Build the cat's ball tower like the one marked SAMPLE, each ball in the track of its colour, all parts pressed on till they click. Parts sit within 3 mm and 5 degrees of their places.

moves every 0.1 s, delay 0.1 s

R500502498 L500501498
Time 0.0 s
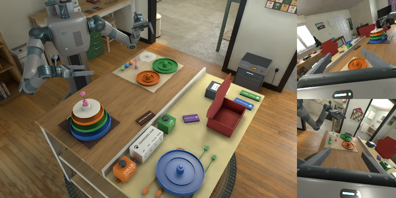C543 R404709547578532554562479424128e296744538 L494700649520511403405524483128e461769743

B500500503
B500499511
L500501498 B499499522
B499498533
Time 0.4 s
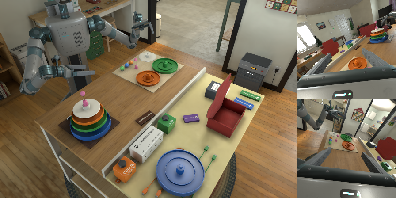C543 R408709549576532557564479426128e300744537 L494700654524511403405524479128e458769747

B498497543
B498496552
B498496560
B498496567
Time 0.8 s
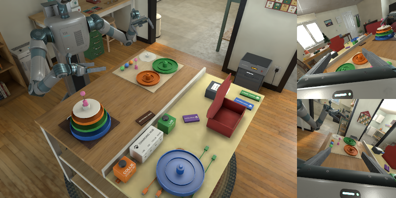C543 R422709559568532566573479435128e314744534 L495700674536511407409524468128e449769759

B498496573
B498495576
B498495578
B498495579
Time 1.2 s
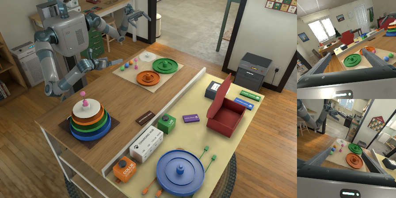C543 R447709585549532581587479455128e352744533 L489700714558511419419524446128e421769787

B498495578
B497495575
B497495571
B498496566
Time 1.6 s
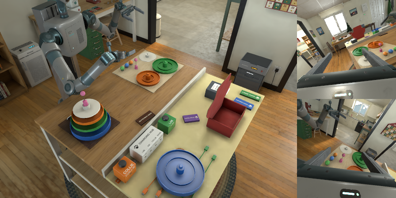C543 R464709612530532590595479476128e383744541 L475700747575511434434524429128e392769803

B499496559
B499497550
B499498540
R501501498 B499498530
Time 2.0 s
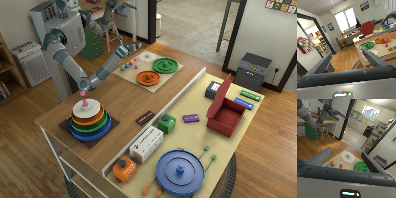C543 R471709633516532593597479491128e402744550 L461700768584511447446524420128e371769810

B499499519
B499500509
hold
hold
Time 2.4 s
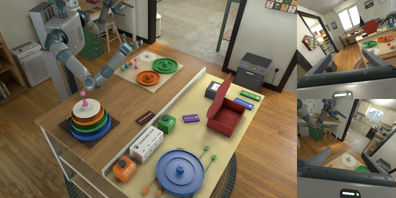C543 R472709638512532594598479495128e406744552 L457700773586511450449524418128e365769811

hold
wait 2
R499504498499502501496 L501501498
R496507497497505503489
R492511495494509506500
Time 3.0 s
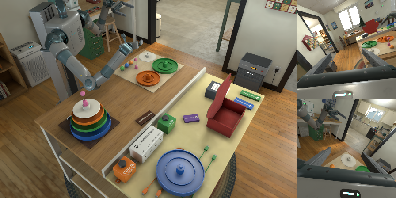C543 R472709638513532594598479494124e406744552 L457700773586511450449524418128e365769811

R489513494492512508491
R487516492490515509500 L502501499
R485517492490517510491
R484518491489518511500
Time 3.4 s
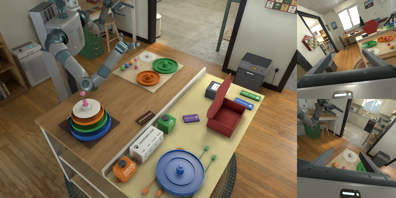C543 R468713636522542588597486482099e400743545 L457700772586511450449524418128e365769811

R483518490489519511491
R483519490488519511500
R482519490488518511491
R482519490488518511500
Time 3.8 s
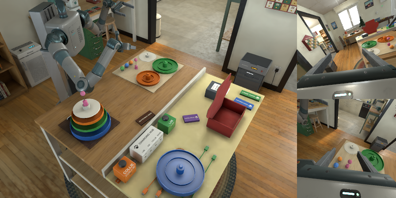C543 R462719634533556576593494464081e396738538 L457700772586511450449524418128e365769811

R482518490488518511491
R481519490488518511500
R481519489489518512491
R481518489489519512500
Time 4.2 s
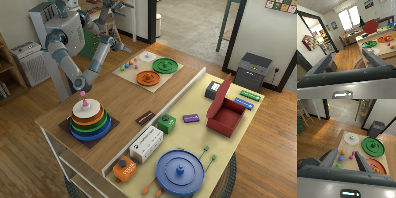C543 R457724631539568563586498449072e395734535 L457700772586511450449524418128e365769811

R481518489489519511493
R481517489488518511500
R482516490489516510496
R485513491491514509500
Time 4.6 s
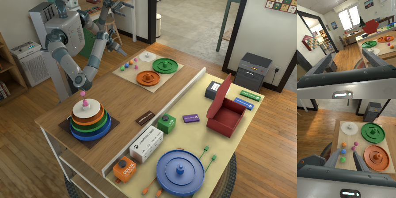C543 R450729628541579545573501432056e398728535 L457700772586511450449524418128e365769811

R488511493493511507500
hold
R497504497
hold
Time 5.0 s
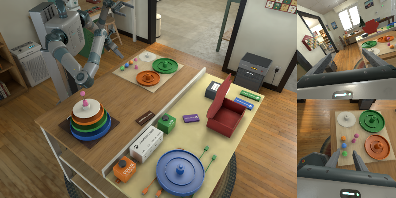C543 R446733626540586532563500423052e401724536 L457700772586511450449524418128e365769811

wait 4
R502502500
hold
R502503500
R502502499
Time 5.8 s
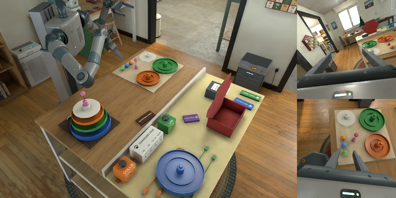C543 R446733626539586532563500422052e401724536 L457700772586511450449524418128e365769811

hold
hold
R502509500
R503518502
R505532504
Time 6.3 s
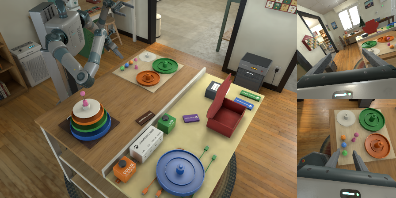C543 R446734626539586532563500422052e401725537 L457700772586511450449524418128e365769811

R507543506
R508552507
R508556507
R506553505500499500500
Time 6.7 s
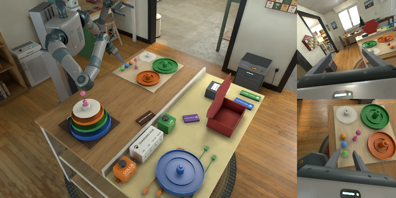C543 R448747628539586532563500422052e398735538 L457700772586511450449524418128e365769811

R503547503
R502538501
R501531500
R501521499
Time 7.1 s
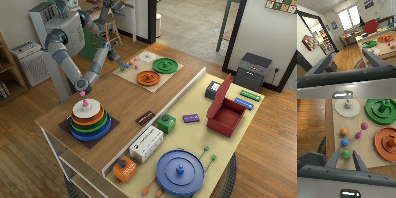C543 R449761629539586532564500423052e393743538 L457700772586511450449524418128e365769811

hold
hold
R501503499500500500480
hold
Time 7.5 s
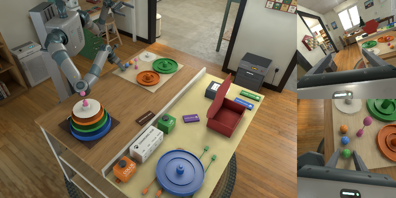C543 R449764629539586532564500423052e392744538 L457700772586511450449524418128e365769811

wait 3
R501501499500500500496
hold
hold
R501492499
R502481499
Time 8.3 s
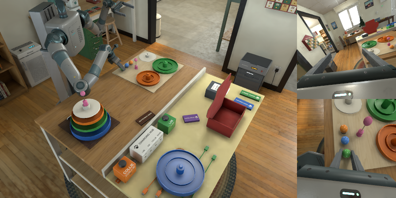C543 R449764629539586532564500423034e392744538 L457700772586511450449524418128e365769811

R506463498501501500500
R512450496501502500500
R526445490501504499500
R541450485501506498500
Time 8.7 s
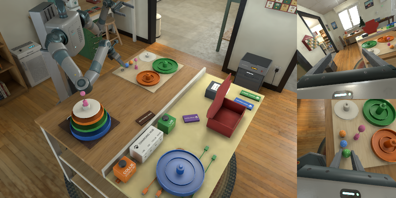C543 R450753629540586532563500422036e396739538 L457700772586511450449524418128e365769811

R556465479502508497500
R567480476502510497500
R574493479502511496500
R578500485502512495500
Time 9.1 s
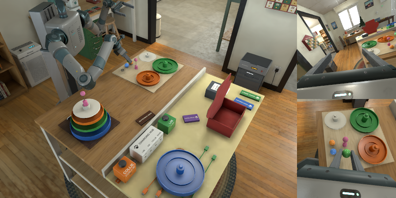C543 R470741622545584530555500416034e403730541 L457700772586511450449524418128e365769811

R579504495502512494500
R579506507502512494500
R576507519502512494500
R573507528502512495500
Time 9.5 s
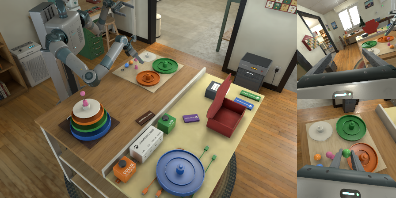C543 R491742622551582526545500411034e409730547 L457700772586511450449524418128e365769811

R569509534502512495500
R563512535502511495500
R549517529502509496500
R534520520
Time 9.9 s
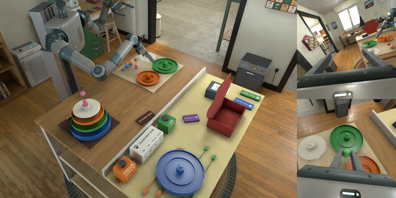C543 R512745632558579521534500406034e420730562 L457700772586511450449524418128e365769811

R520516511501503497500
R510511505
hold
R502504500500500500500
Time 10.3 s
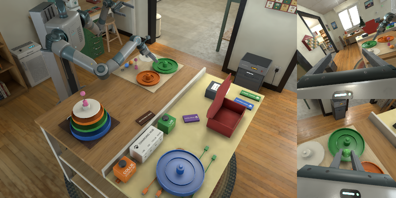C543 R518748635561577519530500405034e423732569 L457700772586511450449524418128e365769811

hold
hold
R502509500
R502518500
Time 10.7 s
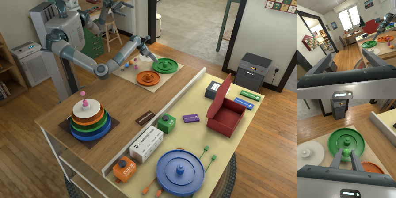C543 R518749636561577519530500405034e423732569 L457700772586511450449524418128e365769811

R502530500
R502538500
R502538499
R502532499500500500514
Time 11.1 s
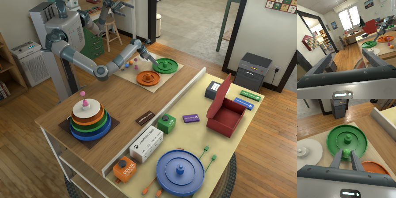C543 R518759636560577519530500405034e421738570 L457700772586511450449524418128e365769811

R502521499
hold
hold
hold
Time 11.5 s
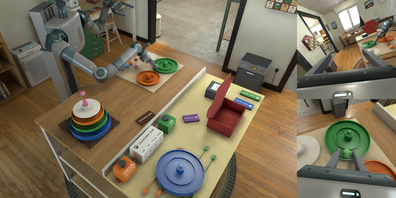C543 R519764636561577519530500405048e420740570 L457700772586511450449524418128e365769811

hold
hold
R501493499
R500482497
R497467490500502500500
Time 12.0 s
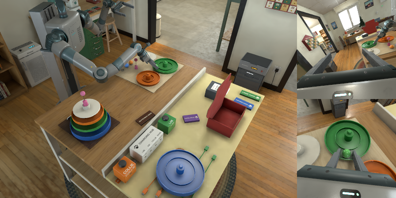C543 R518762636561577519530500405048e420739569 L457700772586511450449524418128e365769811

R492459479500504501504
R484461463500506501500
R477467449500508501500
R472475439500510502500
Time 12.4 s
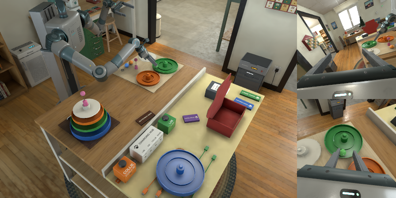C543 R514749627561578516525500403052e419733563 L457700772586510450449524418128e365769811

R470479435500511502505
R470483436500511502500
R471489439500511502500
R477499451500509502500
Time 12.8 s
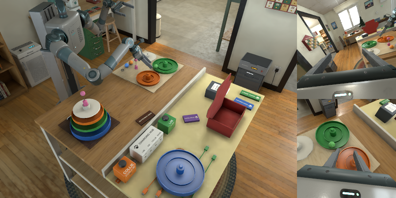C543 R504743607562578508513500401057e411731549 L457700772586510450449524418128e365769811

R484508465500506502500
R492510480
hold
hold
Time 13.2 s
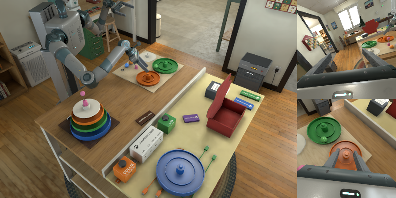C543 R500745598561579505508500400057e406732544 L457700772586511450449524418128e365769811

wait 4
R502502499
hold
hold
R504508499
R507516499
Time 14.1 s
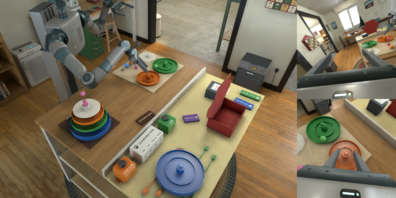C543 R500745598561579505508500400057e406732544 L457700772586511450449524418128e365769811

R510527499
R511535499
R510539499
R507538499
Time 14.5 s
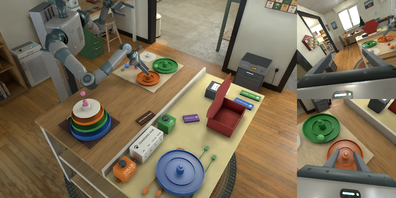C543 R503754598561579505508500400057e405736545 L457700772586511450449524418128e365769811

R504533499
R502527499
R501519499
hold
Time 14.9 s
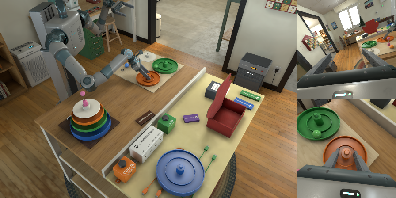C543 R503763598561579505508500400057e403741546 L457700772586511450449524418128e365769811

hold
R502503499500500500460
R502502499500500500460
R502502499500500500460
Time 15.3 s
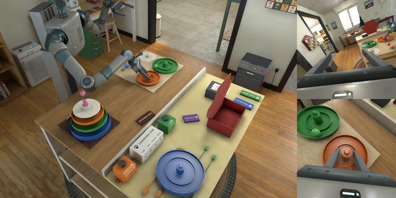C543 R503764598561579505508500400041e402741546 L457700772586511450449524418128e365769811

R502502499500500500490
R501502499500500500490
R501502499500500500490
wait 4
R502494499
R502484500
R505467503
R508456507500499500500
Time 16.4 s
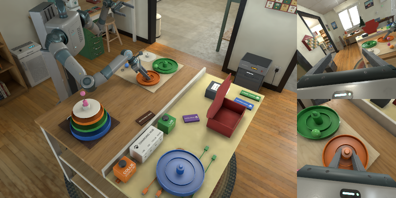C543 R503761598561579505508500400039e404739546 L457700772586511450449524418128e365769811

R517453519500497500500
R526459531500495500500
R536471543500494500500
R541483549500493500500
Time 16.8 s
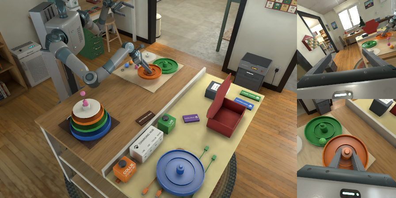C543 R507748603561579506510500401039e410733550 L457700772586511450449524418128e365769811

R545491553500492500500
R546494554500492499500
R546495555500492499500
R546497555500492499500
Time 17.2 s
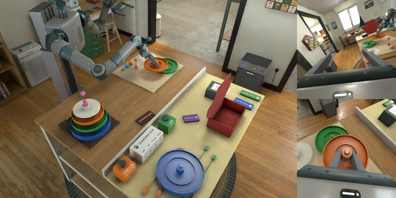C543 R520743619559580511518500402039e422727564 L457700772586511450449524418128e365769811

R544500553500492499500
R541504549500493499500
R532511538501494499500
R523514525
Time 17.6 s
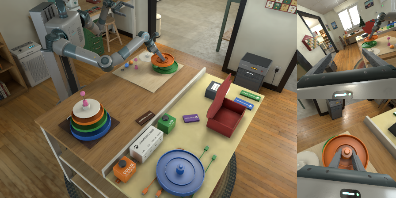C543 R535743637558580516528500404039e433720584 L457700772586511450449524418128e365769811

R514513513
hold
hold
hold
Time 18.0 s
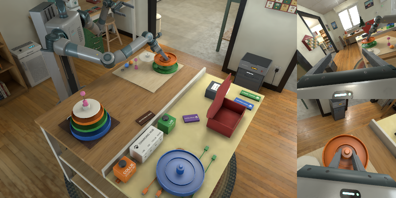C543 R539746642558579518530500405039e433721588 L457700772586511450449524418128e365769811

hold
hold
R502504499
R502508499
R502512499
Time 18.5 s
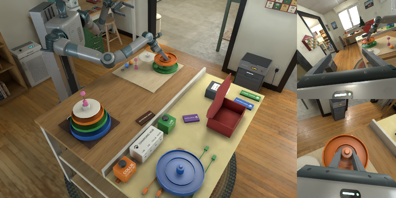C543 R539747642558579518530500405039e434721588 L457700772586511450449524418128e365769811

R503514499
R503515499
R502514499
R502514499
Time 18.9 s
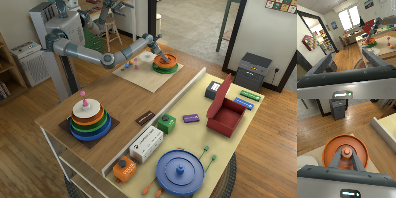C543 R539751642558579518530500405039e433723588 L457700772586511450449524418128e365769811

R502513499
R502512499
R502515499
R503518499
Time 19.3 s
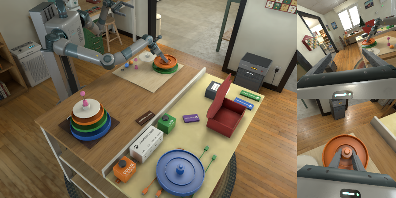C543 R539752642558579518530500405039e433724588 L457700772586510450449524418128e365769811

R503521499
R503524499
R503527499
R503528499
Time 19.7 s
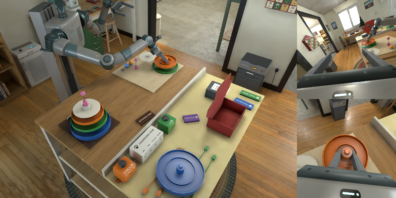C543 R539752642560578519530500405039e432725588 L457700772586510450449524418128e365769811

hold
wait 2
R503511499500500502500
R502516499499500503500
R502518500
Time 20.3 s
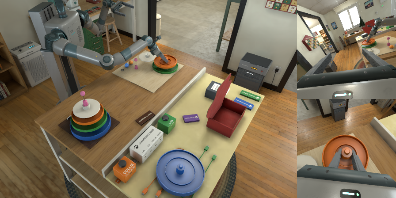C543 R539752642560578519530500405039e432725588 L457700772586510450449524418128e366769811

hold
hold
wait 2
R502511500
R502504500
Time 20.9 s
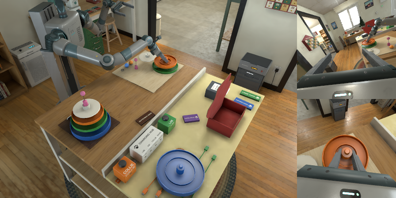C543 R539752642560578519530500405039e432725588 L457700772586510450449524418128e366769811

R502503500
R502503500499500503517
hold
hold
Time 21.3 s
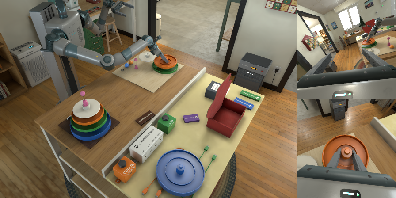C543 R539753643559579519530500405056e433725588 L457700772586511450449524418128e366769812

R502501499
R502500499
R502493499
R500483500
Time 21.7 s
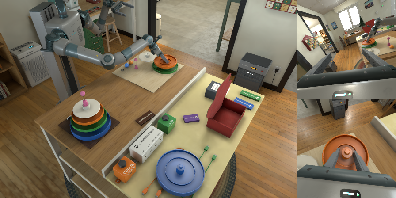C543 R539752642558579518530500405056e433723588 L457700772586511450449524418128e365769811

R489471501
R475463502500499501500
R457469502500498501500
R442480503499497502500
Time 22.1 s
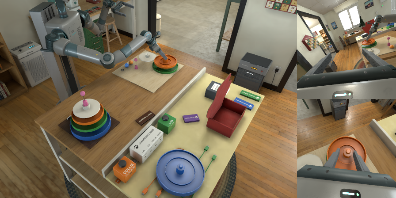C543 R533742643558579518531500405056e433720584 L457700772586510450449524418128e365769811

R431491505499496503500
R426496506499496503497
R424498506499496503497e484511468
R424499505499496504500e485510472
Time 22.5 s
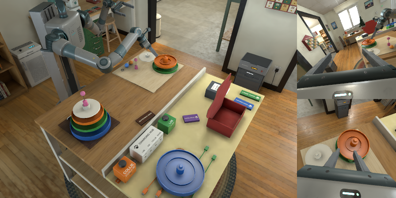C543 R510738645556581520534499406053e428724573 L457700772586510450449524418128e365769811

R424499505499496504500
R424499505499495504500
R424500506500495504500e490495478
R425502505500496504500e492484477
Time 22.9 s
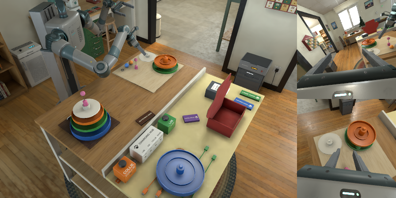C543 R486737648553582521539499408053e423727566 L457700772586510450449524418128e365769811

R429509505499496504500e492477473
R436519504e493483479
R453527503499497503500
R471530502
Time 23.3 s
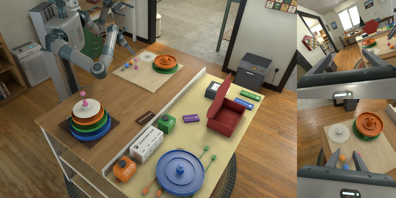C543 R468739649551583522541499409053e421723560 L457700772586510450449524418128e365769811

R487523500
R495514500
hold
hold
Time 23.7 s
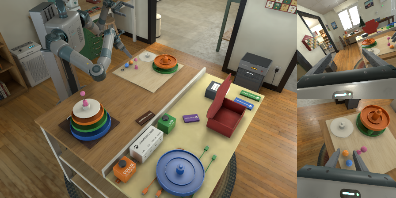C543 R462746650549584522543499409053e419726558 L457700772586511450449524418128e365769811

hold
hold
R504508500
R506515501
R509526503
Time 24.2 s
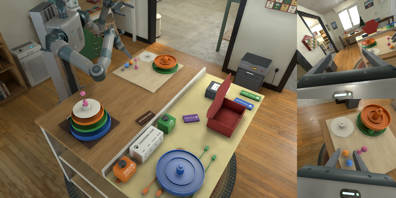C543 R463748650549584523543500410053e418727558 L457700772586511450449524418128e365769811

R510534503
R509538503
R506537502
R503533500
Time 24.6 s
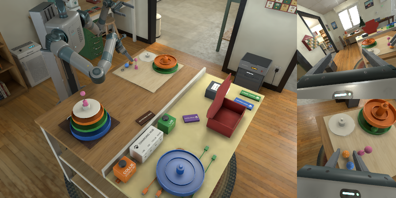C543 R465756651549584523543500410053e417732558 L457700772586511450449524418128e365769811

R502527500
R501519499
hold
hold
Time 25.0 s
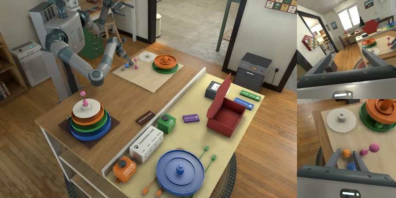C543 R465764651549584523543500410053e414738558 L457700772586511450449524418128e365769811

R501503499500500500479
hold
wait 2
R501502499500500501496
hold
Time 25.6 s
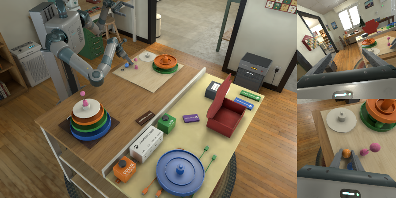C543 R465765651549584523543499410035e414738558 L457700772586511450449524418128e365769811

hold
hold
R501493499
R503483500
R511468503501501499500
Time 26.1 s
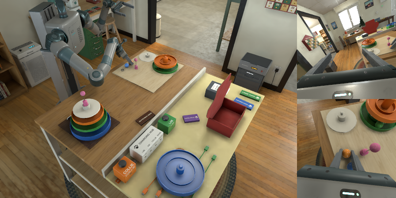C543 R465764651548585522543500410034e415737558 L457700772586511450449524418128e365769811

R522459506
R539462511501502498500
R554470516501503497500
R565479516502504496500
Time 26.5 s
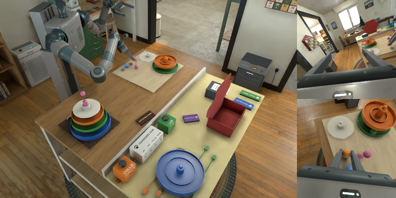C543 R471753653549584522542500409034e419731561 L457700772586511450449524418128e365769811

R571482512502504496500
R572483501502505495500
R572483489502505495500
R568484475502505495500
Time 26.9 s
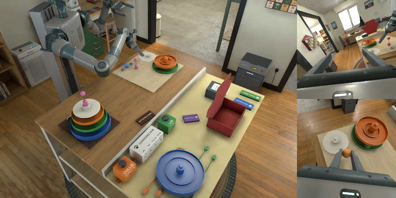C543 R494746656553582521537500407034e427724571 L457700772586511450449524418128e365769811

R564485463502504495500
R559488455501504495500
R553493453501504496500
R541501461501504497500
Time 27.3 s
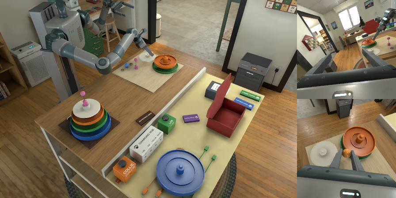C543 R511741648557579521533500406034e427721571 L457700772586511450449524418128e365769811

R529509472
R517511484
hold
R505505496500500499500
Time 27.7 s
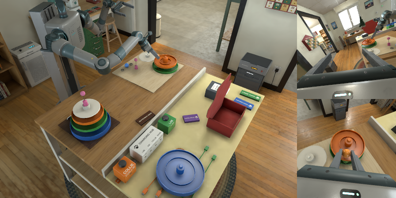C543 R522742638560578519530500405034e427721569 L457700772586511450449524418128e365769811

hold
hold
hold
R501506499
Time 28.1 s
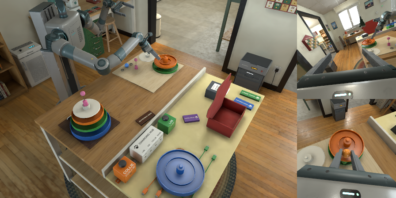C543 R522743637561577519530500405034e426721569 L457700772586511450449524418128e365769811

R501512499
R501520499
R501525499
R501525499
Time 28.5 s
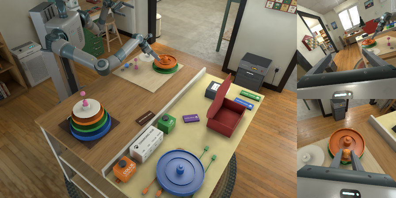C543 R522747637561577519530500405034e426724569 L457700772586511450449524418128e365769811

R501522499500500500514
R502514499
R502509499
hold
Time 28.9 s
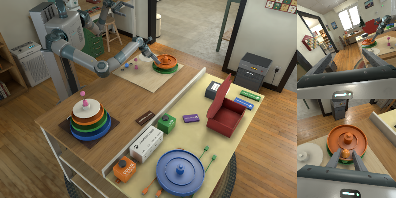C543 R522752637561577519530500405048e425727569 L457700772586511450449524418128e365769811

hold
hold
hold
R501494499
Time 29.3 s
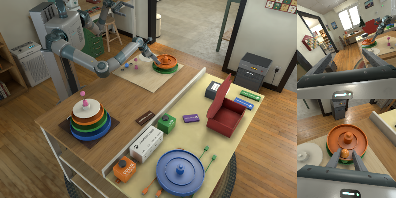C543 R522752637561577519530500405048e425727569 L457700772586511450449524418128e365769811

R501485501
R497472507500499501500
R492465516500497501503
R484469531500495501500
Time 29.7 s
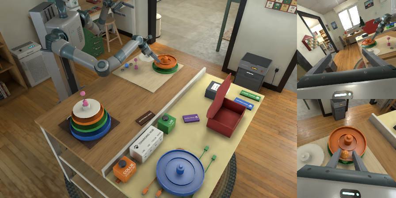C543 R521745639560577519531500405051e426723569 L457700772586511450449524418128e365769811

R477480544500493501500
R471491554500491501500
R469497558500490501504
R467500559500490501500
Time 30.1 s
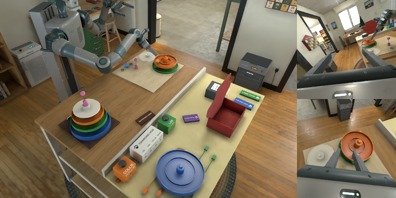C543 R513740654558578524539500408055e429721574 L457700772586511450449524418128e365769811

R467502559500490501500
R468505557500490501500
R471508552500491502500
R478513540500493501500
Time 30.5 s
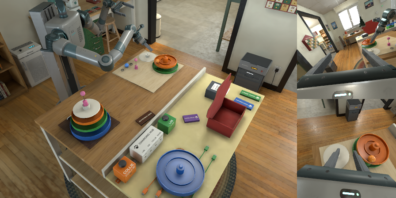C543 R504740670555578529547500412055e431721580 L457700772586511450449524418128e365769811

R486516526500495501503
R493514514
hold
hold
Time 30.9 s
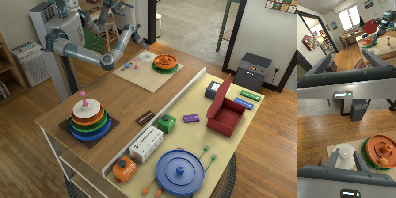C543 R499744679553579532552500414058e432724585 L457700772586511450449524418128e365769811

hold
hold
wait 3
R503508500
R506515501
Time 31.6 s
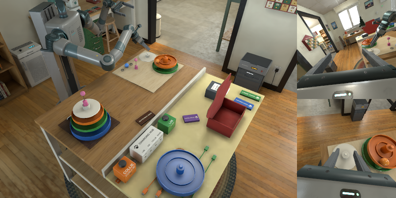C543 R499745679553579532552500415058e432724585 L457700772586511450449524418128e365769811

R508527503
R510535504
R508539503
R506537502
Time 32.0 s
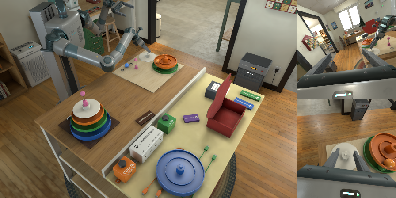C543 R501752680553579532552500415058e431728586 L457700772586511450449524418128e365769811

R504533500
R502527500
R502519500
hold
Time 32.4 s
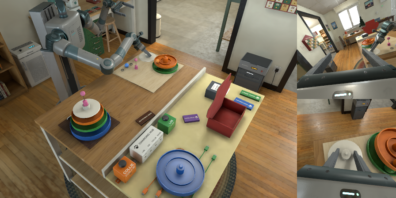C543 R502762681553579532552500415058e430733587 L457700772586511450449524418128e365769811

hold
R501503499500500500460
R501502499500500500460
R501502499500500500460
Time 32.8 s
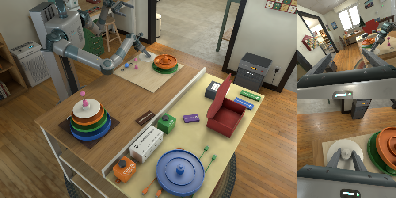C543 R502763681553579532552500415039e429735587 L457700772586511450449524418128e365769811

R501502499500500500490
R501502499500500500490
R501502499500500500490
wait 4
R502493500
R502483500
R503466498
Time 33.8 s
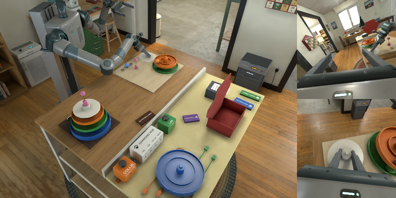C543 R502763681553579532552500414039e429734587 L457700772586511450449524418128e365769811

R506453495
R513445487500502500500
R521445479500504501500
R532451468500506500500
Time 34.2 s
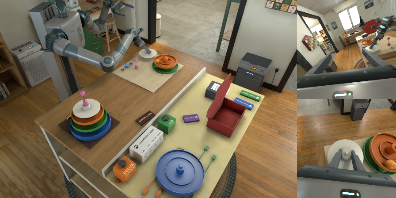C543 R504748679553579531551500414039e432724587 L457700772586510450449524418128e365769811

R540461460500507500500
R546472454500508500500
R550481450500509500500
R552486449500509499500
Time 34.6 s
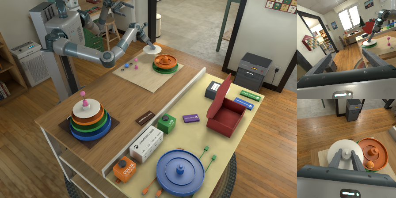C543 R514737668555579528546500411039e434717585 L457700772586511450449524418128e365769811

R552489448500510499500
R550493449500509499500
R547497452500509499500
R538504462500507499500
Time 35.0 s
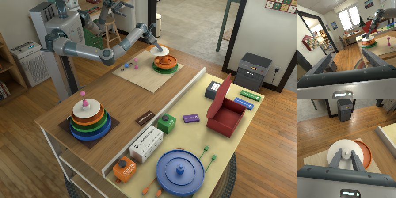C543 R531732651558579522536500407039e434710585 L457700772586511450449524418128e365769811

R527511474
R516511486
R509508493500501500500
hold
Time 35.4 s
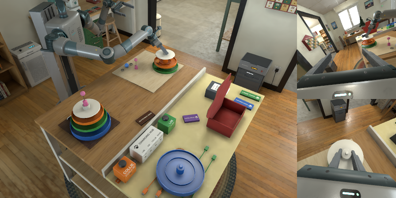C543 R539734643559578519531500405039e435710586 L457700772586511450449524418128e365769811

hold
hold
hold
R502503500
R502507500
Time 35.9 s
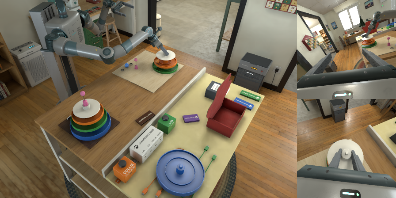C543 R539735642559579519530500405039e435710586 L457700772586511450449524418128e365769811

R502512500
R503515500
R503515499
R503515499
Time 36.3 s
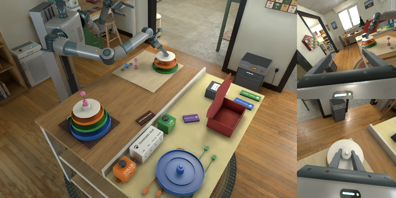C543 R539738643559579519530500405039e435711586 L457700772586511450449524418128e365769811

R502513499
R502513499
R502512500
R502514500
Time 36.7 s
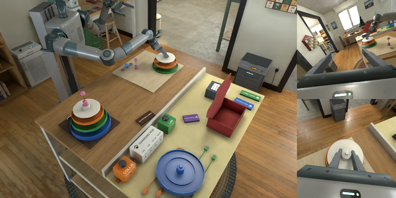C543 R539741642559578519531500405039e434714586 L457700772586510450449524418128e365769811

R502517500
R502520499
R502523499
R502525499
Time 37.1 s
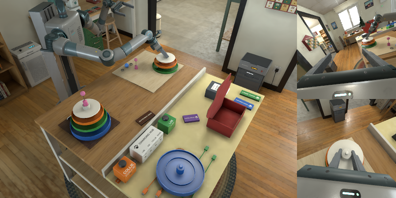C543 R539741643561577519531500405039e434715585 L457700772586510450449524418128e365769811

R502526499
hold
R502527499
hold
hold
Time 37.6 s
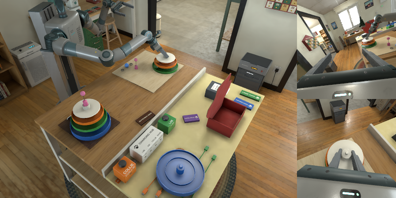C543 R539741643561576520531500405039e434715585 L457700772586510450449524418128e365769811

R502515499
R502505499
R502502499
hold
hold
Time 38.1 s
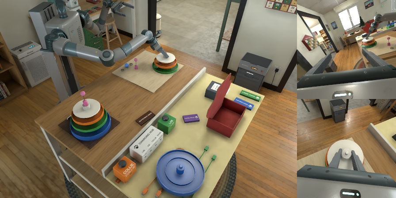C543 R539741643560578519531500405039e434715585 L458700772586511450449524418128e366769811

R501502500499500501517
hold
R502501500500500501500
hold
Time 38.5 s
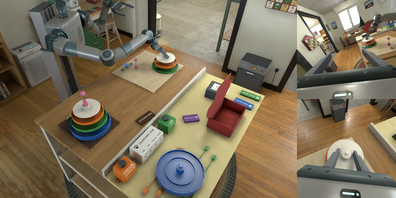C543 R539741643559578519530499405056e434714585 L457700772586511450449524418128e365769811

R502500499
R502493499
R500484499
R490472498
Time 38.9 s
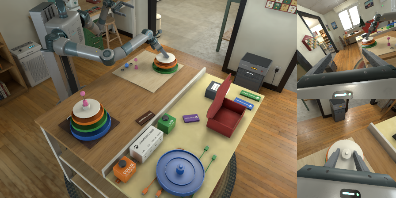C543 R539739643559578519530500405056e434712585 L457700772586511450449524418128e365769811

R477466496
R459473493500500501500
R445486491
R435497490
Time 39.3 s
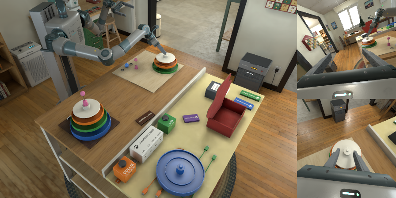C543 R531730642559578519530500405056e433710581 L457700772586510450449524418128e365769811

R430503490500499502497
R428506490
R428506490
R427507489500500502500
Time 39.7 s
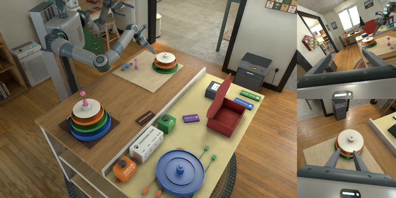C543 R509730639559579519531500405053e427713566 L457700772586510450449524418128e365769811

R428507489500500503500
R430510490
R435513491
R450518492
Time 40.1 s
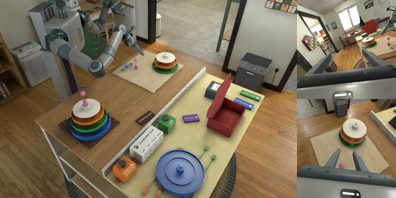C543 R484732636558579518530500405053e418718553 L457700772586510450449524418128e365769811

R466520494500499502500
R482517497
R492511498
R497506499500500501500
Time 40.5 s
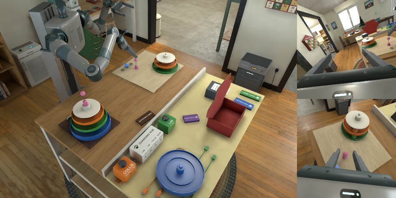C543 R475736635557580519531500405053e414721549 L457700772586511450449524418128e365769811

hold
hold
hold
R503511500
R506521501
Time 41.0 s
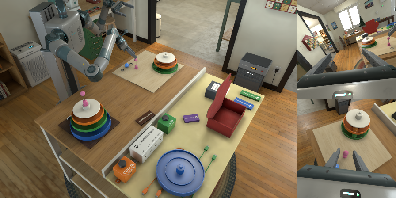C543 R475737635557580518531500405053e414721549 L457700772586511450449524418128e365769811

R509538502
R511549503
R509555503
R507552502
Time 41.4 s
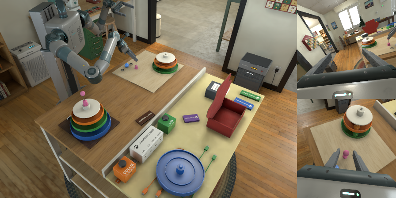C543 R477748635556581518531500405053e412729550 L457700772586511450449524418128e365769811

R504545500
R502536500
R501524499
R501514499
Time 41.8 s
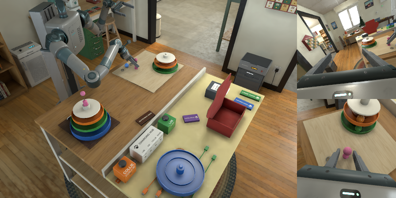C543 R478761636557580518531500405053e409737550 L457700772586511450449524418128e365769811

hold
R501503499500500500460
R501502499500500500460
R501501499500500500460
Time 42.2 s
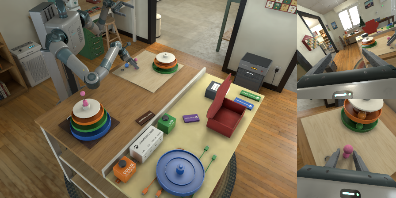C543 R478763636557580518531500405041e408737550 L457700772586511450449524418128e365769811

hold
hold
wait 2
R502493499 L506505491501501501500
R503482500 L511510482503503503500
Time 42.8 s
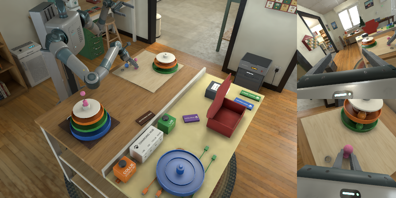C543 R478763636557580518531500405024e409737550 L458700772586511449448524418128e366769811

R510466501 L520518469505505505500
R520456502 L527525457506507507500
R537455504 L533531448507508509500
R552459505 L535533443508509510500
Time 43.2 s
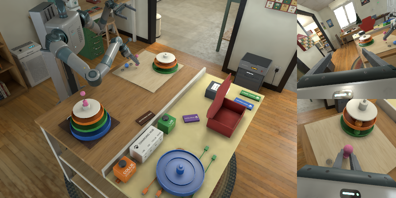C543 R483751636557580518531500405024e414730553 L464707761581519445442525423128e370765814

R563465506 L535534440509509510500
R568467507 L535535438509510510497
R569468507 L532534436509510510500
R569469507 L529533435509510510495
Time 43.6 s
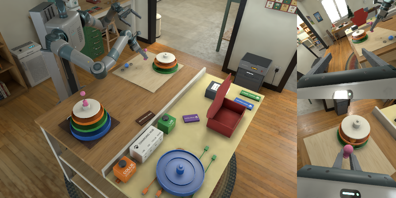C543 R503739639556581518531500405024e423720562 L475717742572533440431525432125e382754820

R564471506 L523530438509510510500
R559474506500501499500 L519527443508509509500
R554477505 L514523446508508509494
R552480505 L510521447508508509500e550492481
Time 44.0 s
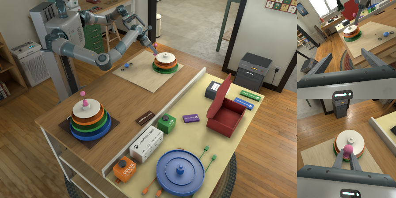C543 R520731641556581518531500405024e429713571 L481725726563545437424524440115e394744821

R551482505 L508520446507508509500e554509465
R546489504 L504520442508509509493e556515456
R538499504 L500520436509509510500
R528505502 L494519430510510510490
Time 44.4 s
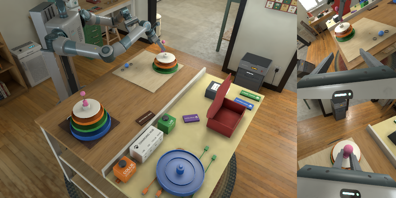C543 R534726642556581518531500405024e434705584 L483732709553556436416521449108e412746811

L487517427510510510500
R509505499 L481514427510510510489
L475511428509510510500
L471509429509510510489
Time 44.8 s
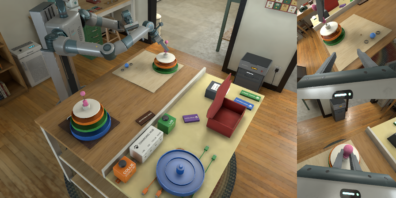C543 R539727643557581518530500405024e436703589 L479737686539567437410516460087e432748791

L468508430509510510500
L466507431509510510488
L464506431509510510500
L465507433509509509490e534477432
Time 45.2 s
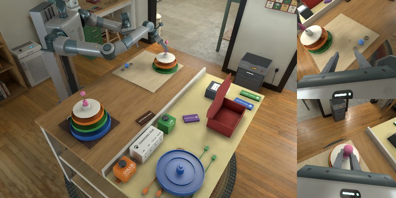C543 R539727643557580518530500405024e436703589 L468739665525577441405509472064e446746770

L466510435508509509500e530470441
L471514445507508508500e522474453
L479519459505506506500
L487518475
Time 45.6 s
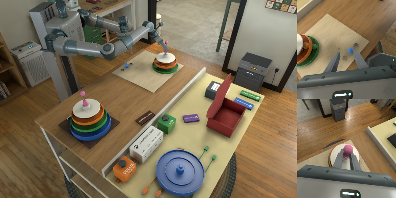C543 R539727643557580518530500405024e436703589 L458742646512584447402502481054e455739750

L494513487
L498507494500501501497
hold
hold
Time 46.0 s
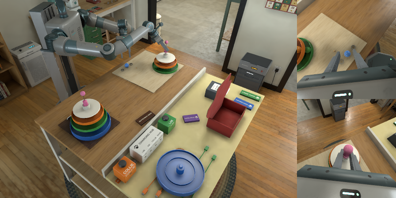C543 R539727643557580518530500405024e436703589 L455746641509585448401500483051e456739745

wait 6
L502502499
L503503498
hold
hold
hold
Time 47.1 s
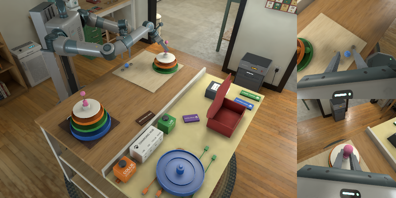C543 R539727643557580518530500405024e436703589 L456746641509585448401500483051e456740745

hold
R503503500
R503507499
R503512499
R502515499
R502515499
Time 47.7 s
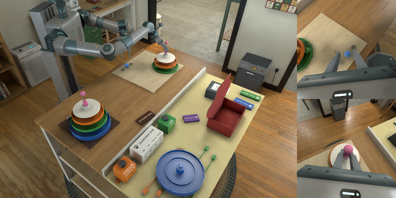C543 R539729643557580518530500405024e436704589 L456746641509585448401500484051e456740745

R502515500
R503514500
R503513500
R502512500
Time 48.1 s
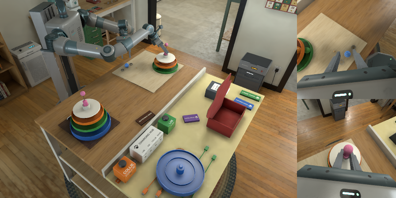C543 R539733643557580518530500405024e436707588 L456746641509585448401500484051e456740745

R502514499
R502517499
R502520499 L502502499
R503523499
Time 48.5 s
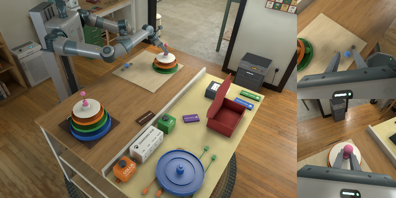C543 R539733643558579518530499405024e435708587 L455746641509585448401500484051e456740745

R503526499
R503527500
hold
hold
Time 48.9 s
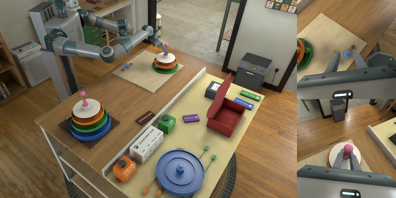C543 R539733642559579518530499405024e435709587 L455746641509585448401500484051e456740745

R502515500
R502505500
R502503500
R502502500
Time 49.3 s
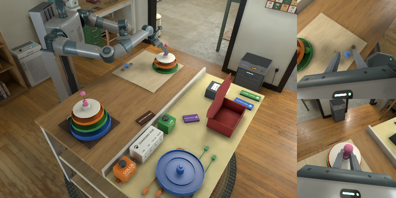C543 R539733642559579518530499405024e435708587 L456746641509585448401500483051e456740745

hold
R502502500500500502534
hold
hold
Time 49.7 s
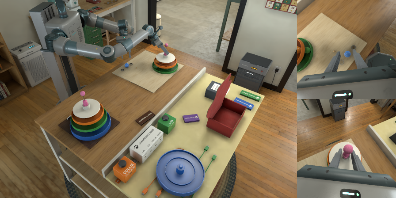C543 R539734642557580518530500405058e436707588 L456746641509585448401500483051e456740745

hold
R502502500 L501503499
R502507500 L501508497
R502513500 L502515495
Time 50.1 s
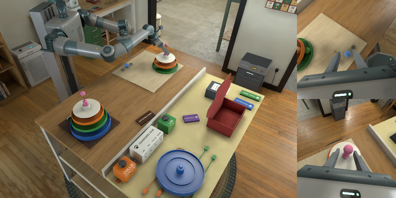C543 R539734643557580518530500405058e436707588 L456746641509585448401500484051e456739745

R503518499 L503525492
R503520499 L503533490
R503520499 L503537492
R502519500 L501537495
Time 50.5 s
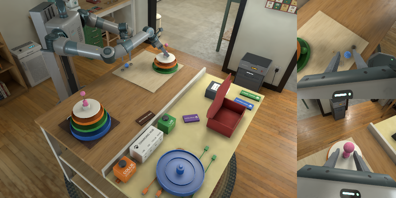C543 R539739642557580518530500405058e435710588 L456755638509585448401500484051e454745745

R502514500 L501532497
L501527498
L501518499
hold
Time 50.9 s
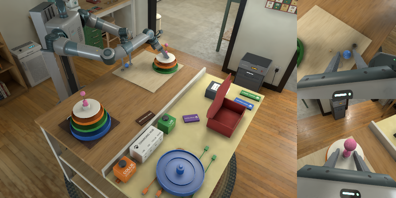C543 R539742643557581518530500405058e435712587 L456763638509585448401500484051e451750746

hold
R502502499500500500460 L501503499500500500481
R502502500500500500460
R503502500500500500460
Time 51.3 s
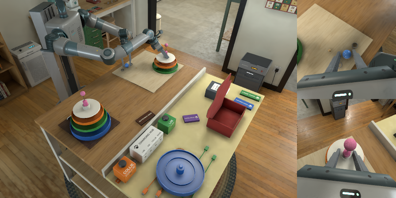C543 R539742642557580518530500405039e435712587 L456764638509585447401500484035e450750746

R503502500500500500490 L502502500500500500496
R503502500500500500490
R503502500500500500490
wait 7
R504502500
hold
hold
hold
R503501500
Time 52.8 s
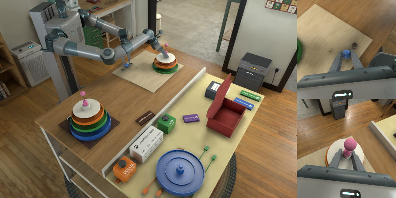C543 R540742642557581518530500405039e435712588 L456764638509584447401500484034e450750747

R503499500 L501499499
R503494500e498492491 L501495499e502490498
R503488500e498486491 L501489499e502484498
R502480500e498479491 L501483499e501478499
R501475500e498474490 L500477499e501474499
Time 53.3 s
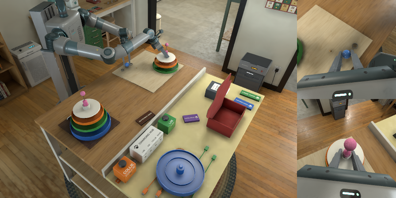C543 R540739643557581518530500405039e435709588 L456761638509585447401500483034e451747746

R501470500e498469490 L500473499e502470498
R502466500e498467491 L501469499e503467498
R502466500e498466491 L501469499e503467498
R502469500e498468491 L501471499e502468499
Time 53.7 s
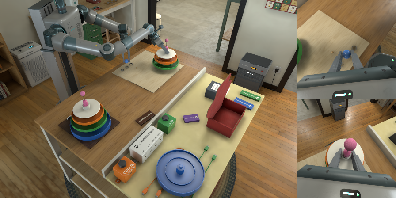C543 R540729643557580518530500405039e435700588 L456751638509585447401500484034e451738746

R502471500e498469490 L501472499e502468499
R502473500e498470490 L501474499e501470499
R502473500e498470490 L501474499e501470499
R502472500e498470490 L501474500e501470499
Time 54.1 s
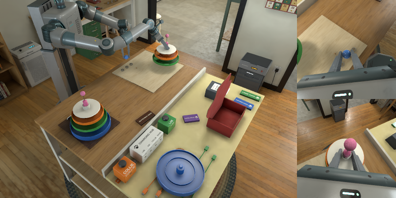C543 R540721643557580518530500405039e435693588 L456743638509585447401500484034e451731746

R502472499e498470490 L501474500e501470499
R502473499e498471490 L501474499e501470499
R502472499e498470490 L501473499e502469499
R502474500e497472490 L501475499e501471499
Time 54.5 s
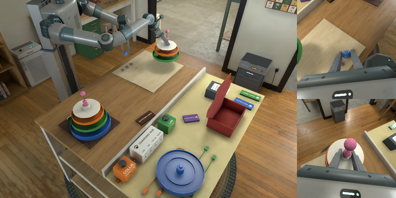C543 R540713642557581518530500405039e435684588 L456735638509585447401500483034e451723746

R502474500e497472490 L501476499e501471500
R502474500e497472490 L501476499e501471500
R503474500e497471490 L501476499e501471500
R503473500e498471490 L501475499e501471499
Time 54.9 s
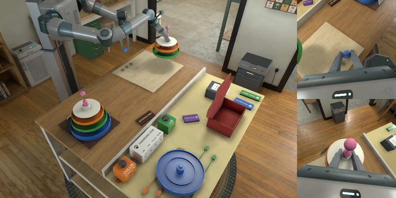C543 R540703643557581518530500405039e435674588 L456725638509585447401500484034e451712746

R503473500e497471490 L501475499e501471499
R502473500e497471489 L501475499e501471499
R502473499e497472489 L501475499e501471499
R502474499e497472489 L501475499e501471499
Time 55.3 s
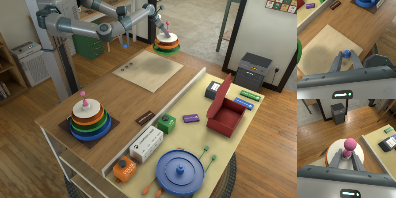C543 R540696643557580518530500405039e435667588 L456718638509585447401500484034e451706746

R502473499e497471489 L501474499e501470499
R503472500e497470489 L501473499e501469499
R503471500e497469489 L501472499e501469499
R503471500e497469489 L501472499e501469499
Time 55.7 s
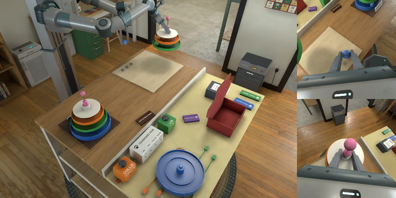C543 R540686642557580518530500405039e435657588 L456708638509585447401500484034e451695746

R502472500e497470489 L501473499e501470500
R502471500e497470489 L501473499e501470499
R502471500e497471489 L501474499e501470500
R503472500e497471489 L501474499e501470500
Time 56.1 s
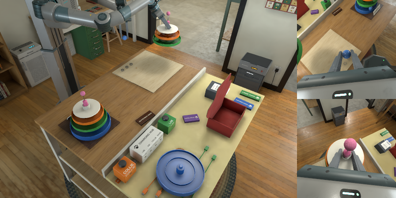C543 R540678643557581517530500405039e435650588 L456700638509585447401500484034e451688746

R503473500e497471489 L501474499e501470500
R503473499e497471488 L501474499e501470500
R503473499e497472488 L501475499e501471500
R503475499e497473488 L501477499e500473500
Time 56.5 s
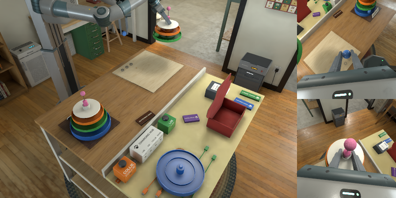C543 R540670643557580518530500405039e435641589 L456692638509585447401500484034e451679746

R503479500e496476488 L501481499e499475501
R502484500e496480488 L502485499e499479501
R502489500 L502491499e499485500
hold
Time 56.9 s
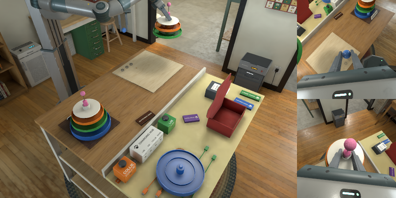C543 R540663643557580517530500405039e435633589 L456685638509585447401500484034e451671746

L501499499
hold
hold
hold
B499499500
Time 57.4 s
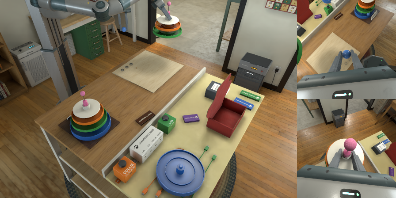C543 R540662643557581517530500405039e435632588 L456685638509585447401500484034e450670746

B497496501
B494490503
B489483505
B485477507
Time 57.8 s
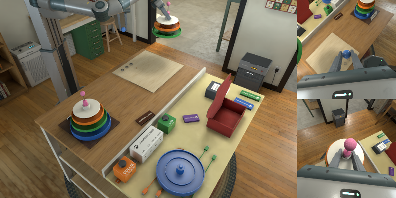C543 R537663642556581518531499405039e432632586 L454685636509584447402500483034e447670744

L498500495501500500500 B481471508
B478466509
L501501498 B475461511
B473456513
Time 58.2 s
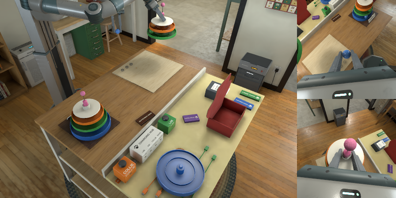C543 R527662636556581519533500406039e426632579 L444684628510585448402500480034e437670737

B470452514
B467449515
B465446515
B464443516
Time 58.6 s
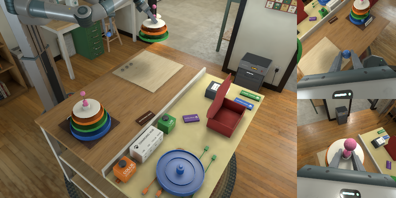C543 R509662625555581522538499407039e409632563 L426684614513585448403500476034e412670721

B463441517
B462439518
B462439517
B462439517
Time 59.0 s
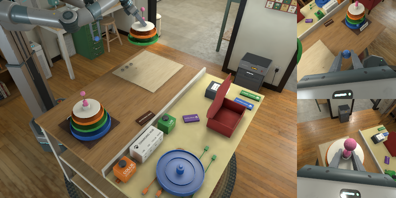C543 R492662614554581524542499409039e397632550 L410684599515585449404500471034e394670708

B462440517
B462441517
B464443517
R503500501 B466445516
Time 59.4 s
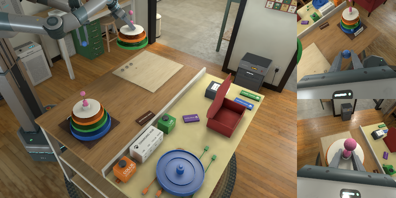C543 R471662599553580528547500412039e379632527 L390684579518585450406500466034e365670685

B468448514
B471452513
B475457513
B476461511
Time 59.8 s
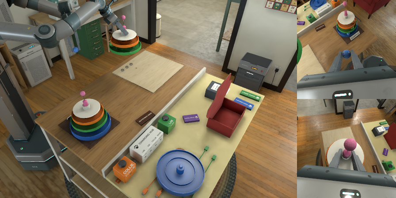C543 R462665586550581530550500414039e368632508 L381686563519585451408499462034e348670668

B477466510
B479472509
B484478507
B489484505
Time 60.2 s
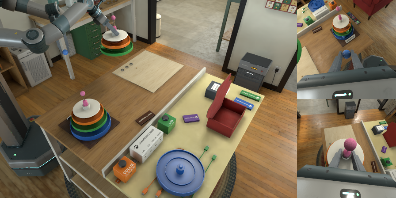C543 R449662581551580531553500415039e362632499 L369684555522585452409500460034e339670660

R502501500 B494489503
B497495501
B498494501
B496487504
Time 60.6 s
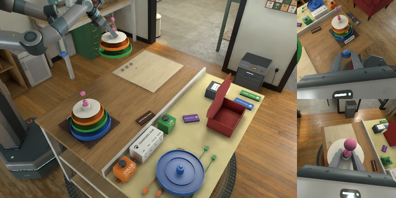C543 R449663578550581532553500415039e360632496 L369685552521585452409500459034e335670656

B492477508
B488467510
B486457512
B484450515
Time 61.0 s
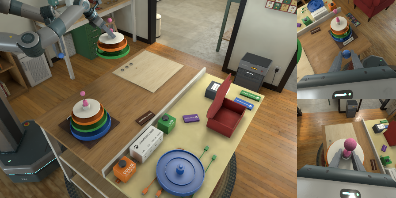C543 R444663573549581532555499417039e358632488 L365685545523585452410499457034e330670649

B482444517
B480440518
B480437519
B480436520
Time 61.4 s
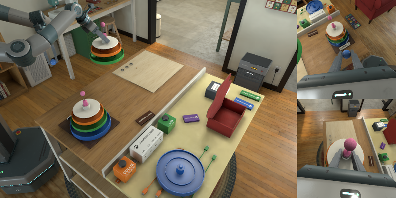C543 R435663556547581535560500420039e354632466 L358685523526585454413500451034e316670624

B480437519
B480439518
B481443517
B483448516
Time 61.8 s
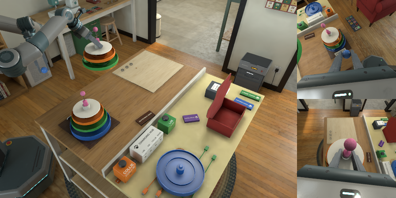C543 R428663542545581538564500423039e352632450 L353685505528585455415500447034e307670606

B485455514
B488463511
B491473508
R498498503 B494483505
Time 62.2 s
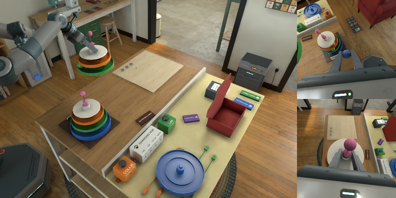C543 R423663529544581540567500426039e351632433 L349685490530585457417500444034e299670587

B497492503
hold
hold
hold
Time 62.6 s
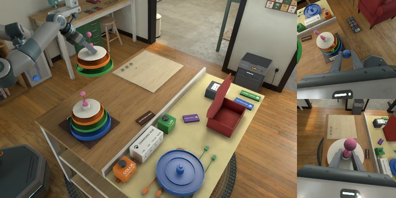C543 R423663530544581540568500426039e351632432 L349685490530585456418500443034e298670585

hold
hold
hold
hold
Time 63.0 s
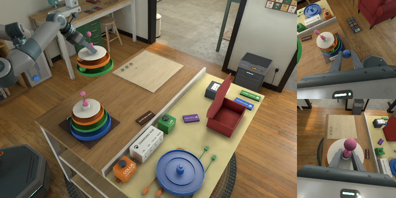C543 R423663529544581540568500426039e351632432 L349685489530585456418500443034e298670585

hold
hold
hold
hold
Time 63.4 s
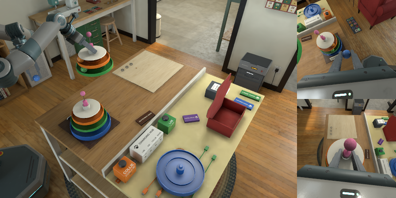C543 R423663529544581540568500426039e351632432 L349685489530585456418500443034e298670585

hold
R498497498
hold
hold
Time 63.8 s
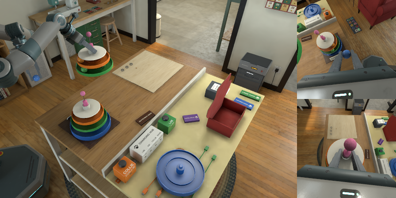C543 R423663529544581540568500426039e351632432 L349685489530585456418500443034e298670585

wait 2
B500499500
B501498500
B501498501
hold
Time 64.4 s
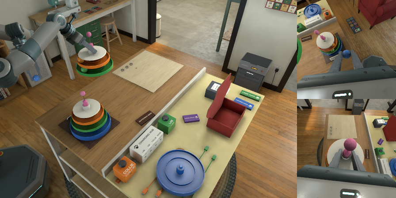C543 R423663529544581540568500426039e351632431 L349685489530585456418500443034e298670585

B501498501
B501497501
B501497501
B501497501
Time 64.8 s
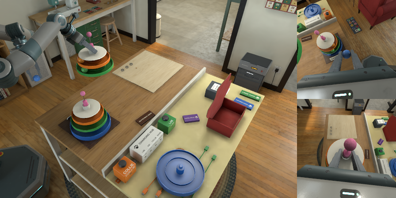C543 R423663529543581540568500427039e352632431 L350685489530585456418500443034e298670584

B501497501
B501496502
B502496502
B502496502
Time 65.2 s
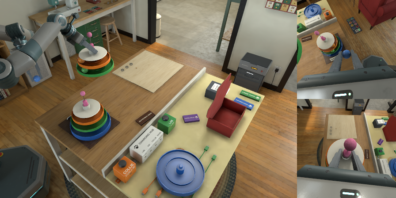C543 R424663528543581540568500427039e353632430 L350685488530585457418500443034e298670583

B502496502
B501495502
B502495502
B502495502
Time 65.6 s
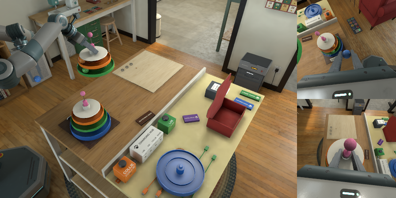C543 R425663528543581540569500427039e354632429 L352685487530585457418500442034e299670582

B502495502
B501495502
B502495502
B502495502
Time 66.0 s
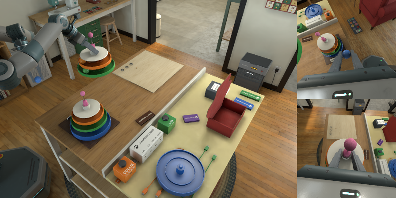C543 R426663527543581541569500428039e356632428 L353685486531585457419500442034e299670581

B502495502
B502495502
B502495502
B502495502
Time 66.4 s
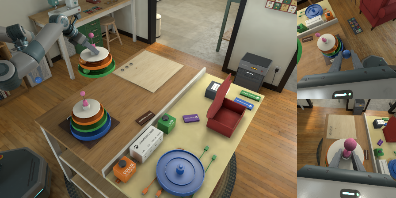C543 R427663527543581541570500428039e357632427 L354685485531585457419500441034e300670579

B502495502
B502495502
B502495502
B502495502
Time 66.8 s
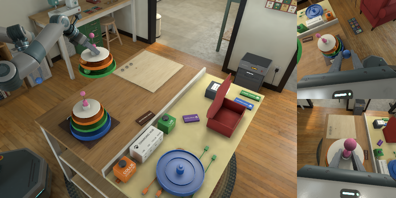C543 R428663526542581541570500429039e359632426 L355685484531585457420500441034e301670577

B501496502
B501496502
B501496501
B502496501
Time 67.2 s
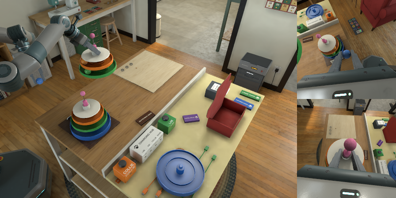C543 R428663525542581542570500429039e360632425 L356685483532585457420500440034e301670576

B502496502
B501497502
B501497501
B501497501
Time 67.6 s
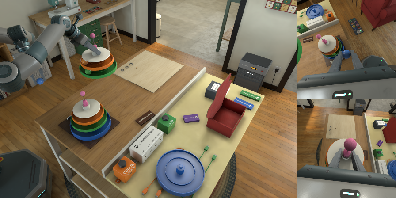C543 R429663525542581542571500429039e361632424 L357685482532585458420500440034e302670575

B501497501
B501498501
hold
B501499501
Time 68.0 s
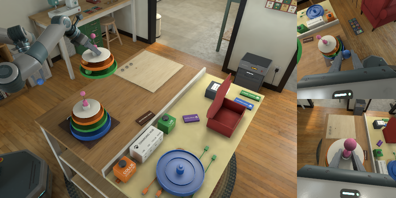C543 R429663524542581542571500430039e362632424 L357685481532585458420500440034e302670575

hold
B500499500
hold
hold
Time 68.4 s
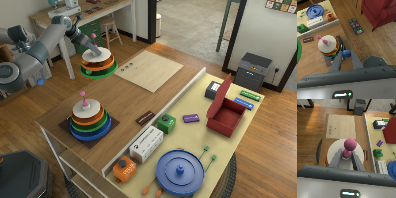C543 R430663525542581542571500430039e362632424 L358685481532585458420500440034e302670574

B500499501
hold
B501499500
hold
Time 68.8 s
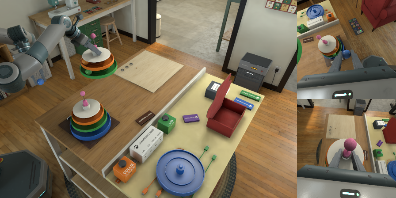C543 R430663524542581542571500430039e363632423 L358685481532585458420500439034e302670574

B501498501
hold
B501498501
B501497501
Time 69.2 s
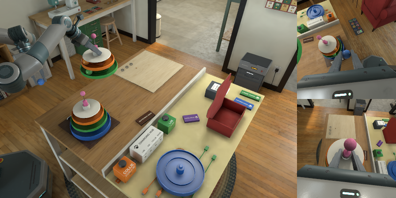C543 R430663524542581542571500430039e363632423 L358685481532585458421500439034e302670574

B501497501
B501497501
B501497501
B501496502
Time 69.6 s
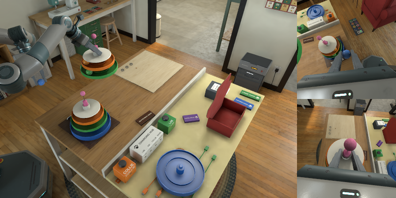C543 R431663524542581542571500430039e364632423 L359685480532585458421500439034e303670573

B501496502
B502496502
B502496502
B502495502
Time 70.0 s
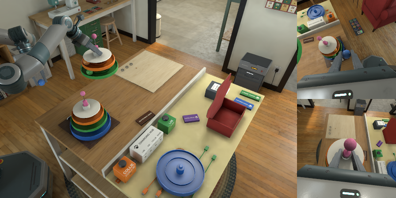C543 R431663523541581542572500430039e365632422 L360685479532585458421500439034e303670572

B502495502
B502495502
B502495502
B501495502
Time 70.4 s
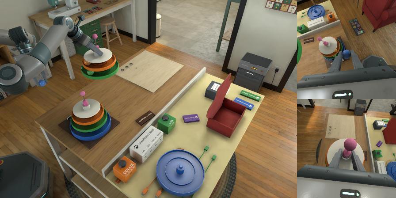C543 R432663523541581543572500431039e367632421 L361685478533585458422500438034e304670570

B501495502
B502495502
B502495502
B502495502
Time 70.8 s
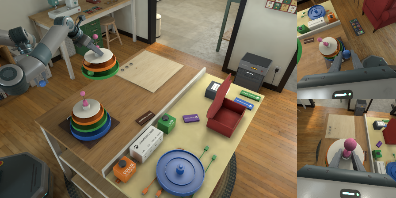C543 R433663522541581543573500431039e368632420 L362685477533585459422500438034e304670569

B502495502
B502495502
B502495502
B502495502
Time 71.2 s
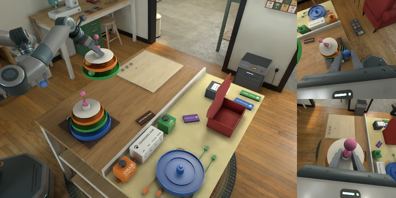C543 R434663522540581543573500432039e370632419 L364685476533585459422500437034e305670568

B502495502
B502495502
B502496502
B501496502
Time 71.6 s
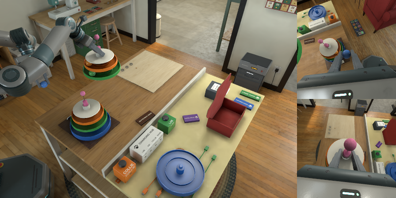C543 R435663521540581543573500432039e371632418 L365685475533585459423500437034e306670567

B501496501
B502496501
B502496502
B501496502
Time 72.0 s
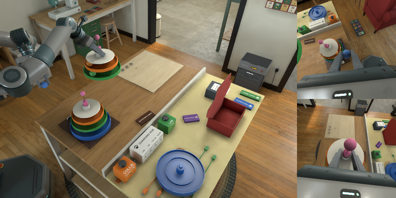C543 R436663520540581544574500433039e373632417 L366685474534585459423500436034e306670565

B501497501
B501498501
B501498501
B501498501
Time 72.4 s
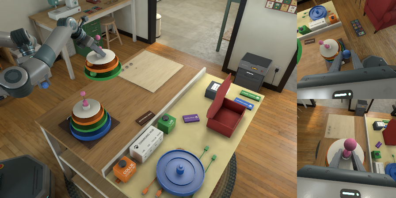C543 R436663520540581544574500433039e374632416 L366685474534585459423500436034e307670564

B501498501
hold
B500498500
hold
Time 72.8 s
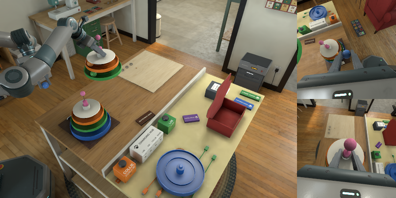C543 R437663520540581544574500433039e374632416 L367685474534585459423500436034e307670564

hold
hold
B501499501
hold
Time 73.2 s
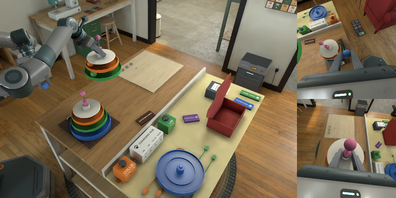C543 R437663520540581544574500433039e374632416 L367685473534585459423500436034e307670564

hold
B500499500
hold
B500499501
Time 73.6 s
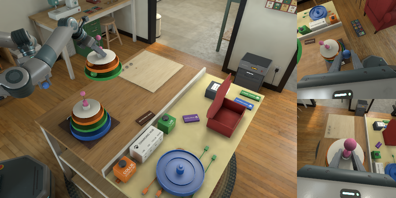C543 R437663520540581544574500433039e375632416 L367685473534585459423500436034e307670563

B501499501
B501498501
B501498500
B501497501
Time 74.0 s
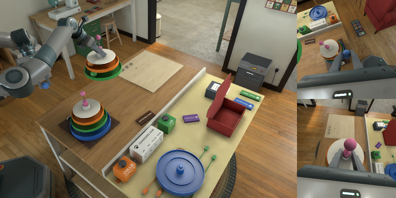C543 R437663520540581544575500433039e375632416 L368685473534585459424500435034e307670563

B501497501
B501497501
B501497501
B501496502
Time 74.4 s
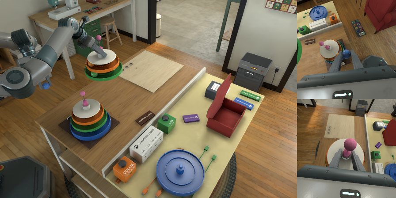C543 R438663519539581544575500433039e376632415 L368685472534585460424500435034e308670562

B501496502
B502496502
B502496501
B502496501
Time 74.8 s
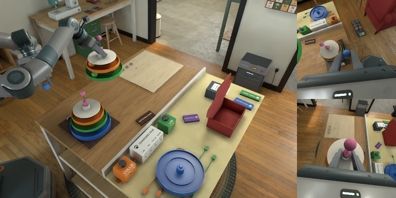C543 R438663519539581544575500434039e377632414 L369685472534585460424500435034e308670561

B501496502
B502495502
B502495502
B502495502
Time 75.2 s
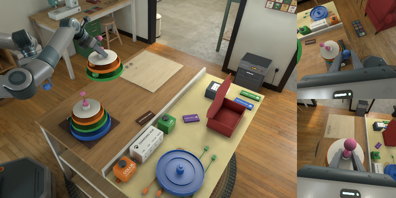C543 R439663519539581544575500434039e379632413 L370685471535585460424500435034e309670560

B501495502
B502495502
B502495502
B502495502
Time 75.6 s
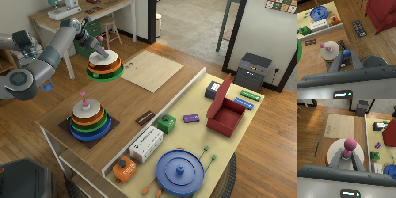C543 R440663518539581545576500435039e381632412 L372685469535585460425500434034e310670558

B502495502
B502495502
B502495502
B502495503
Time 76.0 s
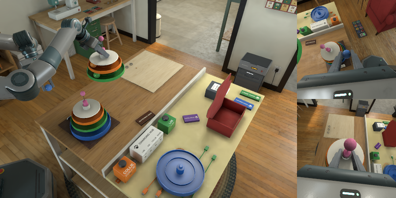C543 R441663517538581545576500435039e382632412 L373685469535585460425500434034e310670557

B502495502
B502495502
B502495502
B501496502
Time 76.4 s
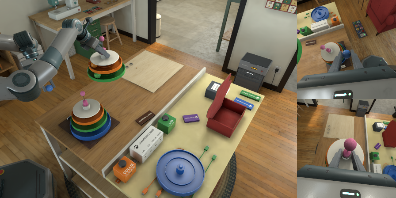C543 R442663517538581545577500436039e384632411 L374685468535585461426500433034e311670556

B501496502
B501496501
B502496501
B502497501
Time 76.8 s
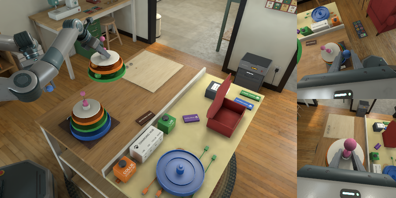C543 R443663516538581545577500436039e385632410 L375685467536585461426500433034e312670555

B501497502
B501497502
B501497501
B501497501
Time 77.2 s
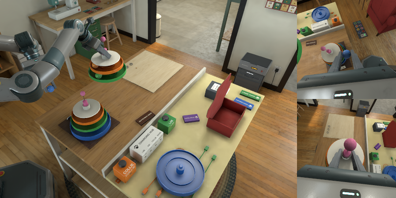C543 R444663516538581546577500437039e386632409 L376685466536585461426500432034e312670554

hold
B501498501
hold
hold
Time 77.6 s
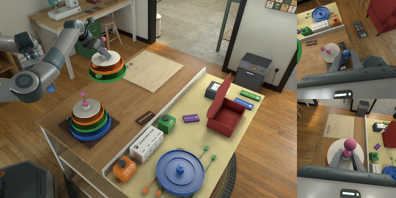C543 R444663516538581546577500437039e387632409 L377685466536585461426500432034e312670554

hold
hold
B500499501
B501497501
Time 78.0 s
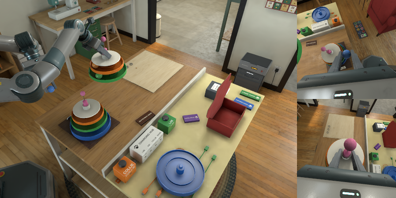C543 R444663516538581546577500437039e387632409 L377685466536585461427500432034e312670553

B501497501
hold
B500499500
B501499500
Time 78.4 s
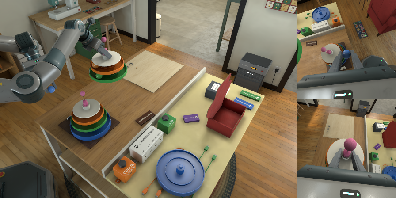C543 R445663515537581546578500437039e388632408 L378685465536585461427500432034e313670553

B501498501
hold
B501497501
B501497501
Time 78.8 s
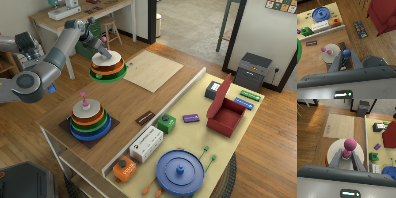C543 R445663515537581546578500437039e388632408 L378685465536585461427500432034e313670552

B501496502
B501496502
B502496502
B502496501
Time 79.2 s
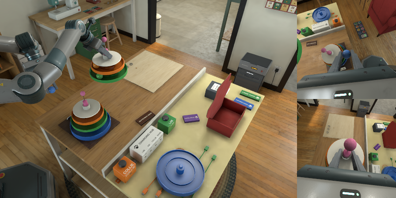C543 R446663515537581546578500438039e389632408 L379685464536585461427500431034e313670551

B502496502
B502495502
B502495502
B502495502
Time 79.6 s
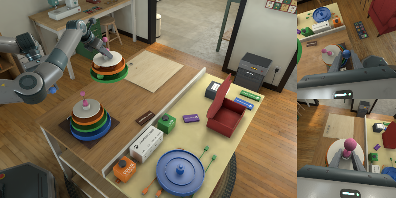C543 R447663515537581546578500438039e391632407 L380685464536585462428500431034e314670550

B502495502
B501495502
B501495502
B502495502
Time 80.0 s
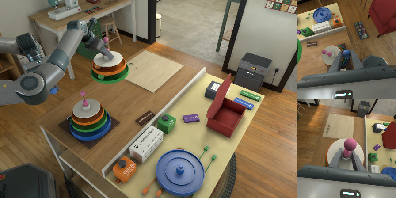C543 R448663514537581546579500438039e393632406 L381685463537585462428500431034e315670549

B502495502
B502496502
B501496501
B501497501
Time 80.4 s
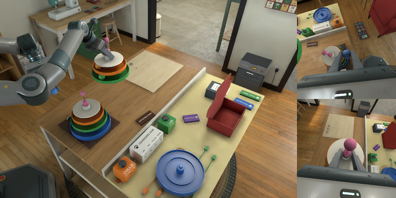C543 R449663513536581547579500439039e394632405 L382685462537585462428500430034e316670548

B501497502
B501497502
B501498501
B501498500
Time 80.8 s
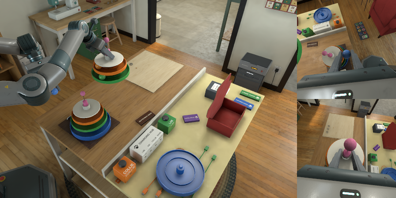C543 R449663513536581547579500439039e395632405 L383685461537585462429500430034e316670547

hold
hold
hold
B500500501
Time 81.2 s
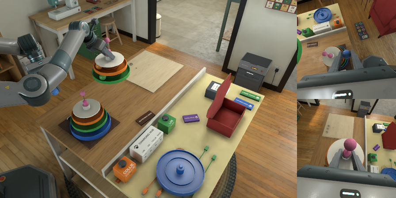C543 R449663513536581547579500439039e395632404 L384685461537585462429500430034e316670547

hold
B501499500
hold
hold
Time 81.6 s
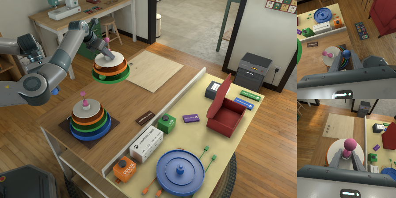C543 R449663513536581547579500439039e395632405 L383685461537585462429500430034e316670547

B500499501
B501498501
hold
B501498501
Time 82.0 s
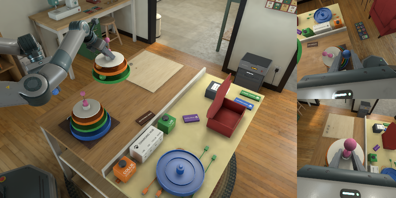C543 R450663513536581547580500439039e396632404 L384685461537585462429500430034e317670546

B501498501
B501497501
B502497501
B502497501
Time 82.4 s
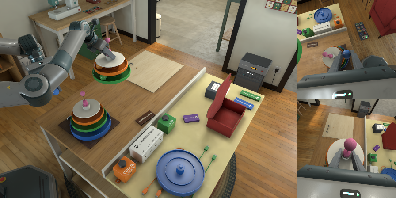C543 R450663513536581547580500440039e397632404 L385685461537585462429500429034e317670546

B502497501
B502496501
B502496502
B502496502
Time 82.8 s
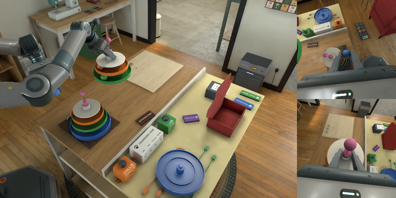C543 R452663513536581547580500440039e399632403 L386685460537585462429500429034e318670545

B502496502
B502495502
B502495502
B503496501
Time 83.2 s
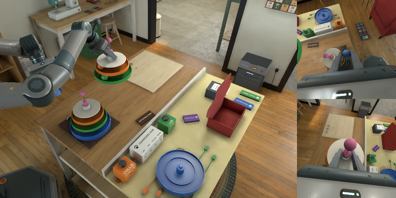C543 R452663512535581547580500440039e400632403 L387685459538585463430500429034e319670544

B503496501
B503495502
B502495502
B503495502
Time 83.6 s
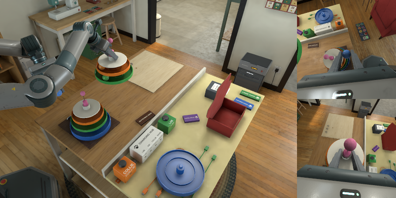C543 R454663512535581547581500441039e402632402 L389685459538585463430500428034e320670543

B503495502
B503495502
B502495502
B502496502
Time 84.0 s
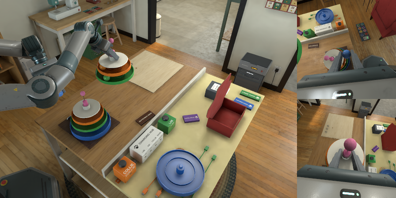C543 R455663511535581548581500441039e404632402 L391685458538585463431500428034e321670542

B502496502
B503496502
B503495502
B502495501
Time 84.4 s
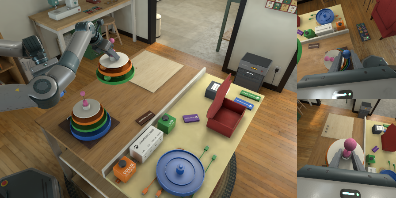C543 R456663511535581548581500442039e405632401 L392685457538585463431500428034e322670541

B502496501
B502496501
B502496502
B502497502
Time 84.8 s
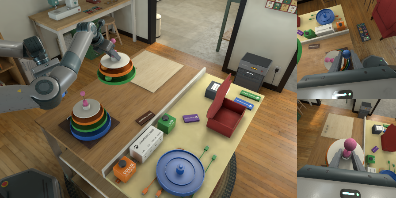C543 R458663511534581548582500442039e408632400 L394685456538585464431500427034e323670539

B502497501
B501497501
B501497501
B501498501
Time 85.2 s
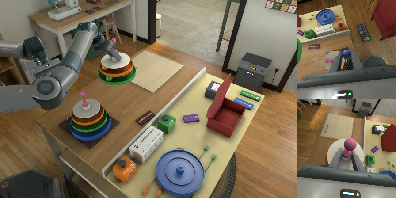C543 R458663511534581548582500442039e408632400 L395685456538585464432500427034e324670539

B502498501
hold
B501498500
hold
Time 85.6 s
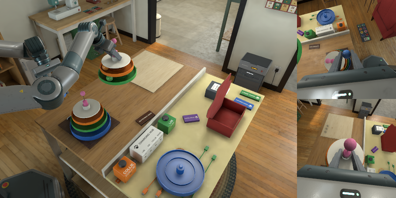C543 R459663511534581548582500442039e410632400 L395685456539585464432500427034e325670538

B500499501
hold
hold
B501499500
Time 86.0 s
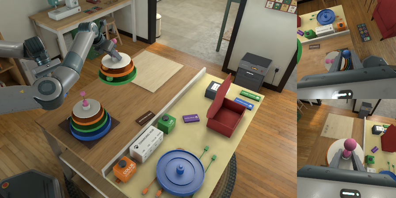C543 R459663510534581548582500443039e410632400 L395685456539585464432500427034e325670538

hold
hold
hold
hold
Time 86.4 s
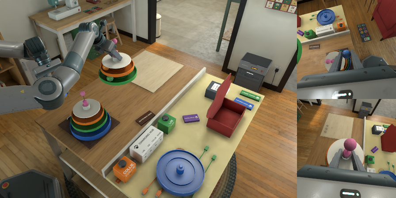C543 R460663510534581548582500443039e410632400 L396685456539585464432500427034e325670538

B500499500
B501498501
hold
B501498501
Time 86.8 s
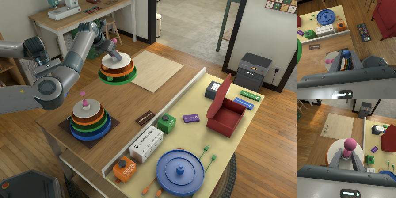C543 R459663510534581548582500443039e410632399 L396685456539585464432500427034e325670538

B501498501
B502497501
B502497501
B502497501
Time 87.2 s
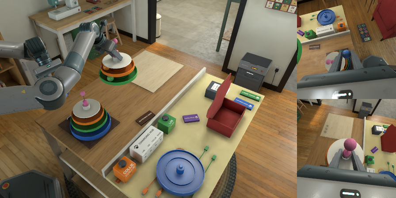C543 R460663510534581548582500443039e412632399 L397685455539585464432500427034e326670537

B501497501
B502496501
B502496502
B502496502
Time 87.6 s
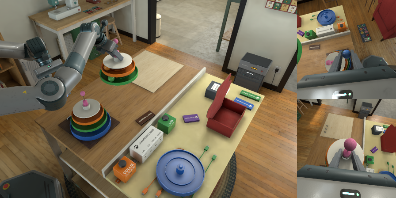C543 R461663510534581549582500443039e413632399 L398685455539585464432500426034e327670536

B502496502
B503496502
B503496502
B502495501
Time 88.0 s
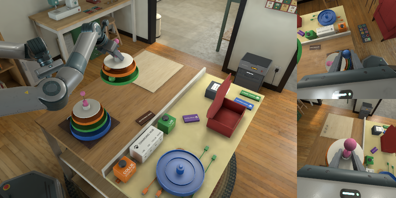C543 R462663510533581549583500444039e415632398 L400685454539585464433500426034e328670536

B502495501
B502495502
B503495502
B503495502
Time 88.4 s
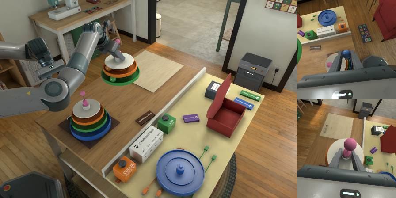C543 R463663509533581549583500444039e416632398 L401685453539585465433500426034e329670535

B503496502
B502496502
B502495502
B503495502
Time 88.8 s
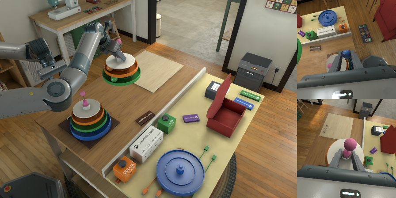C543 R465663509533581549583500445039e418632397 L403685453539585465434500425034e330670533

B503495502
B502495501
B502496502
B503496502
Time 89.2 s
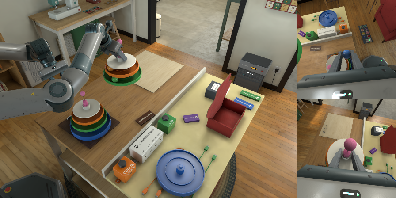C543 R466663509533581549584500445039e420632396 L404685452540585465434500425034e331670532

B503496502
B502496501
B502496501
B502496501
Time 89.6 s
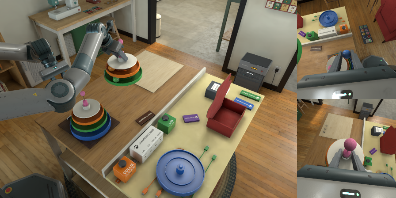C543 R468663509532581549584500446039e422632396 L406685452540585465434500425034e332670531

B502497502
B501497501
B501497501
B501498501
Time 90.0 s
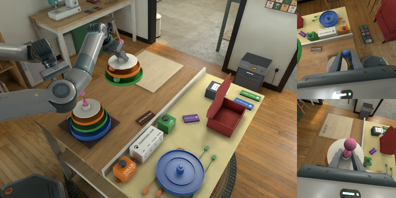C543 R468663508532581550584500446039e423632396 L407685451540585465435500424034e333670531

B501498501
hold
B501498501
hold
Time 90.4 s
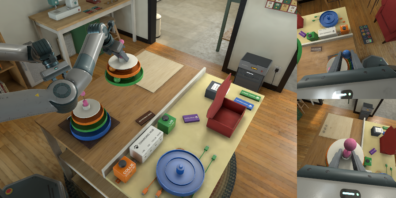C543 R469663508532581550584500446039e424632395 L407685451540585465435500424034e333670530

hold
hold
B501500500
hold
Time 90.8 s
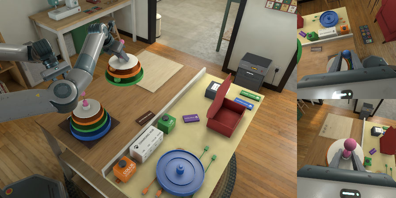C543 R469663508532581550584500446039e424632395 L408685451540585465435500424034e333670530

hold
B500499500
B500498501
hold
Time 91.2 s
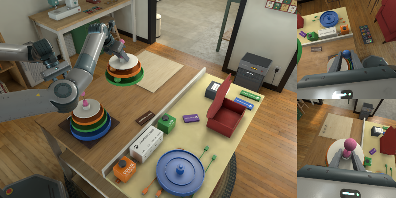C543 R469663508532581550584500446039e424632395 L408685451540585465435500424034e334670530

B501498501
B502498500
B502498501
B501498501
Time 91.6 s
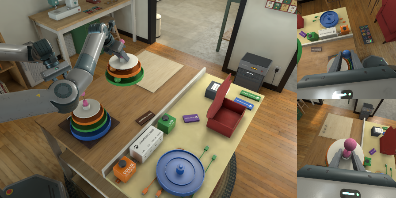C543 R470663508532581550584500446039e425632395 L409685451540585466435500424034e334670530

B501497501
B502496501
B502496501
B502496502
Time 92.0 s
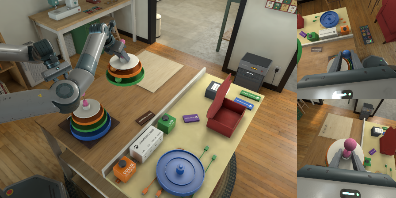C543 R470663508532581550585500447039e427632395 L410685450540585466435500424034e335670529

B502497502
B502496502
B502496501
B502496501
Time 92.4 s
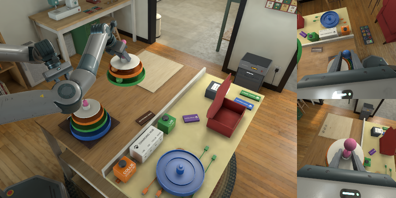C543 R471663508531581550585500447039e428632395 L411685450540585466436500423034e336670528

B503496502
B503495502
B503495502
B502495502
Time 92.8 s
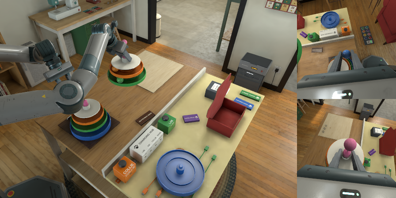C543 R473663508531581550585500448039e430632394 L413685449541585466436500423034e337670527

B502495502
B502495502
B503495502
B503495502
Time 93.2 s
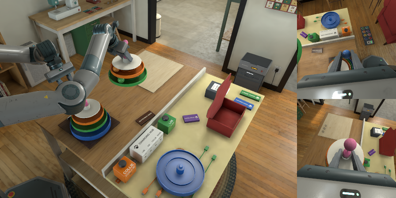C543 R474663507531581550585500448039e432632394 L414685448541585466437500423034e338670526

B503496501
B502496501
B502495502
B503495502
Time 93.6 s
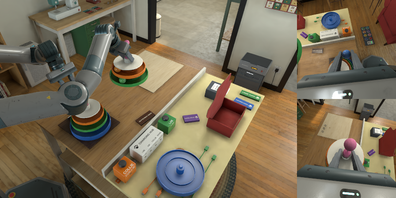C543 R476663507531581551586500448039e434632393 L416685448541585466437500422034e339670525

B503496502
B502496502
B502496502
B502496501
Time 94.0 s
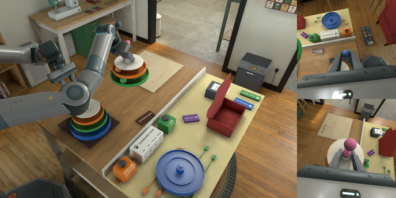C543 R477663507530581551586500449039e436632393 L417685447541585467438500422034e341670524

B502496501
B502497501
B502497501
B501497501
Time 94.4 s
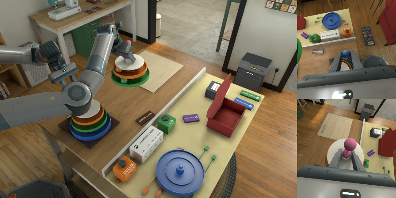C543 R478663506530581551586500449039e437632392 L419685447541585467438500422034e341670524

B501497502
B501498501
B501498501
hold
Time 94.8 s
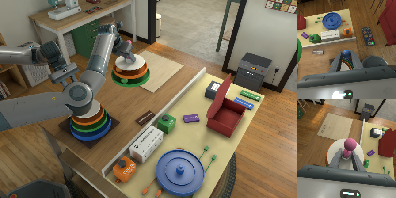C543 R478663506530581551586500450039e438632392 L419685447541585467438500421034e342670523

B501499500
B501499500
hold
hold
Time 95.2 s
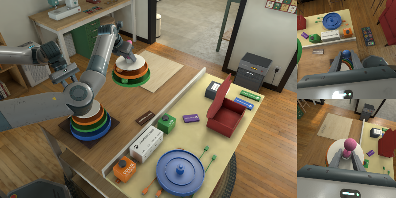C543 R479663506530581551586500450039e439632392 L420685447541585467438500421034e342670523

hold
B500499500
hold
B501499501
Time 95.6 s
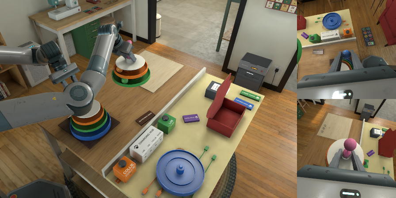C543 R478663506530581551586500450039e439632392 L420685446542585467438500421034e342670523

hold
B501498501
B501498500
B501498501
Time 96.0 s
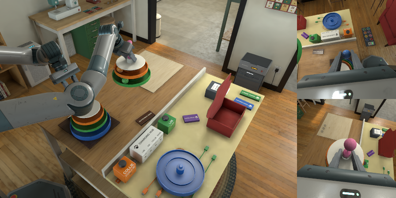C543 R479663507530581551587500450039e439632392 L420685447542585467438500421034e343670523

B501498501
B502497501
B502496501
B502496501
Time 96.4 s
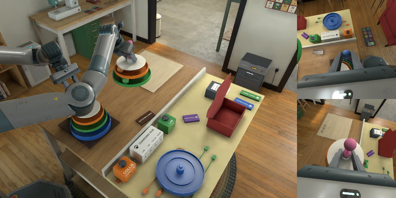C543 R480663506530581551587500450039e441632391 L421685446542585467439500421034e344670522

B502497501
B502497502
B502496502
B502496502
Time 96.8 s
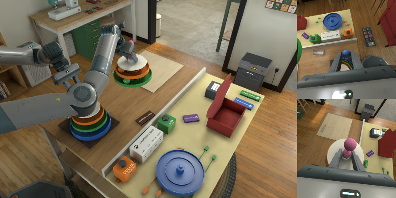C543 R481663506529581551587500451039e442632391 L423685446542585468439500421034e345670521

B502496501
B502495502
B503495502
B503495502
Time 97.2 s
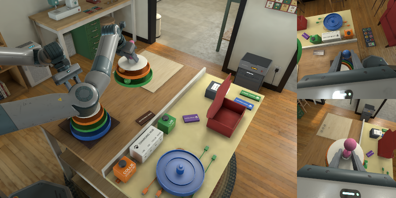C543 R482663506529581551587500451039e444632391 L424685445542585468439500420034e346670520

B503495501
B502495502
B502496502
B503496502
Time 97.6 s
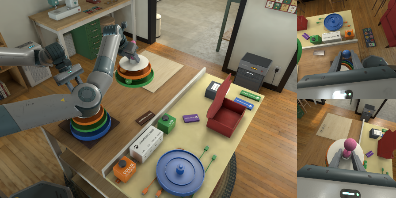C543 R483663506529581552587500452039e446632390 L426685445542585468440500420034e347670519

B503495502
B503495502
B502495502
B502495502
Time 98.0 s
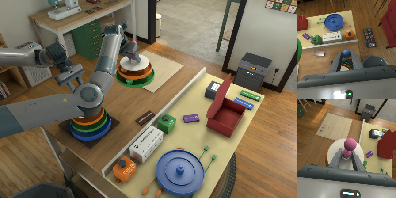C543 R485663506528581552588500452039e448632390 L428685444542585468440500420034e348670518

B502495502
B503496501
B503496501
B502496502
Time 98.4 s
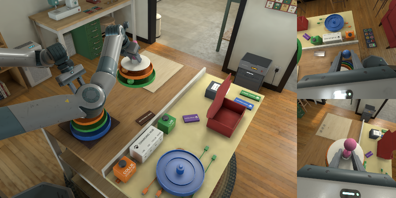C543 R486663505528581552588500452039e450632389 L429685443543585468441500420034e350670517

B502496502
B502496501
B502497501
B502497501
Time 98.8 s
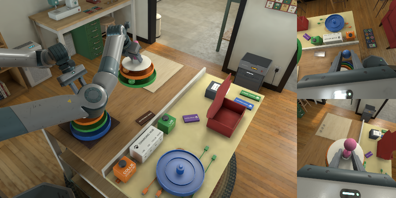C543 R487663505528581552588500453039e451632389 L430685443543585469441500419034e350670517

B502497501
B501497501
B501498501
B501498501
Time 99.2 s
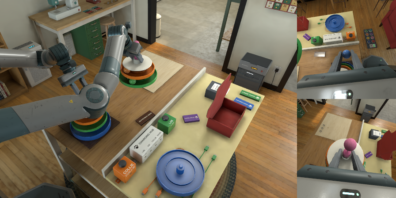C543 R488663505528581552588500453039e452632389 L432685443543585469441500419034e351670516

B501498501
hold
B501499501
hold
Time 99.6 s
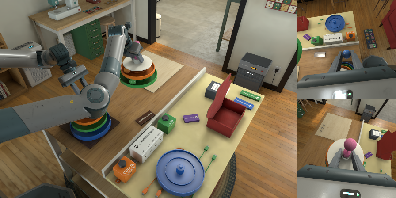C543 R488663505528581552588500453039e453632389 L432685443543585469441500419034e352670516

hold
hold
B500499500
hold
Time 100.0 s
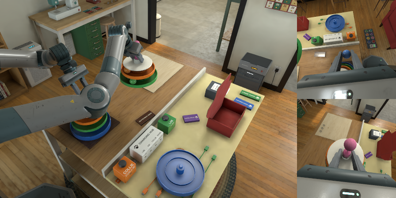C543 R488663505528581552588500453039e453632389 L432685443543585469442500419034e352670516

hold
B501499500
hold
B501498501
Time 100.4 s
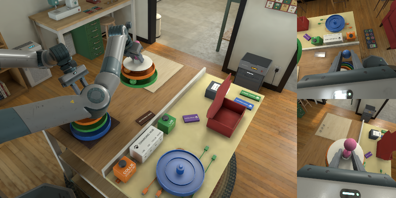C543 R489663505528581552588500453039e454632389 L433685443543585469442500419034e352670515

B501498501
B501497501
B501497501
B502497501
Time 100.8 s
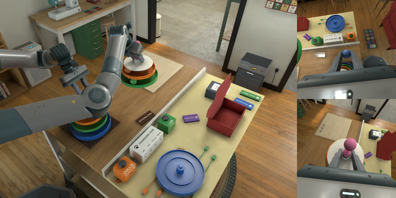C543 R489663505528581552589500454039e454632389 L433685442543585469442500419034e352670515

B502497501
B502497502
B502496502
B502496501
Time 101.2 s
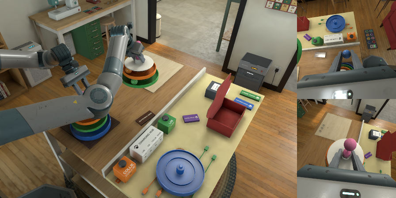C543 R490663505527581552589500454039e456632388 L434685442543585469442500418034e353670515

B502496501
B502496502
B503495502
B503495502
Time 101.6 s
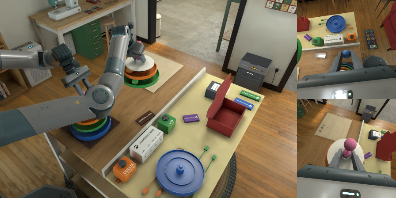C543 R491663505527581553589500455039e458632388 L436685441543585469443500418034e355670513

B502496502
B502496502
B503495502
B503495502
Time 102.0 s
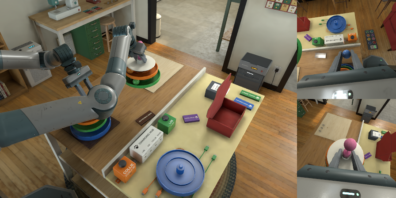C543 R493663505527581553589500455039e460632388 L438685441543585470443500418034e356670513

B502495502
B502495501
B503495502
B503495502
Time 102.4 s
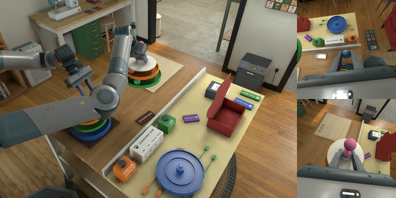C543 R494663504526581553590500456039e462632387 L439685441544585470443500417034e357670512

B503496502
B502496501
B502496502
B502495502
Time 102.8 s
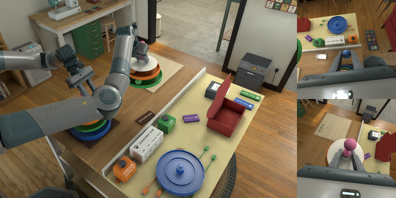C543 R495663504526581553590500456039e464632387 L441685440544585470444500417034e358670511

B503496502
B502496501
B502496501
B502496501
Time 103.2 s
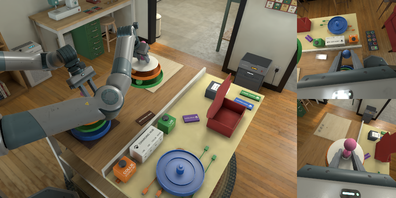C543 R497663504526581553590500456039e466632387 L443685440544585470444500417034e360670510

B502497502
B502497501
B501497501
B501497501
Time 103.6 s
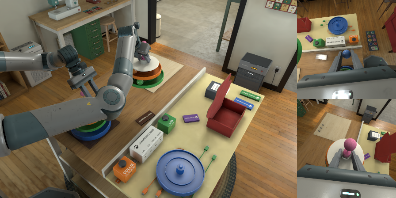C543 R498663504526581553590500457039e467632387 L444685440544585471445500417034e361670509

hold
B501498501
hold
B501499501
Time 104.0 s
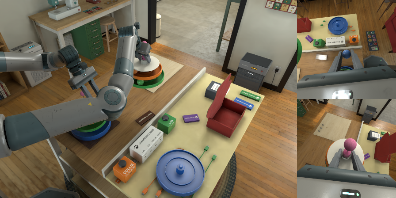C543 R498663504526581553590500457039e467632386 L444685439544585471445500417034e361670509

B501499500
hold
hold
hold
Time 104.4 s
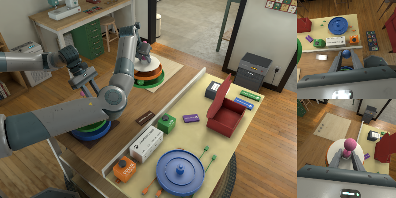C543 R498663504526581553590500457039e468632386 L445685439544585471445500417034e361670509

hold
B501499501
hold
B501498501
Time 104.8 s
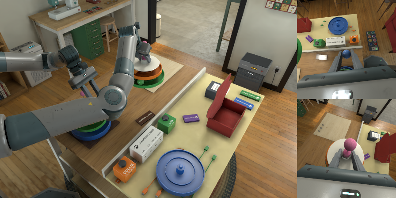C543 R498663504526581553590500457039e468632387 L445685439544585471445500416034e361670509

hold
B501498501
B501498501
B502497501
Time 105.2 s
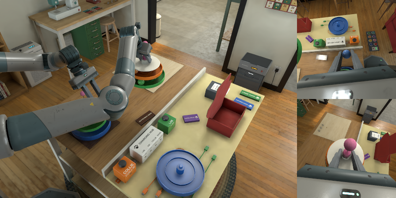C543 R499663504525581553590500457039e469632386 L445685439544585471445500416034e362670509

B502497501
B502496501
B502496501
B502496501
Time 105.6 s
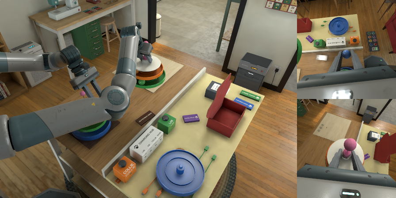C543 R500663504525581553591500458039e470632386 L447685439544585471445500416034e363670508

B502496502
B502496502
B502496502
B502496501
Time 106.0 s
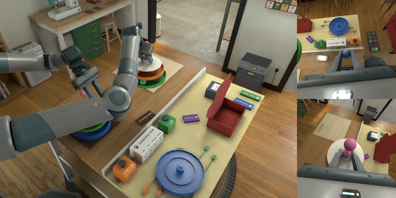C543 R501663504525581554591500458039e472632386 L448685439544585471446500416034e364670507

B503496502
B503495502
B502495502
B502495502
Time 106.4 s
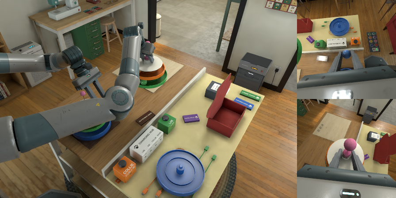C543 R502663504525581554591500459039e474632386 L450685438545585471446500416034e365670506

B503495502
B503495502
B503496502
B502496502
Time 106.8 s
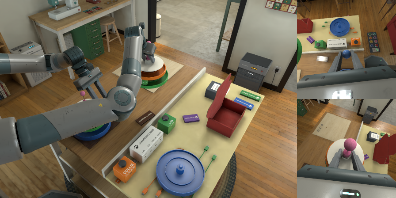C543 R504663504524581554591500459039e476632386 L451685438545585472447500415034e366670506

B502495501
B502495501
B503495502
B503496502
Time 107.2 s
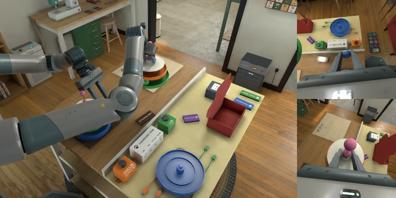C543 R505663503524581554591500460039e478632385 L453685437545585472447500415034e368670505

B502496502
B502496501
B502496501
B502497501
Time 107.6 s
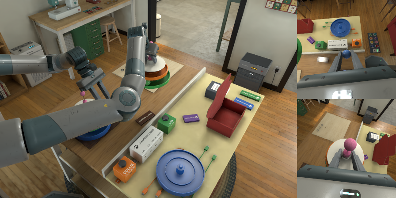C543 R506663503524581554592500460039e480632385 L455685437545585472448500415034e369670504

B502497502
B502497502
B501497501
hold
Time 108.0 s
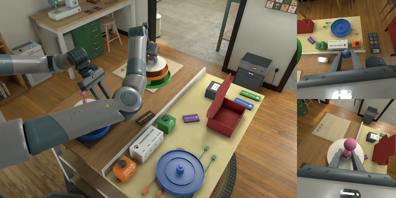C543 R507663504524581554592500460039e481632385 L456685437545585472448500415034e370670504

B501498501
hold
B501498501
hold
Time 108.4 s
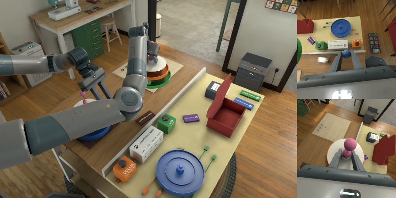C543 R507663503523581554592500461039e482632385 L456685437545585472448500414034e370670503

hold
hold
hold
R502498489500501500500
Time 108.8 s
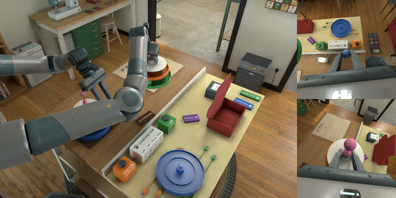C543 R507663503523581554592500461039e482632385 L456685437545585472448500414034e370670503

R507499479500502500500
R515500463500504500500
R521500449500505500500
R526501438500507500500
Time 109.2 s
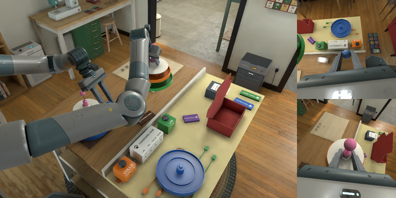C543 R510664497525581553591500458039e484633381 L456685437545585472448500414034e370670503

R528502432500507500500
R529503429500508500500
R529502428500508500500
R529503428500508500500
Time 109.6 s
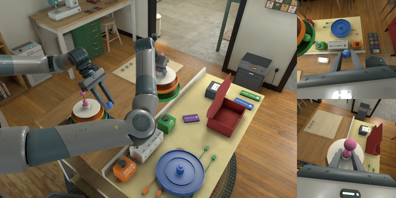C543 R519665476529581552587500451039e492636363 L457685437545585472448500414034e370670503

R529502428500508500500
R529502428500508500500
R529502428500508500500
R529502428500508500500
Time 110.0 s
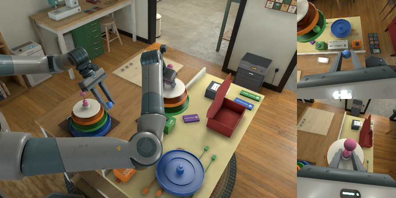C543 R529667454533581549583500444039e497639343 L457685437545585472448500414034e370670503

R528504428500508500500 L500499499
R527505429500508500500 L506498495500499499500
R527506429500508500500 L515498490500497499500
R526508429500508500500 L529497482499494498500
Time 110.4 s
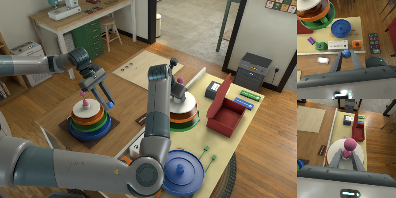C543 R538668432537581546577500437039e498641324 L458685436545585473449500414034e371670503

R525510428500508499500 L543496475499492497500
R523513428500508499500 L553495469499490496500
R522514428500508499500 L558494466499490496500
R520516428499509500500 L561494464499489495500
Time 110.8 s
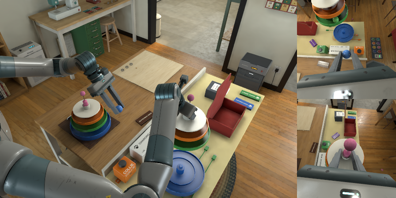C543 R548674406542580542571500430039e494642300 L474684427550583476457500410034e385669492

R519517429499509500500 L562494464499489495500
R517520430499509500500 L562496464499488495500
R516522431500508500500 L561499464499488495500
R515524430500508500500 L560506465499489495500
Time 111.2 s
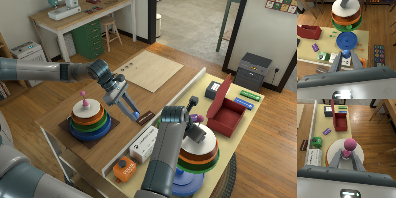C543 R554680384546580538564500423039e488641283 L494683415556581482469500405034e399667478

R514525430500508500500 L558515466499489494500
R512527431499508500500 L553528470499490495500
R511529432499508499500 L546540473499491495500
R509530435499508499500 L535552480499493496500e509511467
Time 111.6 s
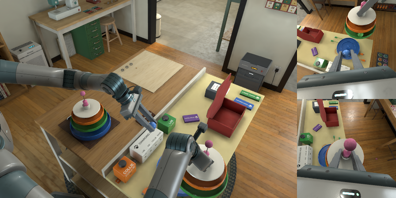C543 R559690363549581534557500418039e480639268 L512691405561578487479500402034e407668463

R508529438499508500500 L525561486e502515475
R506524449499507500500 L515567492499497498500e496520481
R504517461 L507571496
R501510476 L502573498
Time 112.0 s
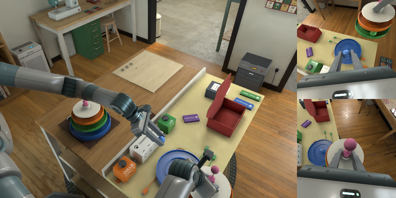C543 R561698347551581530551500414039e475636260 L519708401563577489483500401034e408671457

L499573500500500499500
R498499495500501500500 L498570500
L497566500e492517484
L497554500e498508489
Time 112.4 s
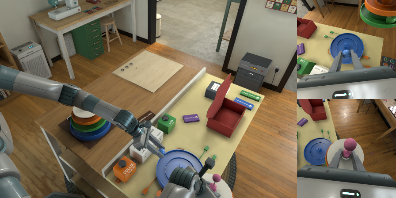C543 R562701342551581529550499413039e473635257 L519733401564576489484500401034e403682451

L498541501e501503492
L498525501e502501494
hold
hold
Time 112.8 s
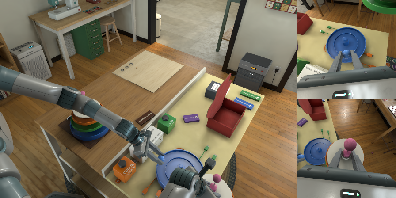C543 R562701342551581529550499413039e473635257 L520744401564576489484500401034e402683450

hold
hold
hold
L498498500
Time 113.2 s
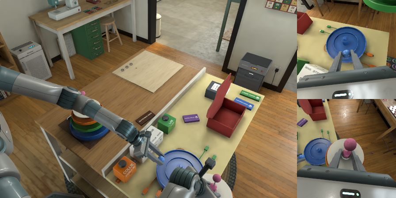C543 R562701342551581529550499413039e473635257 L519745401564576489484500401034e402683450

R497497500 L497497500
R496495499 L496496500
R494494499 L495495500
hold
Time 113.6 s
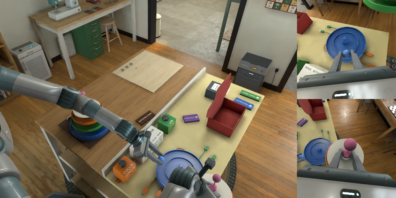C543 R562700342551581529550499413039e473634257 L519744401564576489484500401034e402683450

L496497501
R497496500
hold
hold
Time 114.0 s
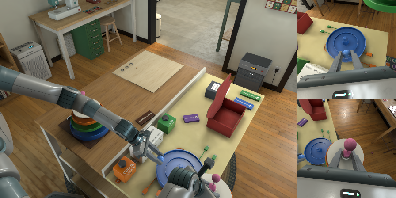C543 R561700342551581529550499413039e473634257 L519744401564576489484500401034e402683451

hold
hold
L499508500
L501518500
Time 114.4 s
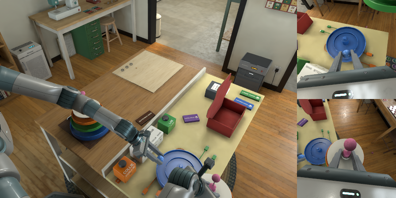C543 R561700342551581529550499413039e473634257 L519744401564576489484500401034e402683451

L502532500
L503541501
L502540501
L500533500500500500514
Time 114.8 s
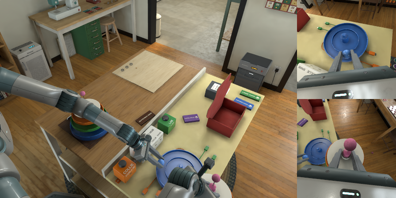C543 R561700342551581529550499413039e473634257 L520754401563577489483500401034e402685447

L499520501
hold
hold
hold
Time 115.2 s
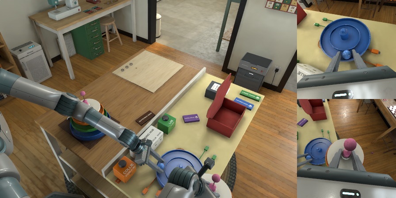C543 R561700342551581529550499413039e473634257 L520761401563577489484500401048e402686442

hold
hold
L497489500
L497478500
L496460501
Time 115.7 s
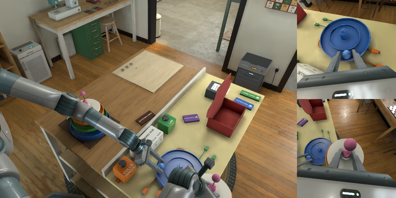C543 R561700342551581529550499413039e473634257 L520760401563577489484500401048e402686442

R497497501 L495445501
R495498507 L494433500
R493499516 L492428501
R489502530501500499500e511512517 L488425501
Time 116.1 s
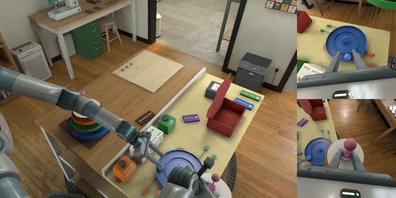C543 R561700343551581529550499413039e473634257 L519744401563577489484500401048e402684450

R486504543e515518524 L482426503
R482506554e517524530 L472430505
R480507561e520529538 L461437507
R480508563e520530542 L448446508
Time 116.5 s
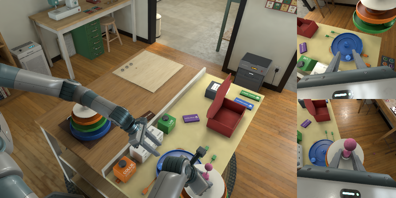C543 R557703358552580529550499413039e478641266 L512719402564576489484500401048e402677462

R479508565 L439457509
R479508565 L434469510
R479509564501499500500 L434479510500500500500
R479513562 L442488509
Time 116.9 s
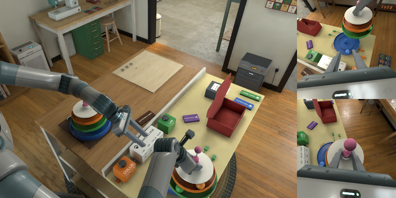C543 R551707379552580529550499413039e484651280 L493707405564576489484500401048e394678473

R481518558 L454493507e480505520
R484527549 L470497504e488502513
R487534537
R491534523 L493500500
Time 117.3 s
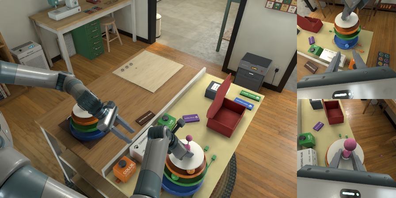C543 R547713394552580530550500413039e486658291 L482706407564576489484500401048e390679478

R494529512
R496518504
hold
hold
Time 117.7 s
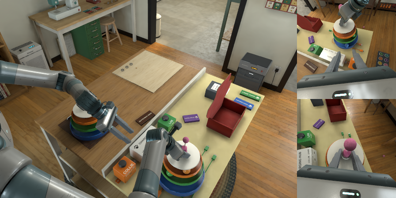C543 R545723398552580530550500414039e485664296 L482706407564576489484500401048e389679479

hold
hold
hold
hold
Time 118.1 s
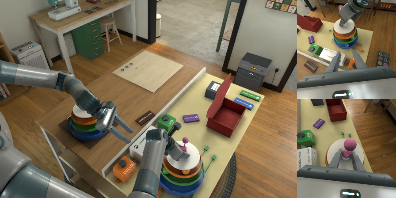C543 R545723398551580530550500414039e485664297 L482706407564576489484500401048e389679479

hold
hold
hold
hold
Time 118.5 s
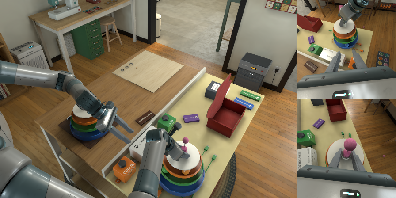C543 R545723398551580530550500414039e485664297 L482706407564576489484500401048e389679479

R498498500
R498502500
R498506500
R498509500
R498510500
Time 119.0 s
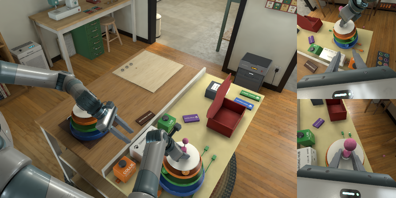C543 R545725398552580530550500414039e484665297 L482706407564576489484500401048e389679479

R498510500
R498510500
R498510499
R498508499
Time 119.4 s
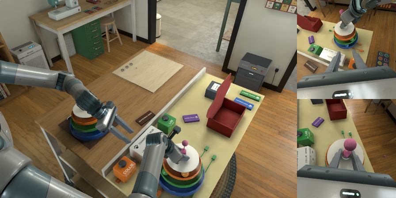C543 R545729398552580531550500414039e484667297 L482706407564576489484500401048e389679479

R498510499
R497513499
R497516499
R498519499
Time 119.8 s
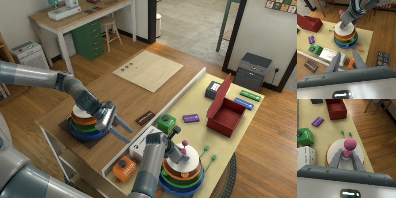C543 R545729399553579531550500414039e483668297 L481706407564576489484500401048e389679479

R497521499
R497523498
hold
hold
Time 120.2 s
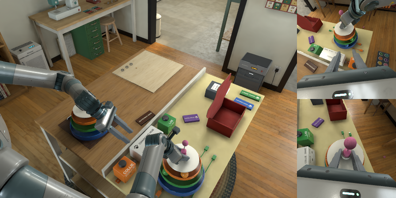C543 R545729399553579531550500414039e483668298 L481706407564576489484500401048e389679479

hold
R497524498
R497525498
R497526498
hold
R497527498
R497527498498501503500
hold
R497528498
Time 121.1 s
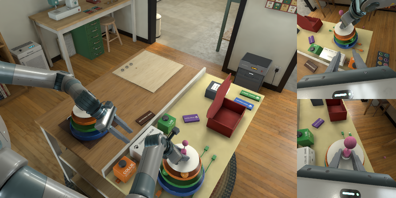C543 R546729399554578532550500414039e483669297 L481706407564576489484500401048e389679479

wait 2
R497524498498501503500
R497520499498500502500
R498515499499500502500
R498512499499500501500
R498511499
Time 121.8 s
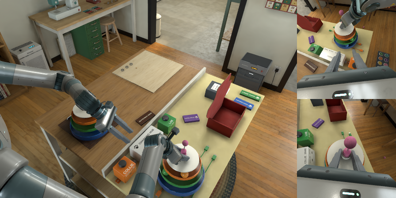C543 R546729399554578532550500414039e483669297 L481706407564576489484500401048e389679479

hold
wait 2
R498507500
R498503500499500500500
R498499500
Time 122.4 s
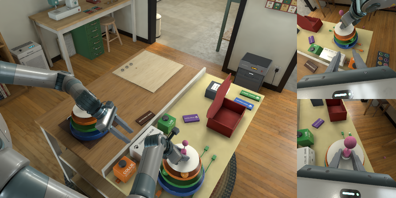C543 R546729399554578532550500414039e483669297 L481706407564576489484500401048e389679479

R498496500500500500500
hold
hold
hold
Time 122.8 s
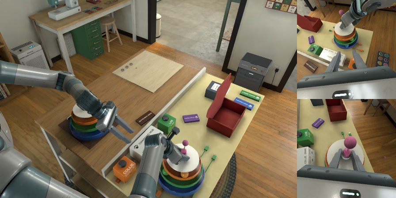C543 R546729399554578532551500414039e483668296 L482706407563577489484500401048e389679479

hold
R498496500
hold
R498497500
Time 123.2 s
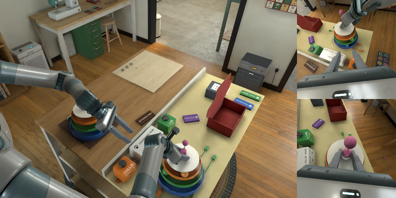C543 R546729399554578532550500414039e483668296 L482706407564576489484500401048e389679479

hold
hold
R498496500
R498495500
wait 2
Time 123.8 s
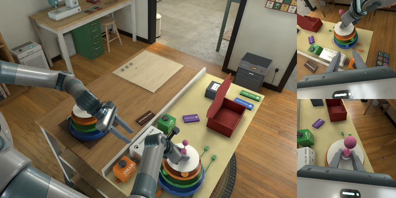C543 R546728399554578532550500414039e483668296 L482706407564576489484500401048e389679479

hold
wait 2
R498491500
R498484500
R498478500
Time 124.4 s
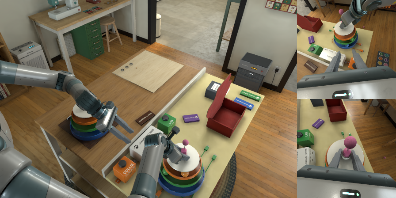C543 R546727399554578532550500414039e483668296 L482706407564577489484500401048e389679479

R498476500
R498481499
hold
R498494500
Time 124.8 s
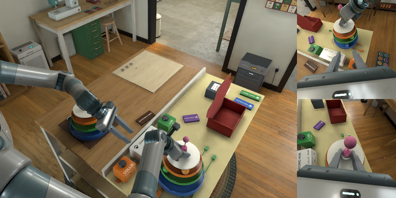C543 R546722399554578532550500414039e484666296 L482706407564576489484500401048e389679479

hold
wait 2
R498498500
R498503500
R498509500
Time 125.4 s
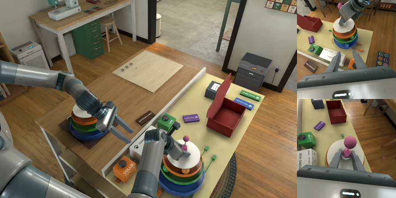C543 R546721399554578532550500414039e484666296 L482706407564576489484500401048e389679479

R498513500
R498515500
R498515500
R498514499
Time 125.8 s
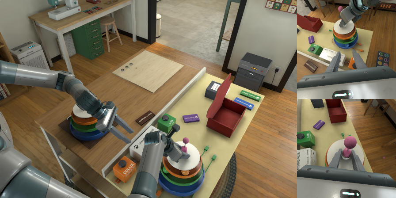C543 R546725399554578532551500414039e483667296 L482706407564577489484500401048e389679479

R497512500
R497511500
R497511499
R498514499
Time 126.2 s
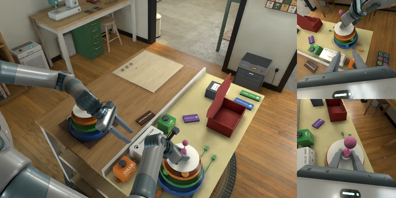C543 R546729399555577532551500414039e482669296 L481706407564576489484500401048e389679479

R498517499
R498520499
R498522499
R498524499
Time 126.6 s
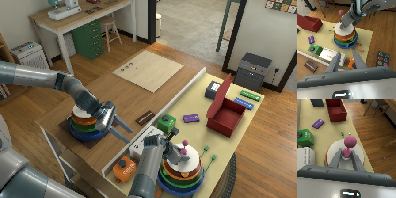C543 R546729399555577533551500414039e482670297 L481706407564576489484500401048e389679479

R498525499
R498526499
R498527499
hold
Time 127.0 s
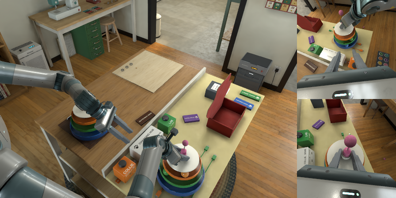C543 R546729399556576533551500414039e482670297 L481706407564576489484500401048e389679479

hold
R498528499
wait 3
Le502493504
Le507480511
Le511468518
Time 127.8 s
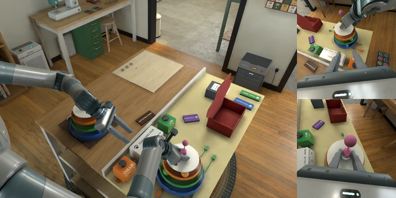C543 R546729399557575533551500414039e481671297 L481706407564576489484500401048e389679479

Le514459521
Le515455520
Le516453517
Le516452515
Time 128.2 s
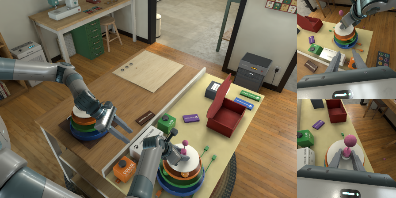C543 R546729399557575533551500414039e481670297 L481706407564576490484500401048e393668485

Le516451512
Le515451510
Le512459507
hold
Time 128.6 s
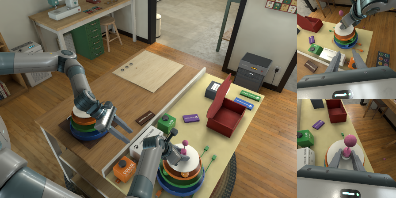C543 R546729399557575533551500414039e481670297 L481706407564576490484500401048e398653489

hold
hold
hold
hold
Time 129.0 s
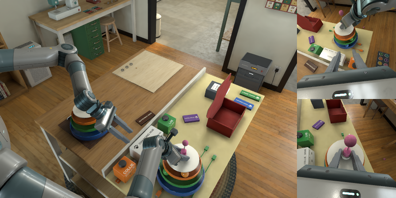C543 R546729399557575533551500414039e481670297 L481706407564576489484500401048e400647490

R498520499498500502500
R498512500499500501500
R498506500
R498500500500500500500
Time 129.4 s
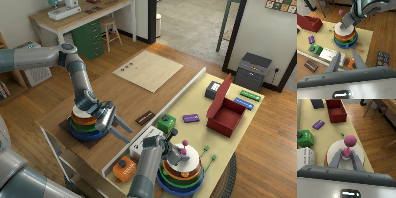C543 R546729399557575533551500414039e481670296 L481706407564576489484500401048e400647490

R498499500
R498500500500500499517
hold
hold
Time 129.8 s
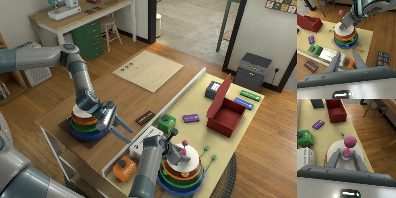C543 R546729399557575533551500414056e481670296 L482706407563577489484500401048e400647490

hold
R497499499
R492495496
R485490492 L499500501500500500496
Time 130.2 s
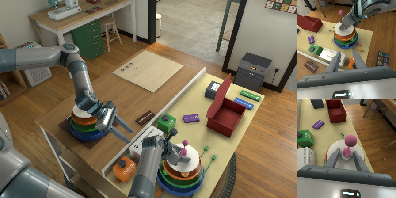C543 R545729399557575533551500414056e481670295 L481706407564576489484500401048e400647490

R474482486 L503504504499497499500
R466476479500500500492 L508508508497494499492
R472475471502498502500 L516515515494489498500
R486478466504496503487 L523521520492485498491
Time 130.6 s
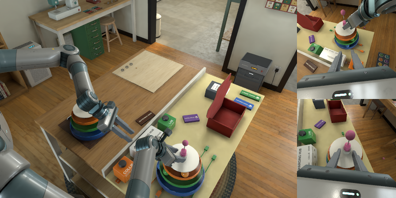C543 R538724394557575533551500414048e480669290 L483707409564576490487498401036e399648489

R511486464506493505500e496465457 L530527524490482497500e492531493
R531494464507491506487 L535530526489480497491e493533489
R546499464509490507500 L539532525488479496500e496534483
R551501465510489507488 L542532523488479496491e500534477
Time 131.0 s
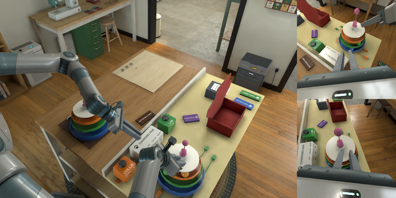C543 R543720382549576543558509419022e478657274 L495717417568573496509486401018e397660486

R552503468510490506500 L544531518489479496500e505531470
R550505471510491506490 L545529513490480497500
R545516482509491505500 L547529507490482497500
R537531496509492505500 L548532501491483497491
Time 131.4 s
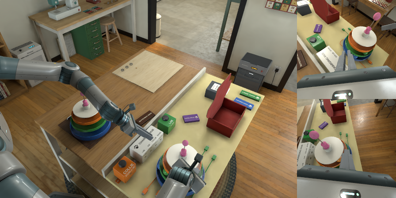C543 R557722373539574554564521426000e479651272 L508726421570571502527475407009e398667480

R526544511508493504500 L545534496492486497500
R515551519506494503500 L538537493494489497500
R504547520 L528534492496492498500
R496539516 L518530492
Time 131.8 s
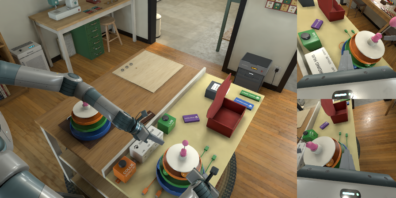C543 R567738376530571564569530434000e481663285 L523739420571570506541467415000e404675461

R494525510 L509522493
R495513505
R497505502500500500500
hold
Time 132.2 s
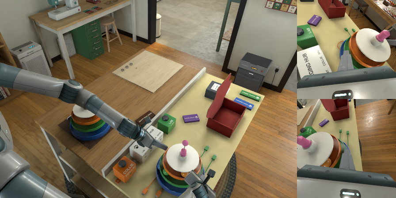C543 R566744378529571564569530435000e480667288 L525744419571570507542466416000e405677455

R498500501
hold
hold
R497500501 L499501499
R496504502 L498505498
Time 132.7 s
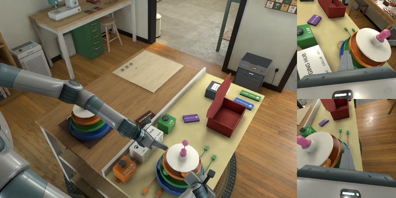C543 R566745379529571564569531435000e480667289 L526744418571570507542466416000e405677454

R496507503 L498508498
R497508502 L498508499
R498507501 L498507500
R498506500 L498507501e503500495
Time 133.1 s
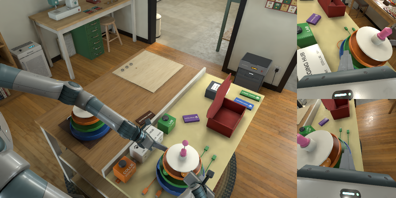C543 R565747379529571564569531435000e480668289 L526747418571570507542466416000e405678453

R498505500 L498507500e503500494
R498506500 L498508501e502500493
R498510500 L499511501e502502491
R498513500 L499515501
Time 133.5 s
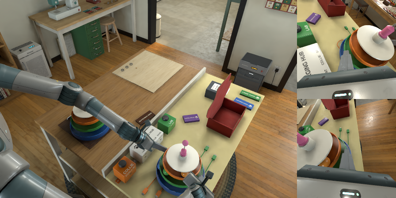C543 R565748379530570565569531435000e480670291 L526748418572569507542465416000e405678452

R499516500 L499518501
R499519500 L499521501
R499520500 L499522501
hold
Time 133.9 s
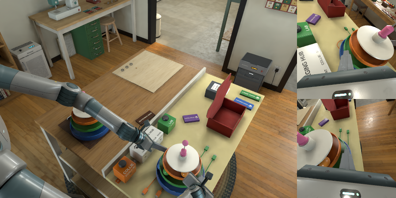C543 R565748379531569566569531435000e479671292 L526748418574567507541464416000e405679451

hold
hold
hold
R498513500 L499515501
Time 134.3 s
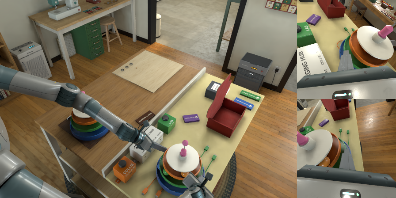C543 R565748379531568566569531435000e479672292 L526748418574567507540464416000e405679451

R498507500 L499508501
R499498500 L498498501
R500488498497499501510 L497487503500500504510
R505471493498500500507 L491470508500500503507
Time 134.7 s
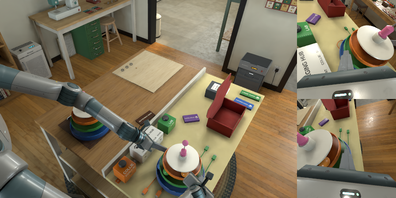C543 R565748379529570565569531435000e479671291 L526748418572569507541465416000e405679452

R508454487498501499509 L484452514501501502516e497479538
R504442477495503498500 L477440518504503503500e499469544
R496442470491505496527 L474439520508506506518
R489446465488508495500 L476441520512508510500
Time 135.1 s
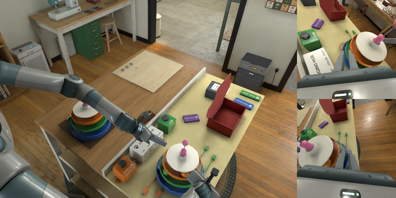C543 R567733373532573561568527432031e481659282 L521732423570571508541470414031e404671466

R484451462485510494514 L478444519514509513514
R480455462484512494500 L480445518515510514500
R479457463484512493506 L480448517515510514506
R481462468486510494500 L482455515513509512500
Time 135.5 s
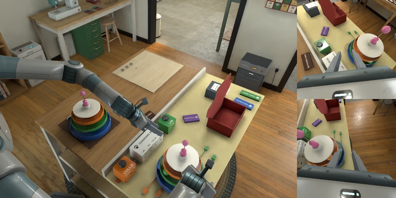C543 R563720363541579546562513423051e480647272 L515717428562577512535486408051e406660473

R485469475489508495500 L485465511510507509500
R490480484 L490478507506505506500
L495488504
hold
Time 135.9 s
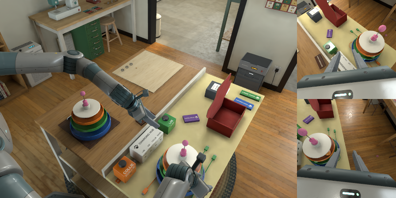C543 R559711355549581533556500417051e477640265 L511707431556581516529499404051e409648476

hold
hold
hold
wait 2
L498500501
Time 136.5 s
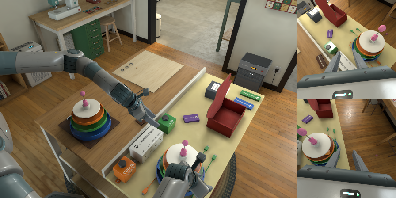C543 R558711355549581533556500417051e477640264 L511706432555582516528500404051e409647477

hold
hold
L498500500
hold
hold
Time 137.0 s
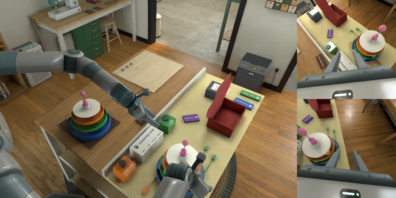C543 R558711355549581533556500417051e477640264 L511706432555582516528500404051e409647477

hold
hold
hold
hold
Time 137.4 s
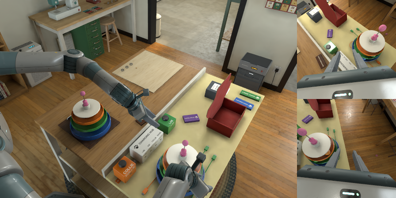C543 R558711355549581533556500417051e477640264 L511706432555582516528500404051e409647477

done
